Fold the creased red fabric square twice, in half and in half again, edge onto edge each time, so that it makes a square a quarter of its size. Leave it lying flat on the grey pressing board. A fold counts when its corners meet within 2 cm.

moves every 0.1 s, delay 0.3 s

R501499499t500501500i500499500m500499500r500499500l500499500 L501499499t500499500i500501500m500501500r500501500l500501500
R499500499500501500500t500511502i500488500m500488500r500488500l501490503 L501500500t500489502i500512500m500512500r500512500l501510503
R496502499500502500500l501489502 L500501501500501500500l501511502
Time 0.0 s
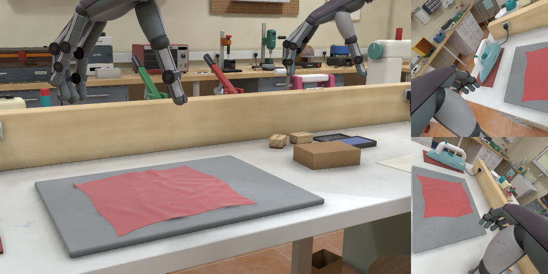C513 R557518474500600500405500530114t515476637i521609641m504609641r487610636l472611618e663457425 L475517387500600500595500470114t515524637i521391641m504391641r487390636l472389618e572462319

R489505498500505501500t500517501i500489500m500488500r500488500l500485501 L500503505500502500500t500483501i500511500m500512500r500512500l500515501
R482509497501509501500t500514500i500488500m500488500r500488500l500488500 L499506508500503500500t500486500i500512500m500512500r500512500l500512500
R475513496501513501500t500512500i500488500m500488500r500488500l500488500 L499509512500504500500t500488500i500512500m500512500r500512500l500512500
R469517496501515501500t500512500i500488500m500488500r500488500l500488500 L499511515500505500500t500488500i500512500m500512500r500512500l500512500
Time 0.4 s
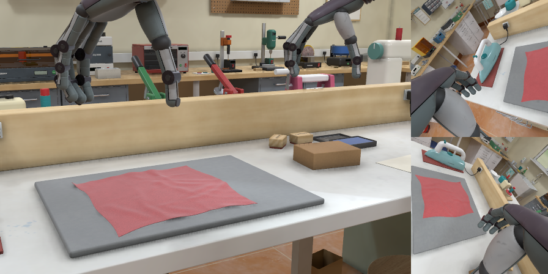C513 R556518474500600500405500532097t515486639i521598641m504598641r487599636l473600621e663457425 L474518387500600500595500469097t515514639i521402641m504402640r487401636l473400621e572462319

R466519495501516501500t500511500i500488500m500488500r500488500l500488500 L499512517500506500500t500489500i500512500m500512500r500512500l500512500
R465521495501517501500t500510500i500488500m500488500r500488500l500490500 L498513518500507500500t500490500i500512500m500512500r500512500l500510500
R464521495501517502500t500499500i500499500m500500499r500495500l500498500 L498514520501507500500t500501500i500501500m500500499r500505500l500502500
R464522495501517502500t500507500i500496499m500499499r500496500l500499500 L498514520501507500500t500493500i500504499m500501499r500504500l500501500
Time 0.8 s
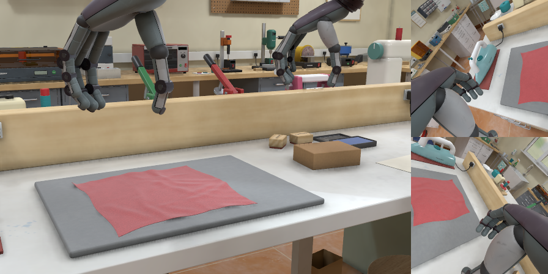C513 R547523473500600501411499545066t515503640i521584641m504584641r488584636l473584621e658456426 L474521391500600500594500465066t515497640i521416641m504416641r488416636l473416621e570463321

R464522495501516502500t500499500i500496500m500496500r500497500l500498500 L498514521500507500500t500501500i500504500m500504500r500503500l500502500
R465523496500515501500t500501500i500495500m500496501 L498515521500507501500t500499500i500505500m500504501
R465523496500515501500t500501500i500497500m500496500 L498515522500508501500t500499500i500503500m500504500
R466524496500514501500t500510499i500495499 L498516522501508500500t501490499i500505499
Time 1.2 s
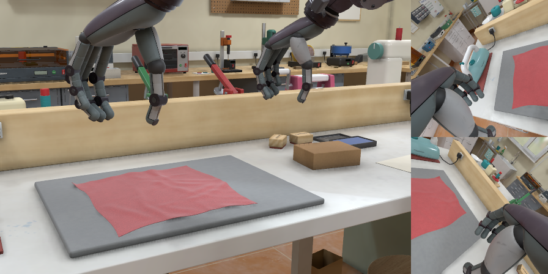C513 R536530472499600502421498561052t515510640i521576640m504578640r488575636l473578621e648456432 L473526398501600500591499457052t515490640i521424640m504422640r488425636l473422621e567465324

R467525495501513501500t501523496i499489497m500495498 L498516523501508500500t501477496i499511497m500505498
R467526496500512501500t500502500i500498500m500498500 L497517523500508500500t500498500i500502500m500501500
R468528496500511501500t500492501i500505501m500500501 L498517525500509500500t499508501i500496501m500500501
R469529496500511501500t499487502 L498518526500509500500
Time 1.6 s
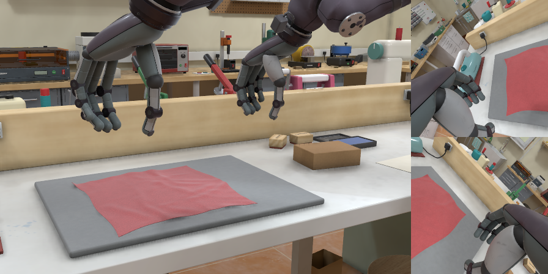C513 R524538471499600502432498573041t515515639i521570640m504573640r488573636l473575621e636459441 L472531405500600500586500450041t516485639i521430640m504427640r488427636l473425621e564468328

R470530496500509500500 L497519527501509500500i500496501
R471530496500508500500 L497520528501509500500
R474530497499506500500 L497520527500509500500
R478529498499504500500 L497519526500509500500
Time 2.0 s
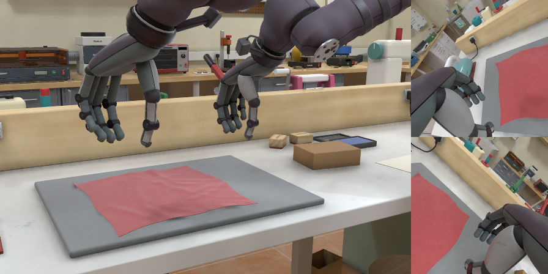C513 R513548471499600502442498581044t515513640i521572640m504572641r488573636l473575621e623465448 L471537414500600500581499441044t515487639i521429640m504428641r488427636l473425621e559472333

R483523498499503500500 L498515521500508500500
R489517498 L498511515501506501500
R494510498 L499506509
R498505498500500500500
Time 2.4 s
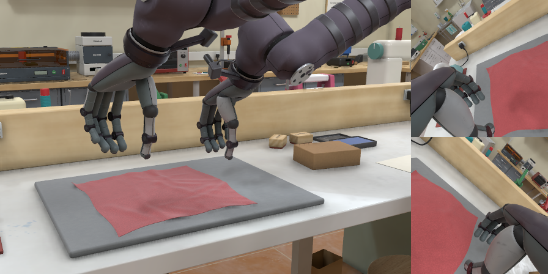C513 R505557470500600501447499585045t515512640i521572640m504572641r488573636l473575621e611471453 L470543423501600499575499433045t515488639i521428641m504428641r488427636l473425621e554478339

L501500501500501500500
R500499499
hold
hold
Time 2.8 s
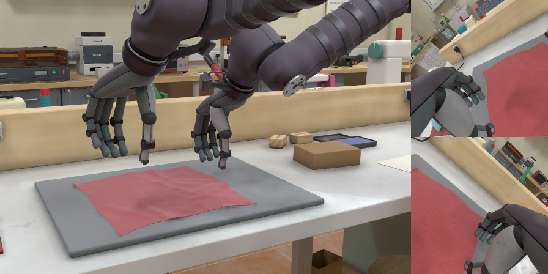C513 R502561470500600500448500585045t515512640i521572640m504572641r488573636l473575621e607474454 L469546426500600500572500430045t515488639i521428641m504428641r488427636l473425621e552481341

hold
hold
R501498498 L502498499
L502498498
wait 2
R501498499
hold
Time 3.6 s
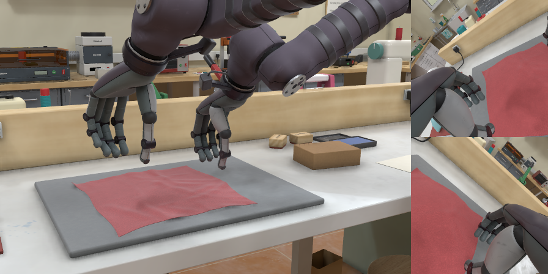C513 R502561469500600500448500585045t515512640i521572640m504572641r488573636l473575621e607474454 L470546426500600500571500430045t515488639i521428641m504428641r488427636l473425621e552481341

hold
R501500499
R501504500
R500510500
R500515500
R500518500500500499500
R501515500
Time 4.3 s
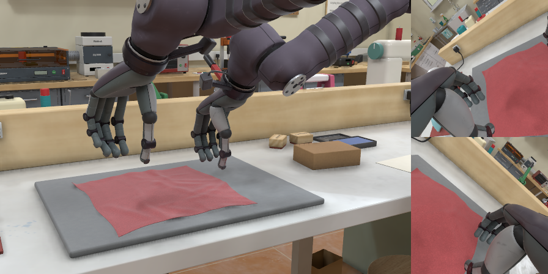C513 R502561469500600500448500585045t515512640i521572640m504572641r488573636l473575621e607474454 L470546426500600500571500430045t515488639i521428641m504428641r488427636l473425621e552481341

R501512500
R501507499
R501504499
R500502499
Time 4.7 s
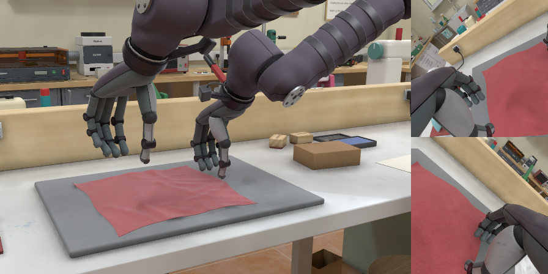C513 R502567470501600500448500585045t515512640i521572640m504572641r488573636l473575621e605476455 L470546426500600500571500430045t515488639i521428641m504428641r488427636l473425621e552481341

hold
hold
hold
hold
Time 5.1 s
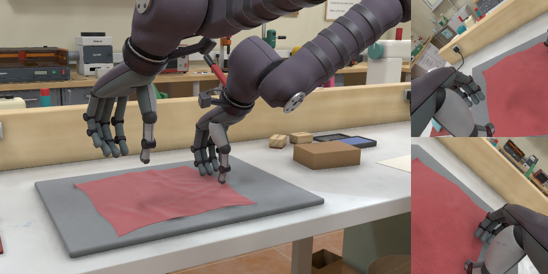C513 R502569470501600500448500585045t515512640i521572640m504572641r488573636l473575621e604477455 L470546426500600500571500430045t515488639i521428641m504428641r488427636l473425621e552481341

hold
R501499499
R501500499
hold
R501500499
hold
R501500499
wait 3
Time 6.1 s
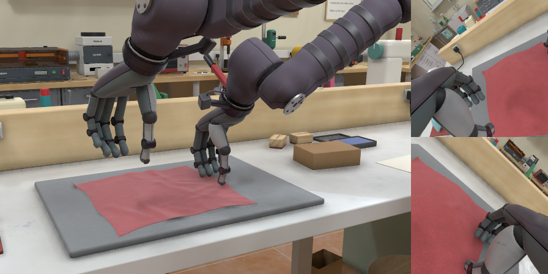C513 R502569470501600500448500585045t515512640i521572640m504572641r488573636l473575621e604477455 L470546426500600500571500430045t515488639i521428641m504428641r488427636l473425621e552481341

hold
hold
R500500499
hold
hold
R501500499
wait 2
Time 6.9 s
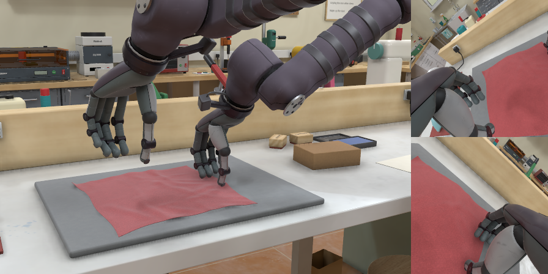C513 R502570470501600500448500585045t515512640i521572640m504572641r488573636l473575621e604477455 L470546426500600500571500430045t515488639i521428641m504428641r488427636l473425621e552481341

hold
hold
R501500499
hold
R501501499
R501502499
hold
hold
Rt500499500
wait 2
Ri501500501
R503501500 L500502504500501500500
R507501503 L499507511500504500500
R513501506 L498514522500507500500
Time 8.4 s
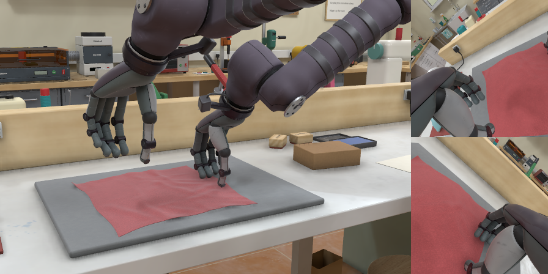C513 R502570470500600500448500585045t515512639i521572640m504572640r488573636l473575621e604477455 L470546426500600500571500430045t515488639i521428641m504428641r488427636l473425621e552481341

R519501511 L496519531500510500500
R523501513i499500500 L495523538501513500500
R525501515 L494525541501514500500
R523501513 L495524537501513500500
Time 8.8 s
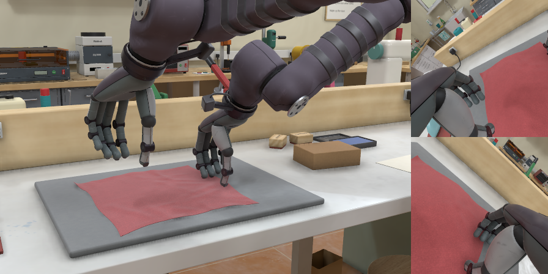C513 R504570471500600501448500585045t515512639i522572641m504572641r488573636l473575621e605476455 L469548431500600500568500427045t515488639i521428641m504428641r488427636l473425621e551484343

R520501512 L495521531501510500500
R515501508 L497514521501507501500
Rt500501500 L499508511
hold
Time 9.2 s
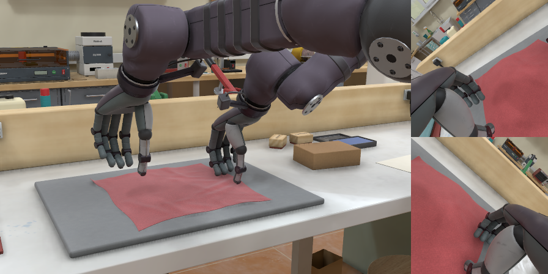C513 R511570475500600500448500585045t515512639i521571641m504572641r488573636l473575621e611474455 L467556444501600500556500417045t515488639i521428641m504428641r488427636l473425621e545498353

Rt499501500 L501500500500501500500
hold
Ri499501500
Rt499500500
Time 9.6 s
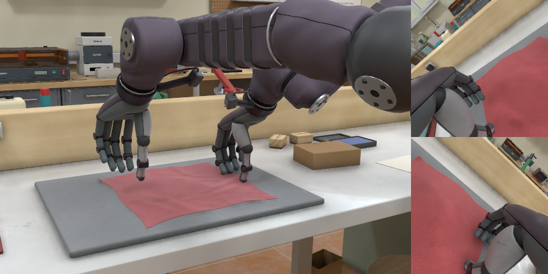C513 R514570477500600500448500585045t516512639i521572641m504572641r488573636l473575621e613472455 L466559448500600500552500415045t515488639i521428641m504428641r488427636l473425621e544505359

L500500499
Ri500501500 L499505499
L498512500500501500500
L497520500
L497524500
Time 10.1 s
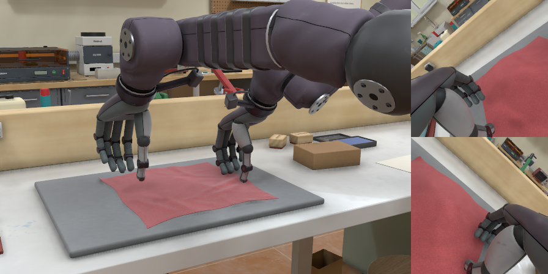C513 R514570477500600500448500585045t515512639i520572641m504572641r488573636l473575621e613472455 L466560448500600500552500415045t515488639i521428641m504428641r488427636l473425621e544506360

Ri501501500 L498524500500501501500
L499521499
L500514499
hold
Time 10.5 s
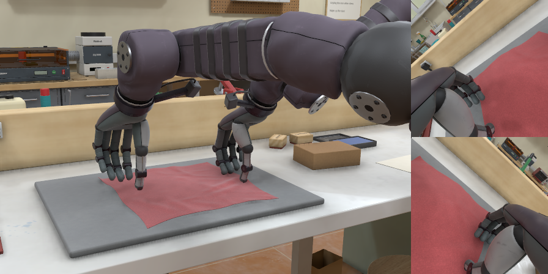C513 R514570477500600500448500585045t515512639i520572640m504572640r488573636l473575621e613472455 L465565448500600500551500414045t515488639i521428641m504428641r488427636l473425621e543509361

Ri500500501 L501501498
Rt499499501
hold
hold
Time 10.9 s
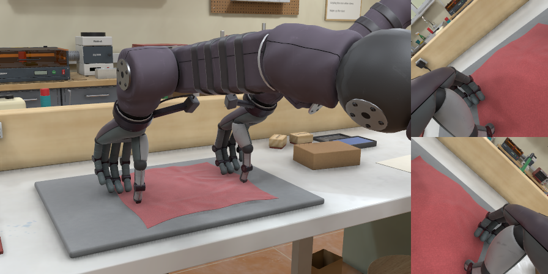C513 R514570477500600500448500585045t515512639i521573640m504572640r488573636l473575621e613472455 L465570449499600500551500414045t515488639i521428641m504428641r488427636l473425621e543510360

L501501499
Li501500500
R502501499500500500500t498499500
hold
Rt498499499
Rt499500499i500498499m500499500r500499500l500499500 Lt500499500i500501500m500501500r500501500l500501500
R502502500t500504500i500494500m500495500r500495500l500495500 Lt500495500i500505500m500505500r500505500l500505500
Rt501505500 L502502499
R501502499i500495500m500495500r500495500l500495500 Li499505500m500505500r500505500l500505500
R501503499t500505500i500494500m500495500r500495500l500495500 Lt500496500i499505500m500505500r500505500l500505500
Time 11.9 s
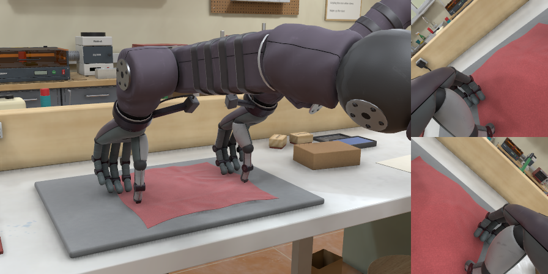C513 R514570477500600500448500585045t514512639i521572641m504572641r488572636l473575621e614472455 L465570449499600500551500414045t515488639i522429640m504429641r488428636l473425621e543511360

Rt500504500i500494500m500495500r500495500l500495500 L501503499t500496500i500505500m500505500r500505500l500505500
Rt500505500i500494500m500495500r500495500l500495500 Lt500495500i500505500m500505500r500505500l500505500
Ri500493500m500495500r500495500l500495500 Lt500495500i500505500m500505500r500505500l500505500
Rt500505500m500495500r500495500l500495500 Li500505500m500505500r500505500l500505500
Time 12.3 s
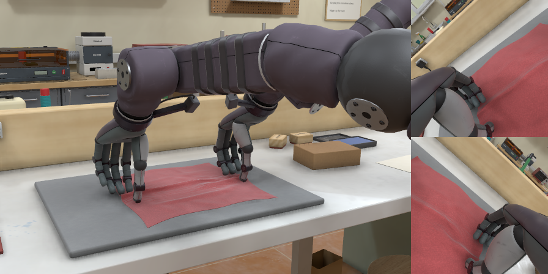C513 R514570477500600500448500585035t515515640i521566641m504565641r488565636l473568621e614472455 L465570449499600500551500414036t515486640i521434641m504435641r488435636l473432621e543510360

Rt500506500i499493500m500495500r500495500l500495500 Lt500494500i500505500m500505500r500505500l500505500
Rt500506500i499493500m500495500r500495500l500495500 Lt500494500i500505500m500505500r500505500l500505500
Rt501506500i500493500m500495500r500495500l500495500 Lt500493500i500505500m500505500r500505500l500505500
Rt501507500i500493499m500495500r500495500l500495500 L501502499t500493500i500506500m500505500r500505500l500505500
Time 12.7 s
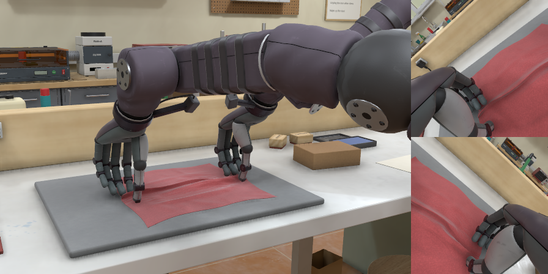C513 R514570477500600500448500585026t515519640i522560641m504559641r488559636l473562621e613472455 L465570448499600500551500414029t515484640i521440641m504442641r488441636l473438621e543511360

Rt500507500i500493499m500495500r500495500l500495500 Lt500492500i500506500m500505500r500505500l500505500
Rt500503499i500493499m500495499r500495500l500495500 L501503500t500492500i500506500m500505500r500505500l500505500
R501502500i500495500m500495500r500495500l500495500 L501503500t500491499i500506500m500505500r500505500l500505500
Ri500495500m500495500r500495500l500495500 Lt500491499i500506500m500505500r500505500l500505500
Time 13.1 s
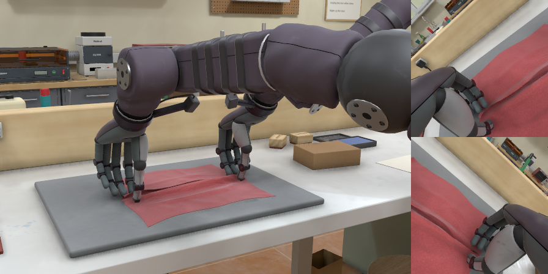C513 R514570477500600500448500585014t515524640i521552641m504552641r488553636l473555621e613472455 L465570448500600500551500414019t515481640i521446641m504448641r488447636l473445621e543511360

Ri500495500m500495500r500495500l500495500 Lt500491499i500506500m500505500r500505500l500505500
R502502499i500496500m500495500r500495500l500495500 Lt500492500i500506500m500505500r500505500l500505500
Rt500505499i499498499m500499499 L502502499t500493500
Rt501509499i499497498m500499499 Lt500493499i500502499
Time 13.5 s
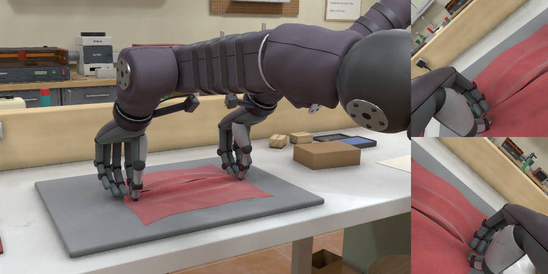C513 R514570477500600500448500585005t515525639i521545641m504546641r487546636l473549621e613472455 L465570448500600500551500414005t515474640i521453641m504454641r487454636l473451621e543511360

Rt501511498i499496498m500499499 Li499504498m500502499
R501502499 Lt500490497i499506497m500503498
L501503499t501487497i498508497m500504498
Rt501509498i499495498m500498499
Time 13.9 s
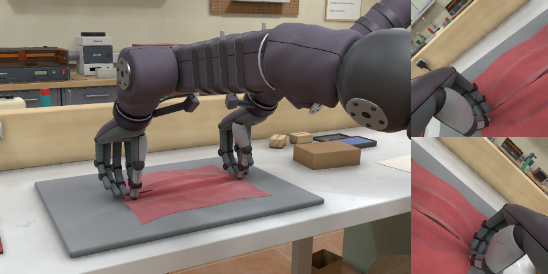C513 R514570477500600500448500585000t515529639i521543640m504544640r487542636l473545621e613472455 L465570449499600500551500414000t515471641i522456642m504457641r487458636l473455621e543510360

hold
Lt501487496
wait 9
R501498500t501510498i499494498m500497499 L501499499t501485496i499508496m500503498
R501491500t501512497i499493497 L501493499t501483496i499509496m500504498
R501479500t501513497 L501480499501500500500t501483495
R500465499502501501500i499492496m501497498 L500466499502500501500
R498453499504501503500t501513496 L499453499504501502500m501503498
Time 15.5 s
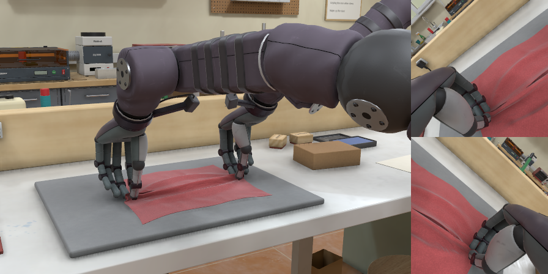C513 R514570477500600500448500585000t515530639i521543641m504543640r487542636l473545621e613472455 L465570449500600500551500414000t515470640i521456642m504458641r487458636l473455621e543511360

R495447500506502504500m500496498 L496447500506501503500
R491445501510502506500 L492446501510501505500
R487447503514502508500 L488449503514500508500
R483457504517501510500 L484458505517500510500
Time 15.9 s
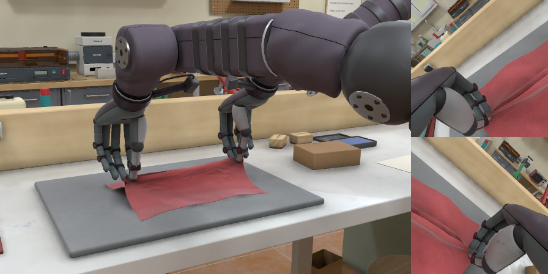C513 R513559477499600502449497586000t515531639i521543641m505543640r487542636l473545621e616469453 L464559449498600503550503414000t516469640i522456642m504459640r487458636l473455621e544509361

R480469506519500511500 L480469506519500511500
R478482507519500511500 L479482506519500511500i498510495
R479492506517500510500 L480491506517500510500
R483497504513500508500 L484496504514500508500
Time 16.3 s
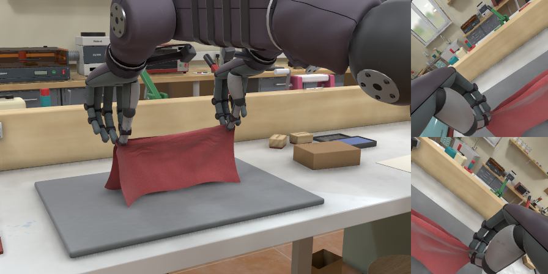C513 R508543480490598518451480585000t515531639i521543641m503542640r487542636l473545621e619466449 L459544451490598518549520415000t516469640i522456642m504459640r487458636l473455621e544503357

R489499502509500506500 L489499503510500506500
R494499501
R498500500503500502500
L500499499
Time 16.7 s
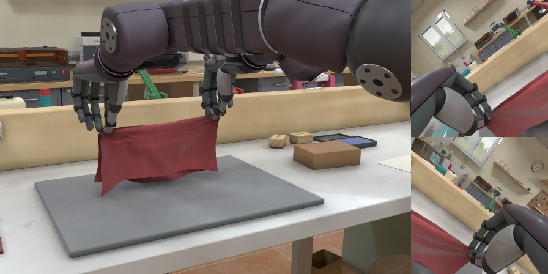C513 R501540483481592535454460580000t515531639i521543641m503542640r487542636l473545621e615468450 L453540455480592535546540420000t516469640i522456642m504459640r487458636l473455621e542502351

hold
R501499499
hold
hold
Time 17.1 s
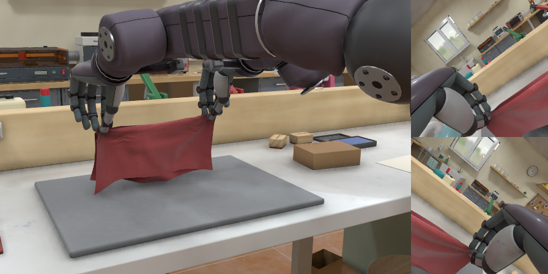C513 R500540483478590538455456578000t515531639i521543641m503542640r487542636l473545621e614469450 L451540455478590538545544422000t516469640i522456642m504459640r487458636l473455621e541502350

hold
R502500497 L502501496
R504502494501500501500 L504503493501500501500
R507507488502500502500 L507506488503500501500
R511511482504500502500 L511510482504500502500
R514515477505500502500 L514515477504500502500
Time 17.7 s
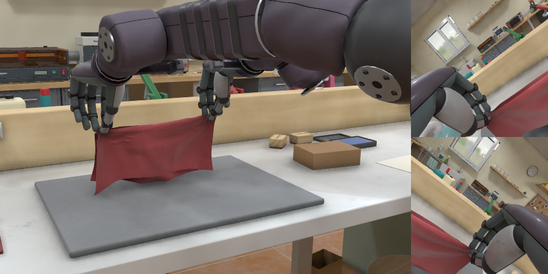C513 R500540483478590538455456578000t515531639i521543641m503542640r487542636l473545621e614469450 L451541455478590538545544422000t516469640i522456642m504459640r487458636l473455621e541502350

R515518473505500503500 L516519473505500503500
R516520472504500503500 L516521471504500502500
R516522471504499502500 L517523471504500502500
R516524472503499502500 L516524472503500501500
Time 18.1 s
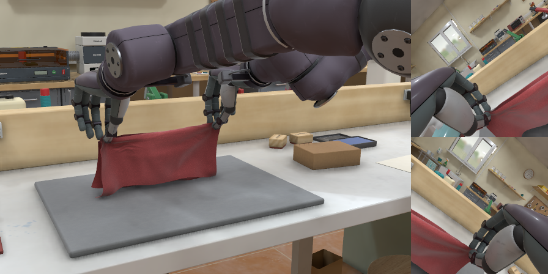C513 R503544478476588542456452576000t515531639i521543641m503542640r487542636l473545621e614468450 L454544450476588541544548424000t516469640i522456642m504459640r487458636l473455621e541495342

R516525473502500501500 L516525473502500501500
R516525474e488508504 L516524474
R515524474e487508503 L516524474
R516523473 L516522473
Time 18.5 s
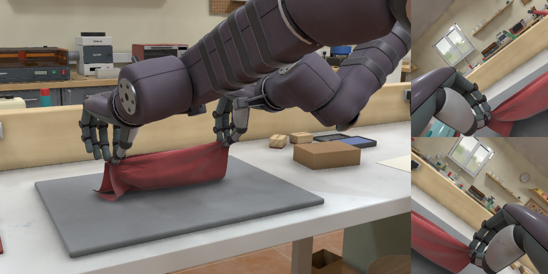C513 R508552469474585545457448574000t515531639i521543641m503542640r487542636l473545621e612469449 L459552441474585545543552426000t516469640i523456642m504459640r487458636l473455621e543489333

R516520473 L517521472
R516516473 L517516472
R515513475 L516513475
R512508480 L512508480
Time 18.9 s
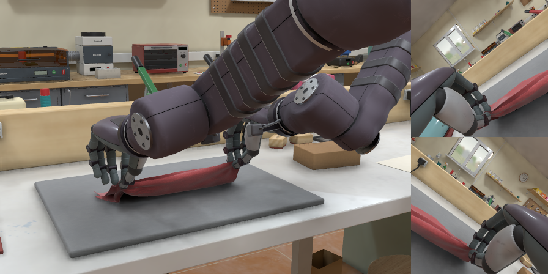C513 R513560461474585546458447574000t515531639i521543641m503542640r487542636l473545621e609471450 L464560433474585546542553426000t516469640i523456642m504459640r487458636l473455621e543486327

R509505486 L509505486
R506503492 L505502492
hold
hold
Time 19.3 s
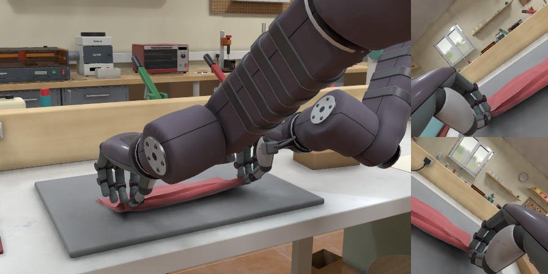C513 R517564453474585546458447574000t515531639i521543641m503542640r487542636l473545621e606472449 L469564425474585546542553426000t516469640i523456642m504459640r487458636l473455621e544484320

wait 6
Rt501511497i499494497m501499499r500502500l500502500 Lt500486496i498507496m500501499r500498500l500498500
Rt501503499i500504499m500507500r499509500l499509500 Lt500495498i498498498m500493500r499491500l499491500
Rt500495500i500514500m500514500r500512500l500514500 Lt499505499i499487499m500487500r500488500l500486500
Rt500491501i500517500m500514500r500517500l500517500 Lt499510500i500484500m500487500r500483500l500483500
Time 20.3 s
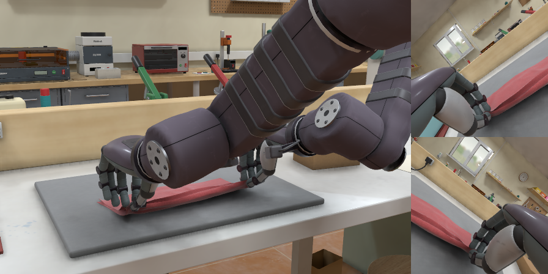C513 R518565452474585546458448574000t515531639i521543641m503542640r487542636l473545621e605472448 L469565424474585546542553426000t516469640i523456642m504459640r487458636l473455621e545484319

Rt500490501i500514501m500513501r501510500l500511500 Lt499512501i500485500m500486501r501490500l500489500
Rr500507500l500506500 Lt500506500i499494499m500491500r500493500l500494500
Rt500498500i500502500 Li499499500
Rr500502500 Lr500498500
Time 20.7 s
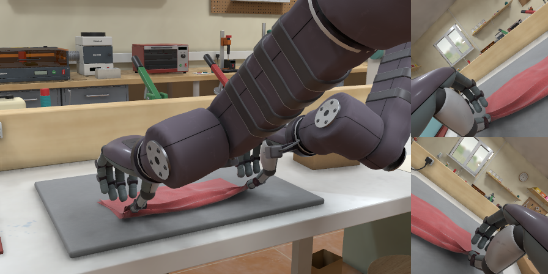C513 R518565452474585546458447574017t515525640i521558641m504556640r487558636l473561621e605472448 L469565424474585546542553426016t515474639i522442641m504446640r487442636l473439621e545484319

R501498499 L501498498
R502495497 L502494497
R503489495500498500500 L503488492
R505481492498497499500 L504480487499499499500
R506474491496494496500 L502472479496499498500
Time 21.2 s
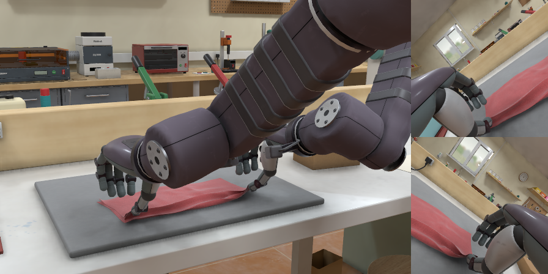C513 R518564452474585546458448574025t515522640i521562641m504562641r488562636l472564621e605472448 L469565424474585546542553426024t515478639i521439641m504438640r488438636l472436621e545484319

R507468491493491494500 L500464472494498496500
R507466492491488492500 L497460466492497495500
R506465493489485490500 L495458463490497494500
R504466495488484489500 L493459463489496493500
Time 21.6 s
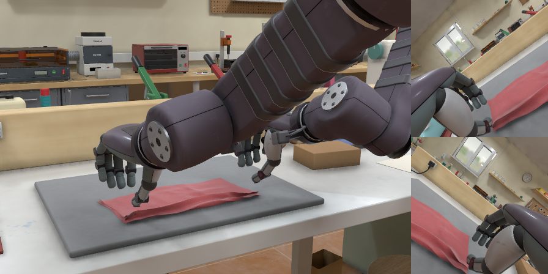C513 R519559449474587542453450573025t515522640i521562641m504562641r488562636l472564621e610468447 L470558419475586544544550425024t515478639i521439641m504438640r488438636l472436621e547480316

R503468497487483489500 L492462463488496493500
R502472498488484490500 L492466467489496493500
R501477498490486492500 L493472471490497494500
R500482499492489494500 L494478478493498495500
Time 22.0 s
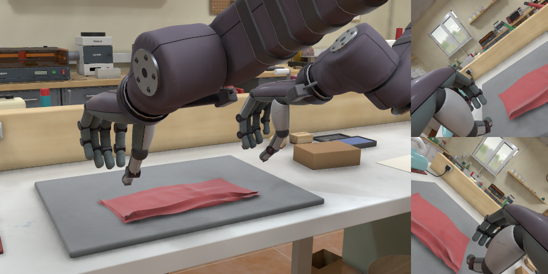C513 R521549447479594527437466570025t515522640i521562641m504562641r488562636l472564621e627461442 L468546407479592533550539422025t515478639i521439641m504438640r488438636l472436621e554475309

R500487499494492496500 L496485485495499496500
L498490490497499498500
hold
hold
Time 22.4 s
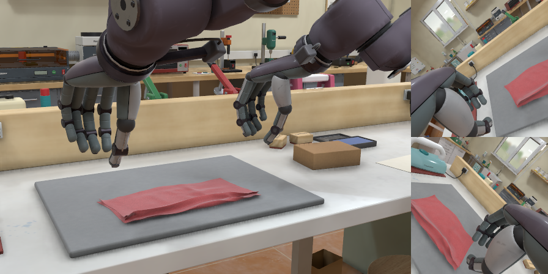C513 R522542446485598514425480563025t515522640i521562641m504562641r488562636l472564621e637458438 L466537398485596523554527421025t515478639i521439641m504438640r488438636l472436621e556473306

R501498500
hold
hold
R498499499500498500500t500495500i500505500m500506500r500506500l500506500 L500499499
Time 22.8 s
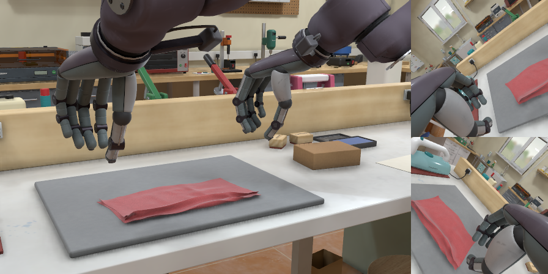C513 R522541446486598511423482561025t515522640i521562641m504562641r488562636l472564621e639458437 L465536396486597521555525421025t515478639i521439641m504438640r488438636l472436621e557472305

R494500498500495499500t500493500i500508500m500508500r500508500l500508500 L500498498499500500500
R487500497500491498500l500507500 L499497496
R479501495500486498500 L498495495499500499500
R472502493499482497500 L497494494499500499500
R467502492499479497500t500499500 L497494493499500499500
R464503492499477497500 L496493492498500499500
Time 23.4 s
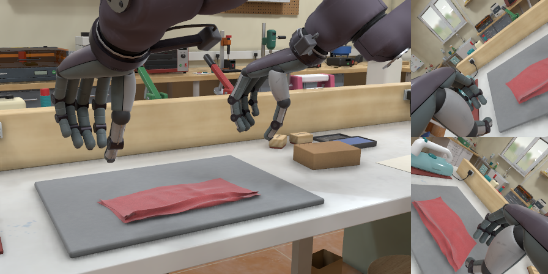C513 R520541445486598510420483557038t515516640i521569641m504569641r488569636l472571621e637458438 L465535395486597520555525420025t515478639i521439641m504438640r488438636l472436621e557472305

R463503492500477498500 L496492491498500499500
R462504491500476498500 L496492490498500499500
R462505491500476497500 L496492490498500498500
R462506491499476497500 L495491490498500498500
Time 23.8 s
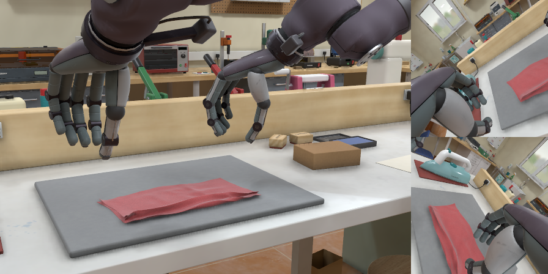C513 R510542443488599507409487539040t515515640i521570641m504570641r488570636l472572621e630461442 L464534393487597519556523420025t515478639i521439641m504438640r488438636l472436621e556473305

R462507492500476497500e460527524 L495491490498500498500
R461508491500476497500 L494491489498500499500
R461510491500476497500 L494490488498500499500
R461512491500476497500 L493489487497500498500
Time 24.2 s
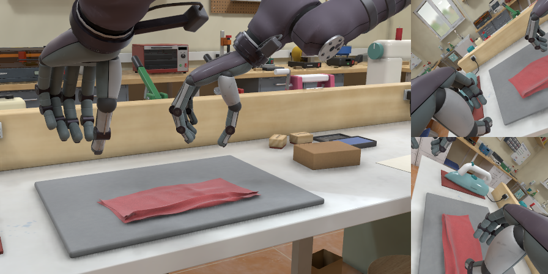C513 R497544440491600503401490513040t515515640i521570641m504570641r488570636l472572621e618466447 L462531390488598516556520420025t515478639i521439641m504438640r488438636l472436621e555473304

R460514491500476497500 L493488486497500498500
R460518491500476497500 L492487484497500498500
R460522490500477497500 L491486483497500498500
R462527490500479497500 L490484481496500497500
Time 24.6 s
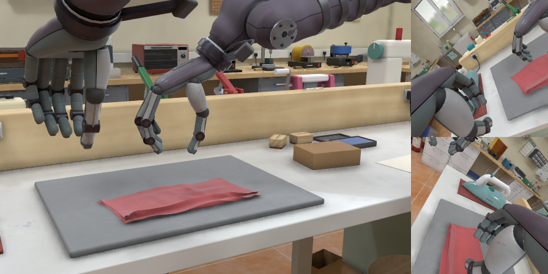C513 R484547437494600501401494486040t515515640i521570641m504570641r488570636l472572621e604477455 L460528386490599514556517419025t515478639i521439641m504438640r488438636l472436621e554474304

R466530491500481497500 L490484481496500497500
R474527494500486498500 L492487483
R484521495500491499500 L495490488498500498500
R492512498 L498494492498500499500
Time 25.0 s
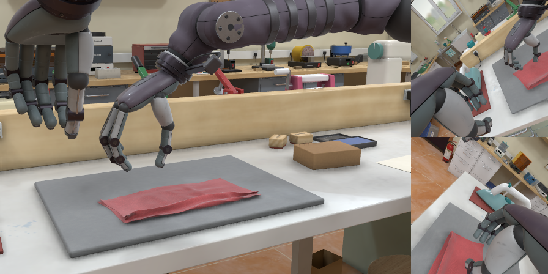C513 R471554434498600500408498461040t515515640i521570641m504570641r488570636l472572621e587494458 L457524381492599510557513419025t515478639i521439641m504438640r488438636l472436621e553476305

hold
R500502500
hold
L501499500
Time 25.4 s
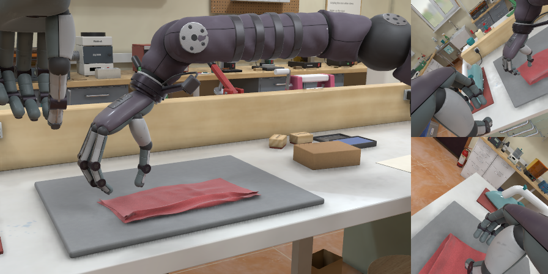C513 R464561432500600500414500450040t515515640i521570641m504570641r488570636l472572621e578504456 L454521376495600507557509418025t515478639i521439641m504438640r488438636l472436621e551477306

R501499500
hold
hold
L501499501
hold
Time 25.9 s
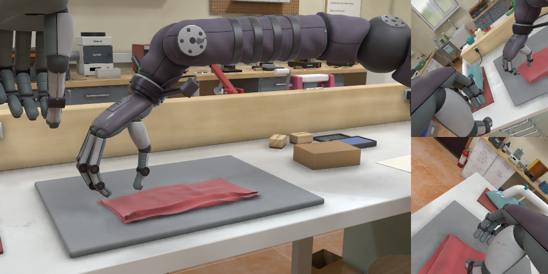C513 R463562432500600500414500449040t515515640i521570641m504570641r488570636l472572621e577505456 L454521376495600507557508418025t515478639i521439641m504438640r488438636l472436621e551477306

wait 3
R501501500
R501506500501500499500
R502513500501500498500
R502518499502500498500
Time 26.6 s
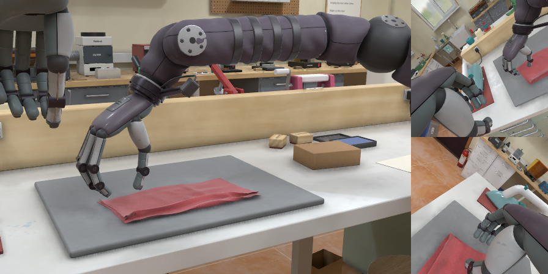C513 R463562432500600500414500449040t515515640i521570641m504570641r488570636l472572621e577505456 L454521376495600507557508418025t515478639i521439641m504438640r488438636l472436621e551477306

R502519500
R501518499501500499500
R501514500
R501510500
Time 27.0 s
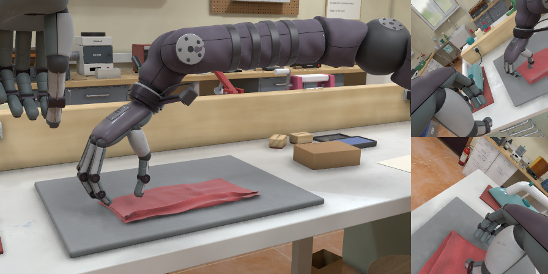C513 R464567433502600501414502449040t515515640i521570641m504570641r488570636l472572621e576506456 L454521376495600507557508418025t515478639i521439641m504438640r488438636l472436621e551477306

hold
L501499500
hold
R502503500
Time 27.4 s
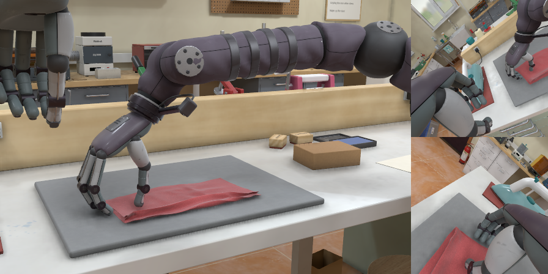C513 R464570432502600502414503449040t515515640i521569640m504569641r488570636l472572621e576507456 L454521376495600507557508418025t515478639i521439641m504438640r488438636l472436621e551477306

Rm501501500
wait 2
R503503501t500505500i500496501m500495500r500495500l500495500
R504503501
R505503502t500505500r500495500l500495500
Rt500505500i500494500m500495500r500495500l500494500
R506503503t500504500i500494500m500495500r500495500l500494500
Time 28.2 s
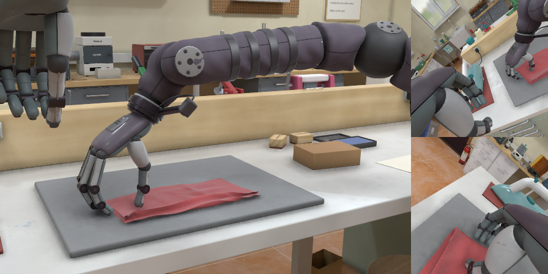C513 R464570432502600501414502449039t515515640i521569640m505569640r488569636l472571621e576507456 L454521376495600507557508418025t515478639i521439641m504438640r488438636l472436621e550478306

R506503503t500504500i500494500m500495500r500495500l500494500
R506503503t500504500i500494500m500495500r500495500l500494500
R506503503t500504500i500494500m500495500r500495500l500494500
R506503503t500504500i500494500m500495500r500495500l500494500
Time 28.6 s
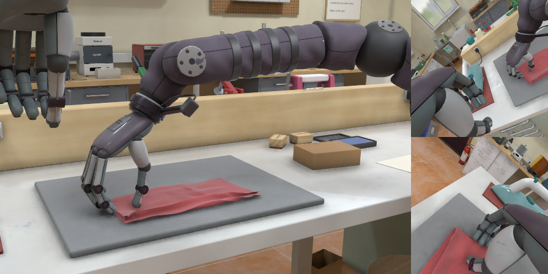C513 R464570433502600501414502449026t515521640i521564641m504561640r488562636l472563621e577507457 L454521376495600507557508418025t515478639i521439641m504438640r488438636l472436621e550477306

R506502503t500505500i500494500m500495500r500495500l500494500
R505502503t500504500i500495500m500495500r500495500l500494500
R505503503t500504500i500495500m500495500r500495500l500494500
R505503503t500504500i500495500m500495500r500494500l500494500
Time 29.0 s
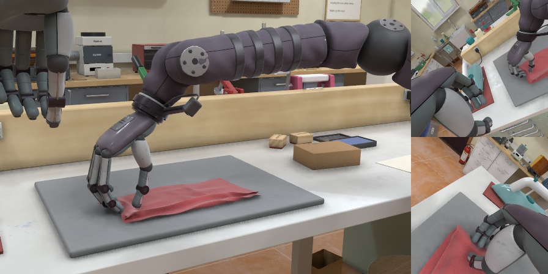C513 R465570433502600501414502449015t515527640i521558641m504555640r488556636l472556621e578506457 L454521376495600507557508418025t515478639i521439641m504438640r488438636l472436621e550477306

R505503503t500504500i500495500m499495500r500494500l500494500
R505503502t500504500i500495500m499495500r500494500
Rt500505500i500494500m500495500r500495500
Rt500505500i500494500m500494500
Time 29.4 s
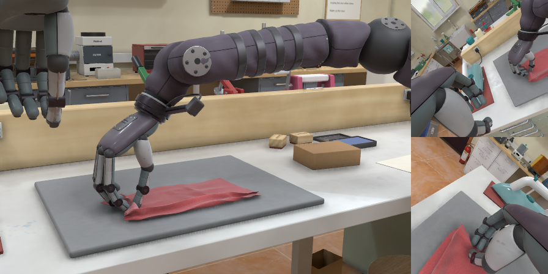C513 R466570434502600502414503449004t515532640i521552641m505549641r488549636l472548621e579505458 L454521376495600507557508418025t515478639i521439641m504438640r488438636l472436621e550477307

Rt500502499i500493499
R503504501t500507498i499495498m500496498
Rt501514496i498492496m501495497
Rt501519494i498491495m501494496
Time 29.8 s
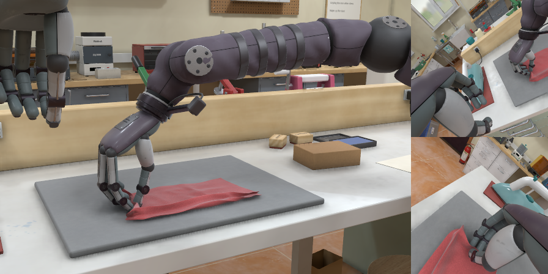C513 R467570434502600502414502449000t515532641i522548642m504546642r487543636l472544621e579505458 L454521376495600507557508418025t515478639i521439641m504438640r488438636l472436621e550477306

Rt501519495m501494497
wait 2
R502498500500500500500
R502496501
R504490502499500501500t501518494
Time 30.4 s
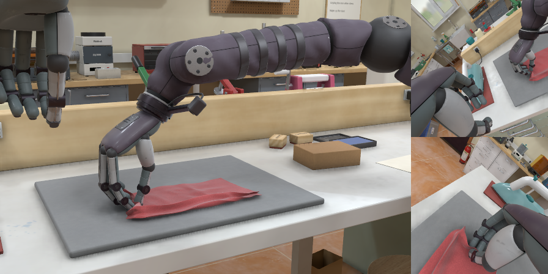C513 R467570435502600502414503449000t515533641i522548642m504545642r488542636l472544621e579505458 L454521376495600507557508418025t515478639i521439641m504438640r488438636l472436621e550478307

R506482503498500502500
R509477504497500504500
R510476505497500506500
R510480505497500506500
R508485503497500504500
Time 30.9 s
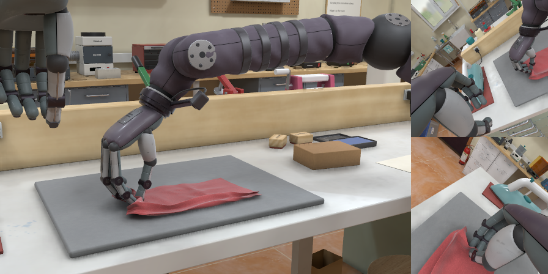C513 R468567435501600501414501449000t515533641i522548642m504546642r488542636l472544621e581504459 L454521376495600507557508418025t515478639i521439641m504438640r488438636l472436621e551478306

hold
hold
hold
hold
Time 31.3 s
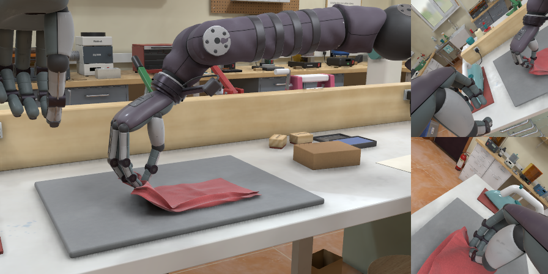C513 R471561437495600497414495450000t515533641i522548642m504546642r488542636l472544621e586500462 L454521376495600507557508418025t515478639i521439641m504438640r488438636l472436621e551477306

hold
R503496501499500502500
R505492503498500503500
R510485506497500506500
R515478509496500509500
R522474513494500512500
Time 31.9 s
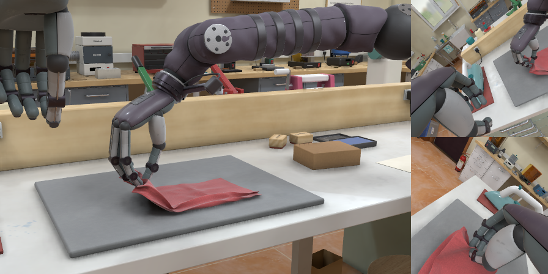C513 R471560437495600496414494450000t515533641i522548642m504546642r488542636l472544621e587499463 L454521376495600507557508418025t515478639i521439641m504438640r488438636l472436621e551477306

R528472517492500514500
R533476521491500515500
R537483523490500515500e554505533
R539492524490499515500
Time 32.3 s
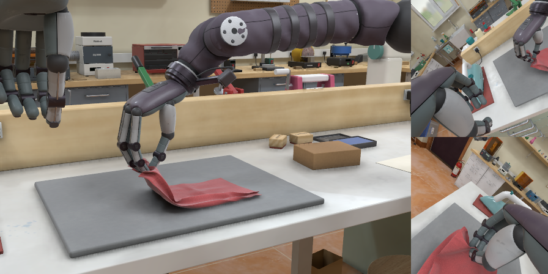C513 R474554439486599492415484450000t515533640i522548642m504546642r488542636l472544621e595496467 L454521376495600507557508418025t515478639i521439641m504438640r488438636l472436621e551477306

R540500525490499515500
R540509524490500516500
R539516523490500516500
R536523521491500514500
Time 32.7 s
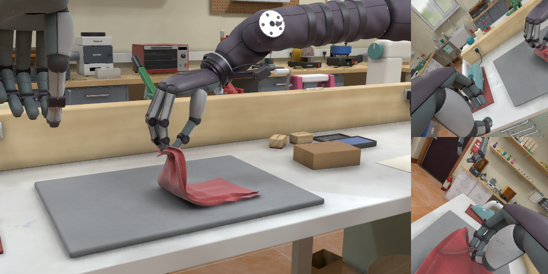C513 R485548445470594483419465452000t515534640i522548642m504546642r488542636l472544621e613495477 L454521376495600507557508418025t515478639i521439641m504438640r488438636l472436621e550477306

R531527520492500512500
R526529516495500509500
R520528512496500506500
R514523507
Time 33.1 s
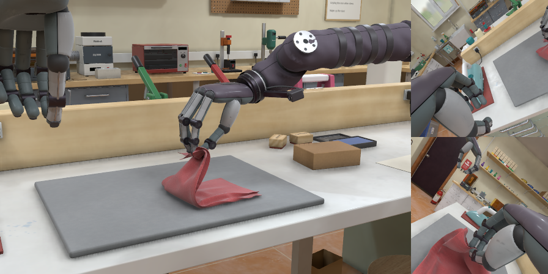C513 R496552453454584473427446457000t515534640i522548642m504546642r488542636l472544621e631508488 L454521376495600507557508418025t515478639i521439641m504438640r488438636l472436621e550478307

R509516504
R505509501
hold
R502501499
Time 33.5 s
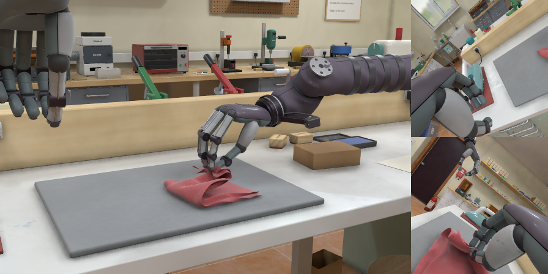C513 R503561457447579469432438460000t515534640i522548642m504546642r488542636l472544621e640523493 L454521376495600507557508418025t515478639i521439641m504438640r488438636l472436621e550478307

hold
hold
hold
Rt501514496i499492497m500496497r500502500l500503500
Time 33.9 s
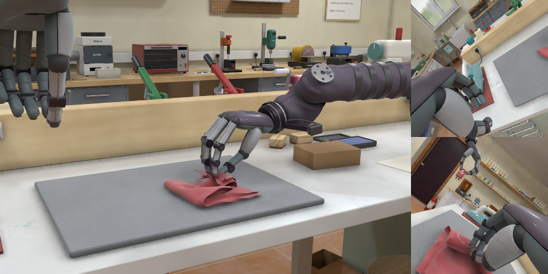C513 R504564458447578469432438460000t515534640i522548642m504546642r488542636l472544621e641525494 L454521376495600507557508418025t515478639i521439641m504438640r488438636l472436621e550478307

Rt501501498i499504498m500507498r499513501l499513501
Rt500486499i499517499m500519498r499519500l499524500
Rt500480500i499517499r500520500l500519500 L501499499
Rt500481500i500517500m500516500r501512499l501510499
Rt500491500r501510499l501507499
Ri500504500
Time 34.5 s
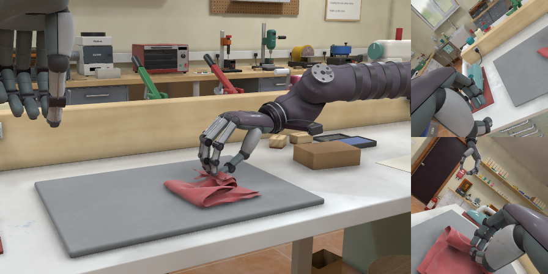C513 R504564458447579469432438460006t515533639i521553640m504553640r487554637l472557622e641525494 L454521376495600507557508418025t515478639i521439641m504438640r488438636l472436621e550478307

Rr500504500l500505500
hold
hold
R500499499501500499500
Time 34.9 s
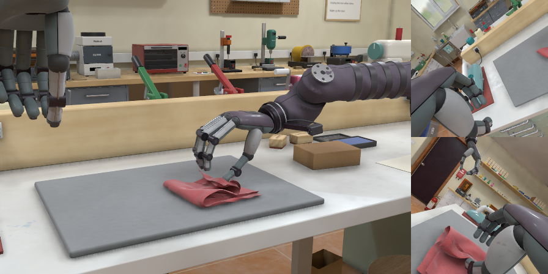C513 R504564458447579469432438460040t515514639i521569640m504569640r488569636l473571621e641525494 L454521376495600507557508418025t515478639i521439641m504438640r488438636l472436621e550477307

R500499499502500498500
R498499498504500494500
R496500498507500489500
R494500497509500485500
R494501497511500483500
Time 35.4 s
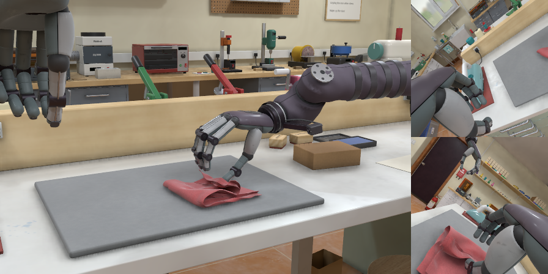C513 R504564458447579469432439460040t515514639i521570641m504569640r488570636l472573621e641524494 L454521376495600507557508418025t515478639i521439641m504438640r488438636l472436621e550477307

R494501497512500482500
R494502498512500481500
R494503499512500481500
R496505501512501481500
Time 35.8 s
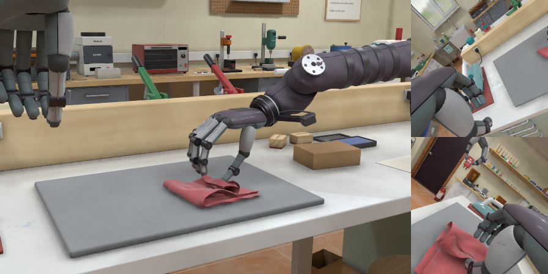C513 R503565457460588476424453455040t515514640i521570641m504569640r488570636l472573621e634510489 L454521376495600507557508418025t515478639i521439641m504438640r488438636l472436621e550477307

R499505504512501482500
R505504507511501484500
R510502509509500487500
R514501510
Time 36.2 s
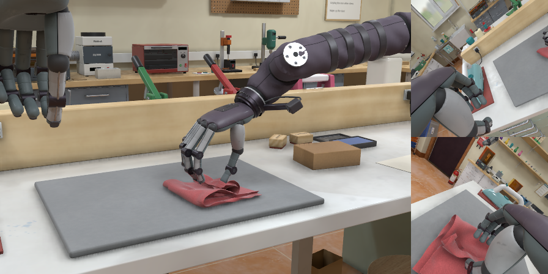C513 R502567458480597488416477450040t515514640i521570641m504569640r488570636l472573621e623497481 L454521376495600507557508418025t515478639i521439641m504438640r488438636l472436621e550477307

R517500510503500495500e507498500
R520500511
R522499512501500498500
R523499513
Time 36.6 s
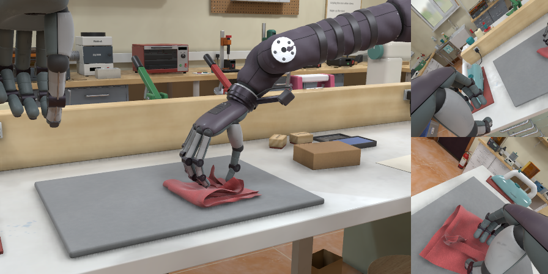C513 R505569461496600498414495449040t515514640i521570641m504569640r488570636l472573621e618492477 L454521376495600507557508418025t515478639i521439641m504438640r488438636l472436621e550477307

R523499513501500498500
R522500512
R522496511501500499500
R524490513
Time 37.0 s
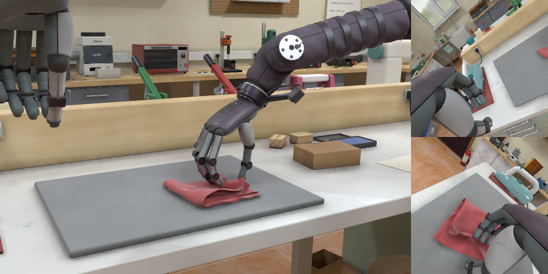C513 R511569465498600499414498449040t515514640i521570641m504569640r488570636l472573621e623491477 L454521376495600507557508418025t515478639i521439641m504438640r488438636l472436621e550478307

R526480514500500501500
R527469514498500502500
R526459510497500504500
R522451504497500505500e530487492
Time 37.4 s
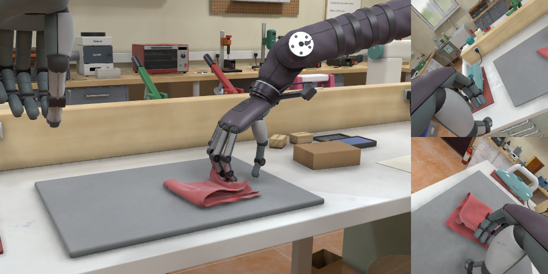C513 R519568469499600500414499449040t515514640i521570641m504569640r488570636l472573621e629489477 L454521376495600507557508418025t515478639i521439641m504438640r488438636l472436621e550478307

R518450498497500504500
R514452494497500504500
R511461492
R508471493499500502500
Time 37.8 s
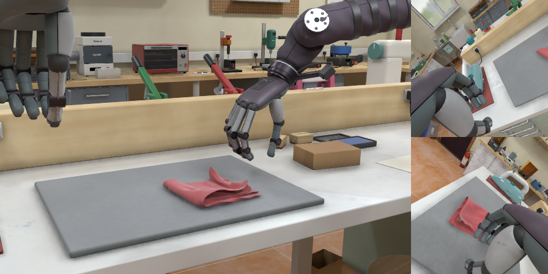C513 R527556473495600498414495449040t515514640i521570641m504569640r488570636l472573621e639484474 L454521376495600507557508418025t515478639i521439641m504438640r488438636l472436621e550478307

R505481495499500501500
R503490497
hold
hold
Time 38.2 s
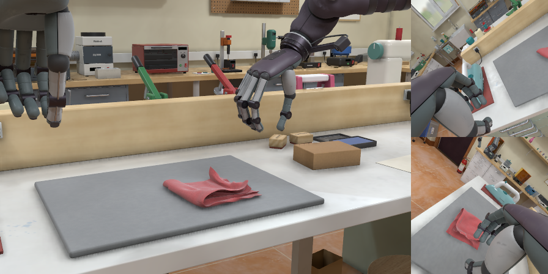C513 R530543471491600496414490450040t515514640i521570641m504569640r488570636l472573621e645480471 L454521376495600507557508418025t515478639i521439641m504438640r488438636l472436621e550478307

hold
R497499499500499500500t500506500i500495500m500495500r500495500l500495500
R493500498500498501500
R484502496500497501500i500495500l500495500
R476504495499496501500t500504500m500499500r500498500
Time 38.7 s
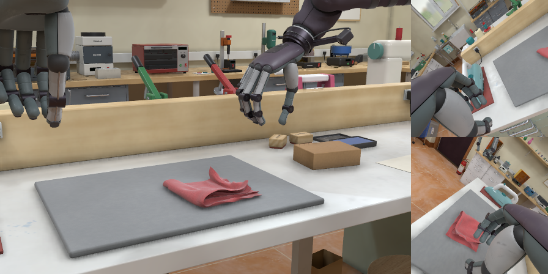C513 R531541470491599495414490450040t515514640i521570641m504569640r488570636l472573621e646479470 L454521376495600507557508418025t515478639i521439641m504438640r488438636l472436621e550478307

R467506493499495501500t500499500i501500500
R461508492499495502500t500499500i501500500
R458510491499494502500t500499500i500501500
R457511491499494502500i499500500
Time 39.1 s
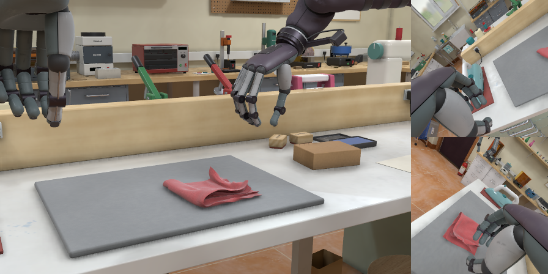C513 R526541470490599494416489447029t515520640i521564641m504564640r488565636l472567621e642482472 L454521376495600507557508418025t515478639i521439641m504438640r488438636l472436621e550478307

R457513491499494502500
R457515492499494502500
R460518492499494502500
R463522493499495502500e461532506
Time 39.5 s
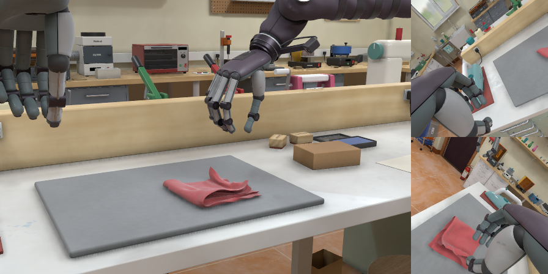C513 R513544467490599492419487442030t515519640i521564641m504564640r488565636l472567621e629489477 L454521376495600507557508418025t515478639i521439641m504438640r488438636l472436621e550477307

R471530494499497502500
R481536496499498502500
R494538501500499501500
R505536506502500500500
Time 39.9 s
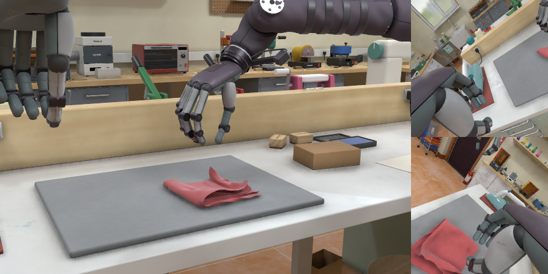C513 R499550465489599490424485437030t515520640i521564641m504564640r488564636l472567621e615498480 L454521376495600507557508418025t515478639i521439641m504438640r488438636l472436621e550477307

R515527510504500496500
R520518512506500494500
R520510511507500492500
R516506508507500492500
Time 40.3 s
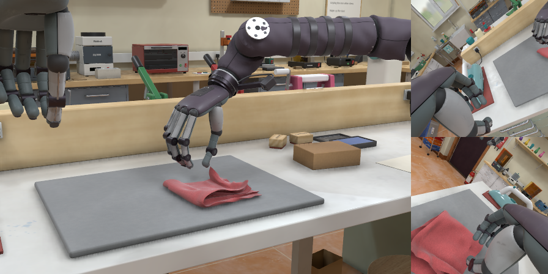C513 R495562465488599489425484436030t515520640i521564641m504564640r488564636l472567621e611505482 L454521376495600507557508418025t515478639i521439641m504438640r488438636l472436621e551477306

R511504505506500493500
R507503502504500495500
hold
hold
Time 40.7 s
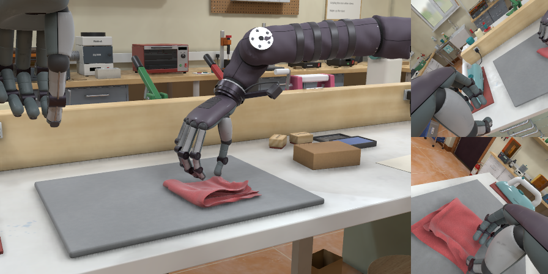C513 R501568469495600496424494435030t515520640i521564641m504564640r488564636l472567621e613503482 L454521376495600507557508418025t515478639i521439641m504438640r488438636l472436621e550477306

hold
hold
hold
R501500500
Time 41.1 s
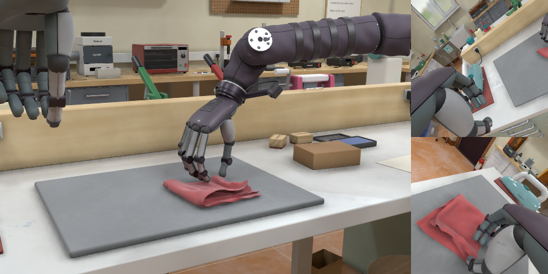C513 R503569470500600499424499435030t515520640i521564641m504564640r488564636l472567621e612502481 L454521376495600507557508418025t515478639i521439641m504438640r488438636l472436621e550477306

R501501500
R501502500
R500502499
R500502499
R501502499
R501501499
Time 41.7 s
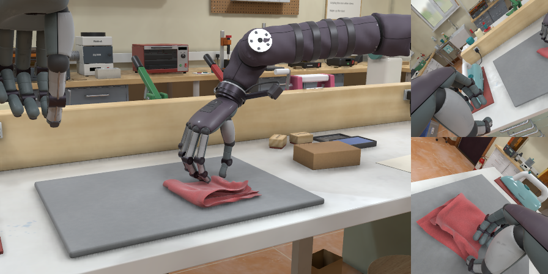C513 R503569470500600499424500435030t515520640i521564641m504564640r488564636l472567621e612502481 L454521376495600507557508418025t515478639i521439641m504438640r488438636l472436621e550477306

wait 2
R500500499t500505500i500495500m500495500r500495500l500494500
R500500498
R499501497t500505500m500495500r500495500
R498501497t500501500i501500500m501500500r500495500l500496500
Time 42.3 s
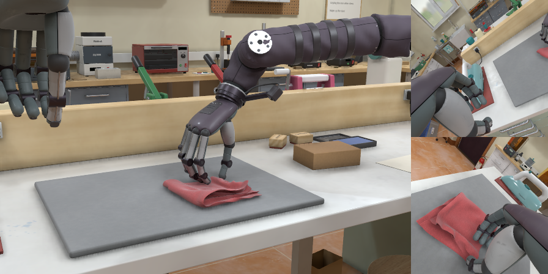C513 R503570470500600499424499435030t515520640i521564640m504564640r488564636l472567621e612502481 L454521376495600507557508418025t515478639i521439641m504438640r488438636l472436621e550477306

R498501497t501506499i500497499m500499500r500495500l500496500
R498501497t501511497i500495498m500498499
R498501497t501514497i499494498m500497499
Ri500495499m500497499r500499500l500498500
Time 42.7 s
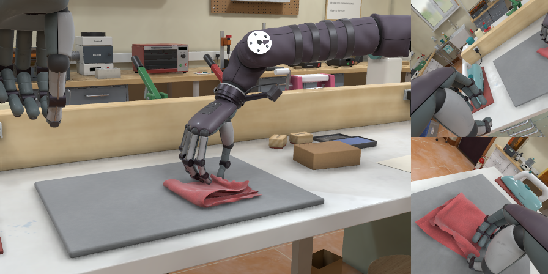C513 R502570470500600500424500435021t515523640i521559640m504559640r488558636l472561621e611502481 L454521376495600507557508418025t515478639i521439641m504438640r488438636l472436621e550477306

Rt500506499i500496500m500498500r500498500
Rt500502500m500498500r500497500l500497500
Rt500499500i500498500r500497500l500497500
Rt500498501i500499500
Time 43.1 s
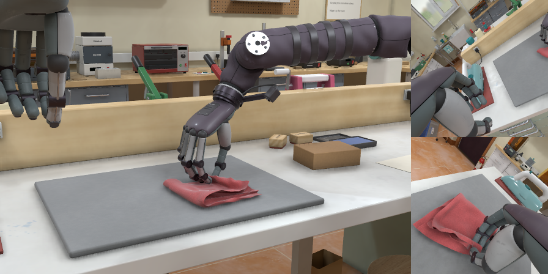C513 R501570469500600499424500435005t516535637i520554639m504556639r488555636l472557621e611502480 L454521376495600507557508418025t515478639i521439641m504438640r488438636l472436621e550477306

Rt500497501m500499500r500498500
R502500500t500495501i500503501m500502501r500503500l500503500
R503500501t500489501i500509501m500507501r500510500l500508500
R504500502t499486501i500512501m500511501l500514500
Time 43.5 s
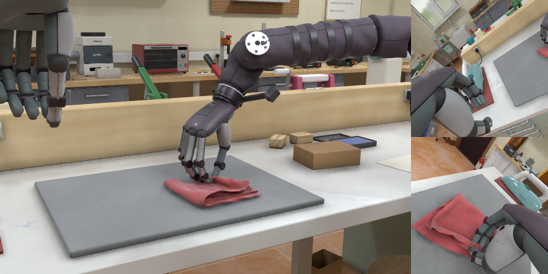C513 R501570469500600499424499435005t516534638i521553639m504554639r488551636l472554621e611502480 L454521376495600507557508418025t515478639i521439641m504438640r488438636l472436621e550477306

Rt499487501i500512501m500510501r500511500
R503500501i500510502m500508501r500507500l500507500
R503500501t500498501i500508502
R503500501
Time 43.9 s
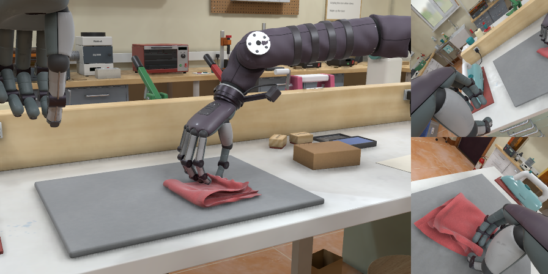C513 R502570470500600499424499435024t515522639i521560639m504562640r488560636l472564621e611502481 L454521376495600507557508418025t515478639i521439641m504438640r488438636l472436621e550477306

R503500501i501506501
R503501501
R503501501i501504501
hold
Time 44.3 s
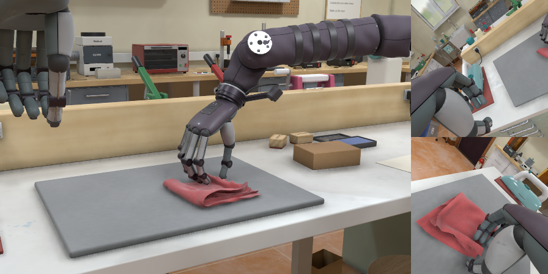C513 R503570470500600499424499435034t515518640i521566640m504567640r488566636l472568621e612502481 L454521376495600507557508418025t515478639i521439641m504438640r488438636l472436621e550477307

Rm499499501
Rt500499499i500502501
Ri500501501m500498500
Rm500498500
Ri501500501
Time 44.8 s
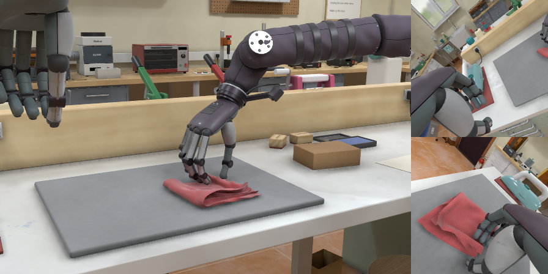C513 R503570471499600499424499435034t515519640i521568640m504568641r488566636l472568621e612502481 L454521376495600507557508418025t515478639i521439641m504438640r488438636l472436621e550477306

Rt500500501m500498500
hold
R503500500i500500501
R504500500i500499501
R507500500
R508501500
R509501500i500498500m500501500
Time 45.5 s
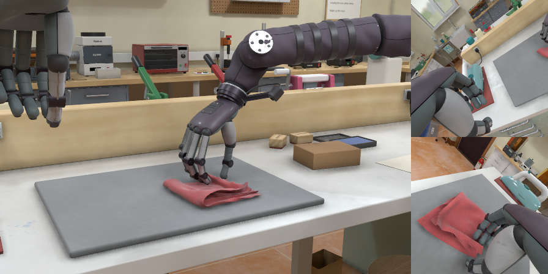C513 R503570471499600499424499435033t515518640i521567641m504565641r488566636l472568621e613502481 L454521376495600507557508418025t515478639i521439641m504438640r488438636l472436621e550477306

R509501500
R507500500i500498499
Ri500498499
hold
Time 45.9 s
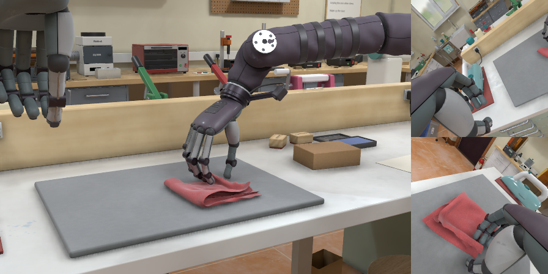C513 R505570471499600499424499435033t515518640i521567642m504565641r488566636l472568621e614501481 L454521376495600507557508418025t515478639i521439641m504438640r488438636l472436621e550477306

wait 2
R501495499
R500490499
R499478498
R499468498
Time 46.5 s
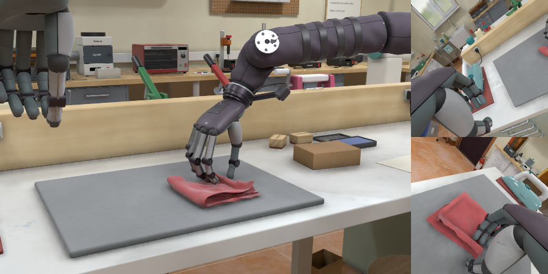C513 R507570471500600499424499435033t515518640i521565641m504566641r488566636l472568621e615501481 L454521376495600507557508418025t515478639i521439641m504438640r488438636l472436621e550477307

R501457498i500501500
R506452499500501501500
R518453499499503502500
R531459500499506503500
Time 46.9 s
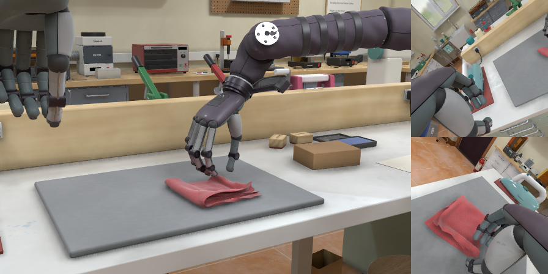C513 R506565471500600499424499435033t515518640i521565641m504566641r488566636l472568621e616498480 L454521376495600507557508418025t515478639i521439641m504438640r488438636l472436621e550477306

R542467500498508503500e548470490
R547473499497509504500
R547479499497509504500
R543484498497509503500
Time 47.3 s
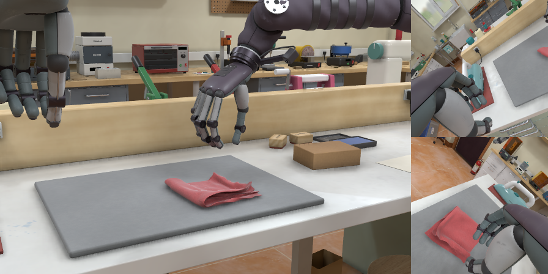C513 R511550471498600499422498437033t515518640i521566641m504566641r488566636l472568621e621491477 L454521376495600507557508418025t515478639i521439641m504438640r488438636l472436621e550477306

R534489498498507502500
R523493498498505501500
R513496499
hold
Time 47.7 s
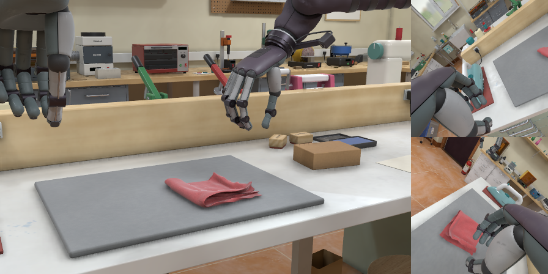C513 R525542471493600497416492446033t515518640i521566641m504566641r488566636l472568621e639480471 L454521376495600507557508418025t515478639i521439641m504438640r488438636l472436621e550477307

hold
R502499499
hold
hold
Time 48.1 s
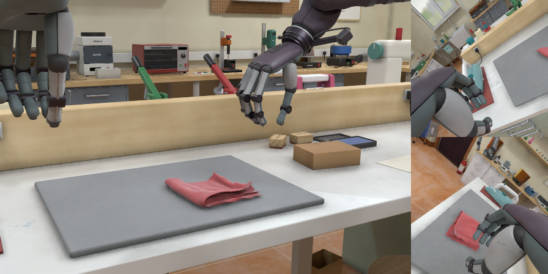C513 R531541470491600495414490450033t515518640i521566641m504566641r488566636l472568621e645477468 L454521376495600507557508418025t515478639i521439641m504438640r488438636l472436621e550478307

R499500497t500490500i500511500m500511500r500511500l500511500
R495502494
R488505488501500500500
R482508483501500499500
R476511477501500498500
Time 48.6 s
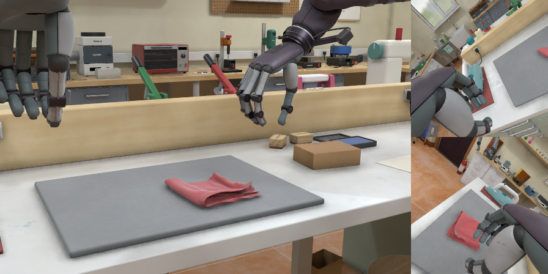C513 R531541470492600495414490450043t515513640i521571641m504572641r488572636l472574621e645477467 L454521376495600507557508418025t515478639i521439641m504438640r488438636l472436621e550477307

R472513474501500498500
R470514472502500498500
R469515471502500498500
R470516471502500498500
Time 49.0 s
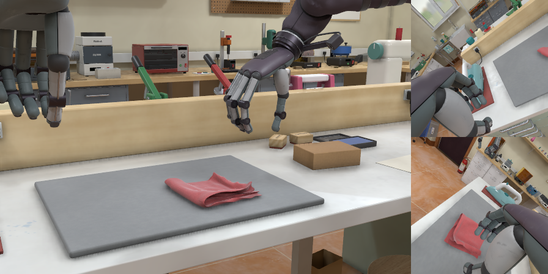C513 R524544465493600496414492449054t514508640i521577641m504577641r488577636l472579621e640477468 L454521376495600507557508418025t515478639i521439641m504438640r488438636l472436621e550477307

R470518472502500498500
R472522474502500498500
R475526476502500498500e468513503
R481530481
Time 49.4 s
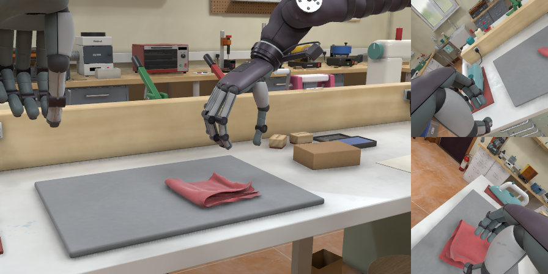C513 R514549456496600498414496449054t515508640i521577641m504577641r488577636l472579621e629479469 L454521376495600507557508418025t515478639i521439641m504438640r488438636l472436621e550477307

R487532486501500499500
R493530492
R496526495501500500500
R499519498
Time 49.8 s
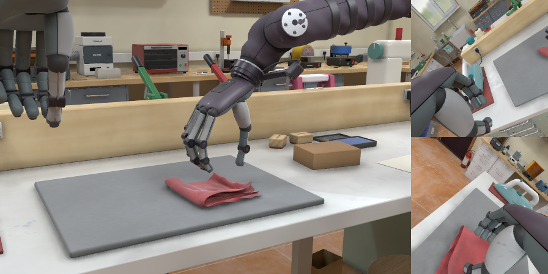C513 R506558449499600499414499449054t515508640i521577641m504577641r488577636l472579621e619482469 L454521376495600507557508418025t515478639i521439641m504438640r488438636l472436621e550477306

R500512498
R501506499
R501502500500500500500
hold
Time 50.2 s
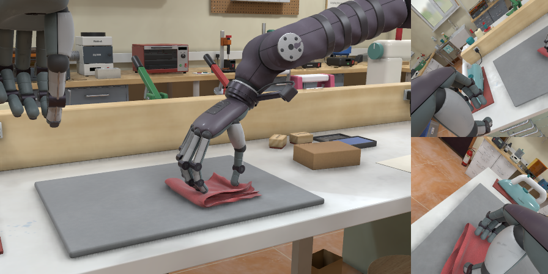C513 R505566447500600500414500449054t515508640i521577641m504577641r488577636l472579621e615485470 L454521376495600507557508418025t515478639i521439641m504438640r488438636l472436621e550477306

hold
hold
hold
R500501499
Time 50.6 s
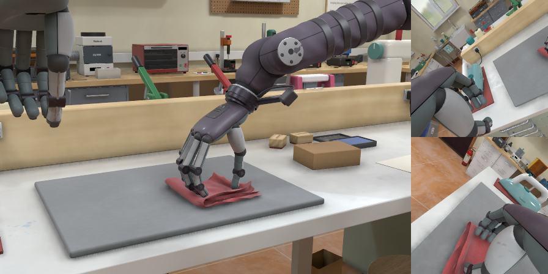C513 R505568448500600500414500449054t515508640i521577641m504577641r488577636l472579621e614485470 L454521376495600507557508418025t515478639i521439641m504438640r488438636l472436621e550477306

R500504499
R501505499
hold
R501502500
R501502500
hold
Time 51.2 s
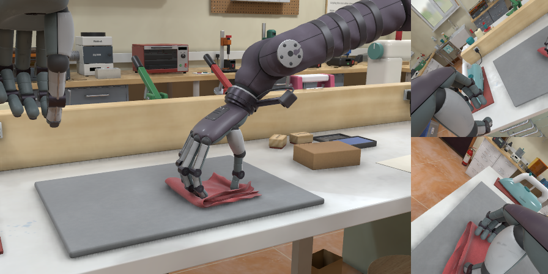C513 R504569447500600500414500449054t515508640i521577641m504577641r488577636l472579621e614486470 L454521376495600507557508418025t515478639i521439641m504438640r488438636l472436621e550477306

hold
hold
hold
hold
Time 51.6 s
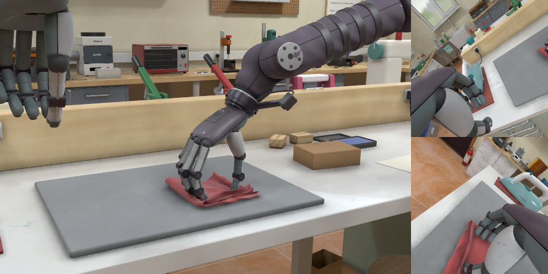C513 R505570448500600500414500449054t515508640i521577641m504577641r488577636l472579621e614486471 L454521376495600507557508418025t515478639i521439641m504438640r488438636l472436621e550477306

R501501500
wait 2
R501501499t501499500
Rt501499499
Ri499499500
Rm501500500
hold
Rt500501501i500498500m500499500r500494500l500494500
Rt500506500i500496499m500498499
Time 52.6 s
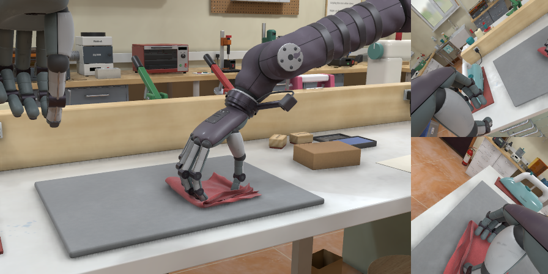C513 R504570447500600500414500449054t515507639i521576641m504577641r488577636l472579621e614486471 L454521376495600507557508418025t515478639i521439641m504438640r488438636l472436621e550477307

R502501500500501500500t500510500i500494499m500497499
R502501499500503500500t500507500m500497500r500497500l500498500
R503500498500505500500t500503500i500498500l500498500
R503500497500506500500r500497500l500498500
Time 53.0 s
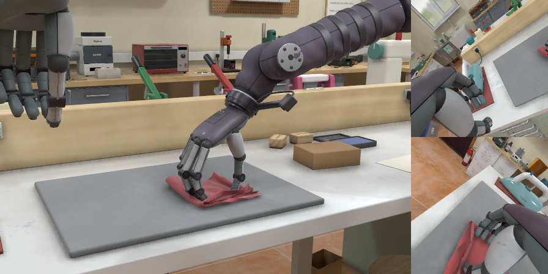C513 R505570447500600500414500449051t515509639i521574640m504575640r488572636l472574621e614486471 L454521376495600507557508418025t515478639i521439641m504438640r488438636l472436621e550477306

R503501496500506500500m500498500r500497500l500497500
R503500497500506500500i500499500m500497500r500497500l500497500
R503500498l500497500
Rr500498500
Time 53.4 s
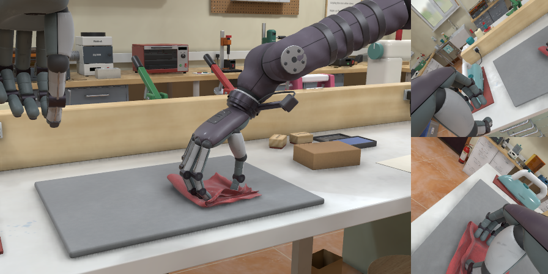C513 R505570447500600500411500454044t514513639i521571640m504573640r488569636l472572621e614484469 L454521376495600507557508418025t515478639i521439641m504438640r488438636l472436621e550477307

Rl500498500
Rm500499500
Rr500499500
hold
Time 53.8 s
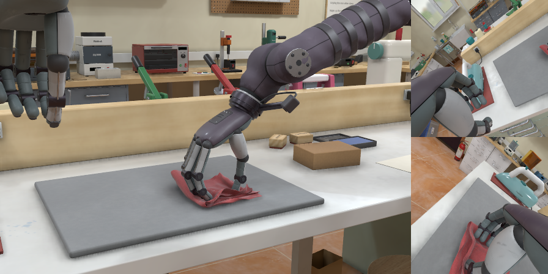C513 R506570447500600500409500458042t514514639i520570640m504570640r488565636l472568621e615482467 L454521376495600507557508418025t515478639i521439641m504438640r488438636l472436621e550477307

hold
Ri500499500l500499500
R502500499t501498501i501500501m500501501r500502500l500501500
Rt501495501i501505501m500505501r500508500l500508500
R503500499t501492500i500508500m500508500r500513500l500512500
Rt501492500i500509500m500508500r500513500l500512500
R503501500t501493500i500507500m500507500l500508500
R503500500t500494500i500505500m500505500r500503500
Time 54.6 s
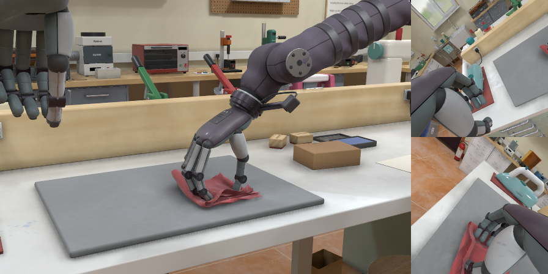C513 R506570447500600500409500458045t514512640i521572640m504572641r488569636l472572621e615481467 L454521376495600507557508418025t515478639i521439641m504438640r488438636l472436621e550477306

hold
hold
Rt500499500r500495500l500496500
Rt501505500i500497500m500498500
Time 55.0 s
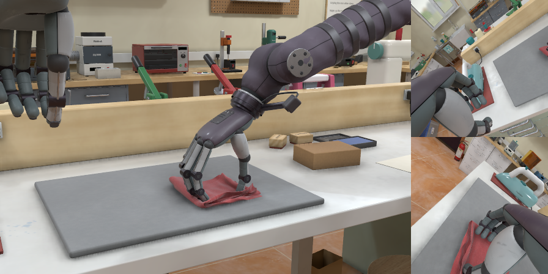C513 R506570447500600500409500458059t515506640i521580640m504580640r488580636l472582621e615481467 L454521376495600507557508418025t515478639i521439641m504438640r488438636l472436621e550477307

Rt501510500i500494500m500497500
Rt501512500i500493500m500496500
Ri500494500m500497500r500499500l500498500
Rm500497500r500498500l500497500
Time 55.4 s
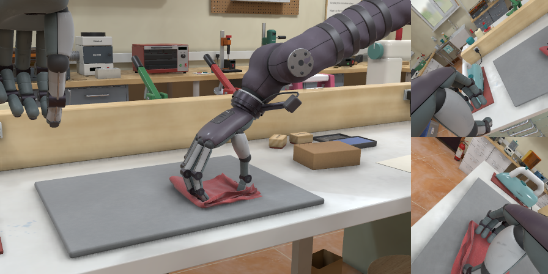C513 R506570447500600500409500458058t515507640i521579640m504580640r488575636l472579621e615481467 L454521376495600507557508418025t515478639i521439641m504438640r488438636l472436621e550477307

Rm500497500r500497500l500496500
Rt500500499r500496500
R501501499t500499500m500498500r500496500l500497500
Ri500498500m500497500r500496500l500496499
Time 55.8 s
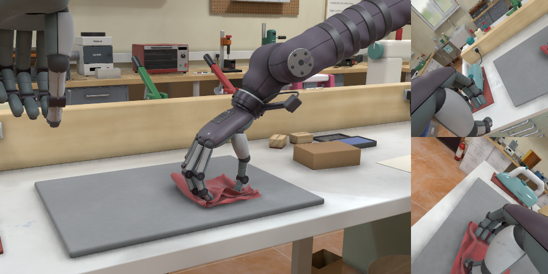C513 R507570447500600500409500458044t516516640i521573640m504576640r488574636l472576621e615481467 L454521376495600507557508418025t515478639i521439641m504438640r488438636l472436621e550477307

Rr500497500
R501497500t500499500i500499500m500499500r500499500l500498500
R501492500t500495500i500504500m500504500r500505500l500505501
R501481500t500489500i500509500m500508500r500512500l500512501
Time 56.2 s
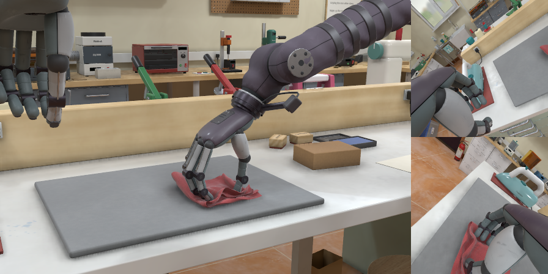C513 R506570446500600500409500458042t515515639i521572640m504573640r488569636l473571621e615481467 L454521376495600507557508418025t515478639i521439641m504438640r488438636l472436621e550477307

R501466499t500488500i500510500m500510500r500514500l500514500
R502453500
R506447504500499501500
R513448511
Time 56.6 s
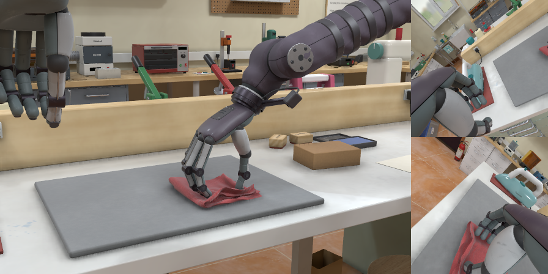C513 R506567447500600500409500458055t515507640i521578640m504578640r488576636l472579621e616480466 L454521376495600507557508418025t515478639i521439641m504438640r488438636l472436621e550477307

R524457522499498502500
R533467531498497503500e536494503
R540477538497495504500
R542483540497495504500
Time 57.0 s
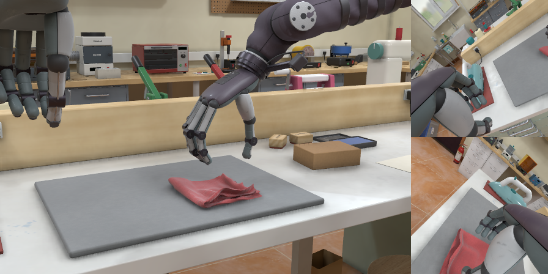C513 R509551449499600500410499457066t515502640i521582640m504583640r488583636l472586621e621476464 L454521376495600507557508418025t515478639i521439641m504438640r488438636l472436621e550477306

R543487541497495504500
R539490537498496504500
R531493529498496503500
R522495520
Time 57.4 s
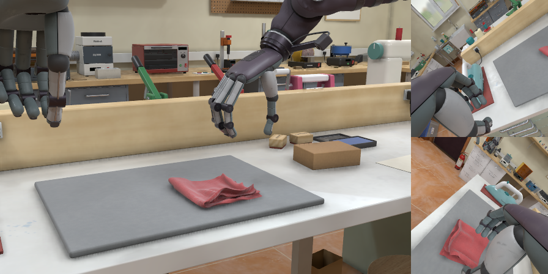C513 R521543460494600497412494453066t515502640i521582640m504583640r488583636l472586621e634474464 L454521376495600507557508418025t515478639i521439641m504438640r488438636l472436621e550477307

hold
hold
R503499501500500500500
hold
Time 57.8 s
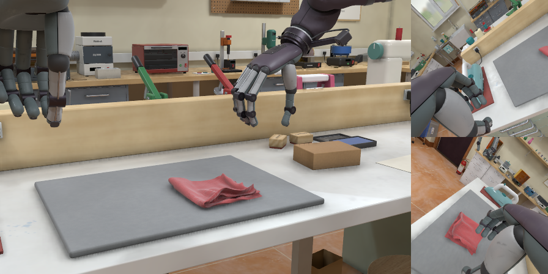C513 R530541470491599495414490450066t515502639i521582640m504583640r488583636l472586621e643474465 L454521376495600507557508418025t515478639i521439641m504438640r488438636l472436621e550477307

hold
R501499499
hold
hold
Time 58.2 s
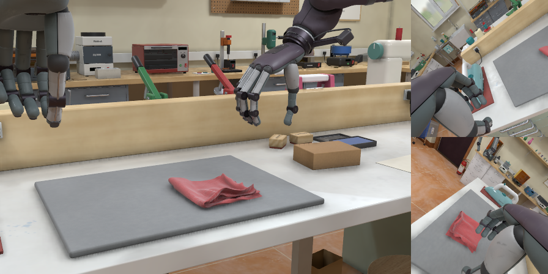C513 R531541470491599495414490450066t515502639i521582640m504583640r488583636l472586621e644474465 L454521376495600507557508418025t515478639i521439641m504438640r488438636l472436621e550477307

hold
hold
hold
hold
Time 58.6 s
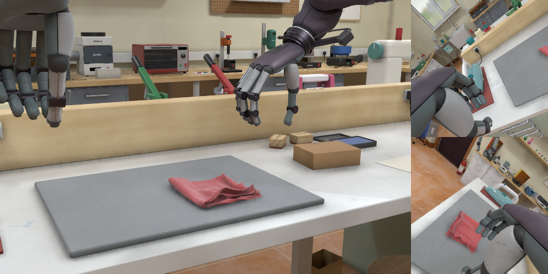C513 R531541470491599495414490450066t515502639i521582640m504583640r488583636l472586621e644474465 L454521376495600507557508418025t515478639i521439641m504438640r488438636l472436621e550477307

hold
hold
hold
hold
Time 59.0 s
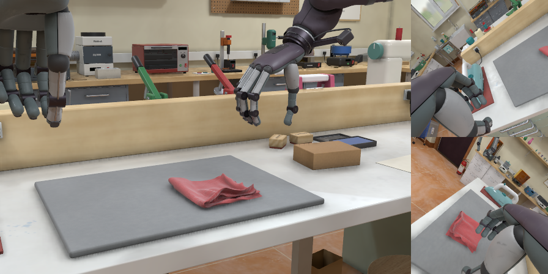C513 R531541470491599495414490450066t515502639i521582640m504583640r488583636l472586621e644474465 L454521376495600507557508418025t515478639i521439641m504438640r488438636l472436621e550477307

done
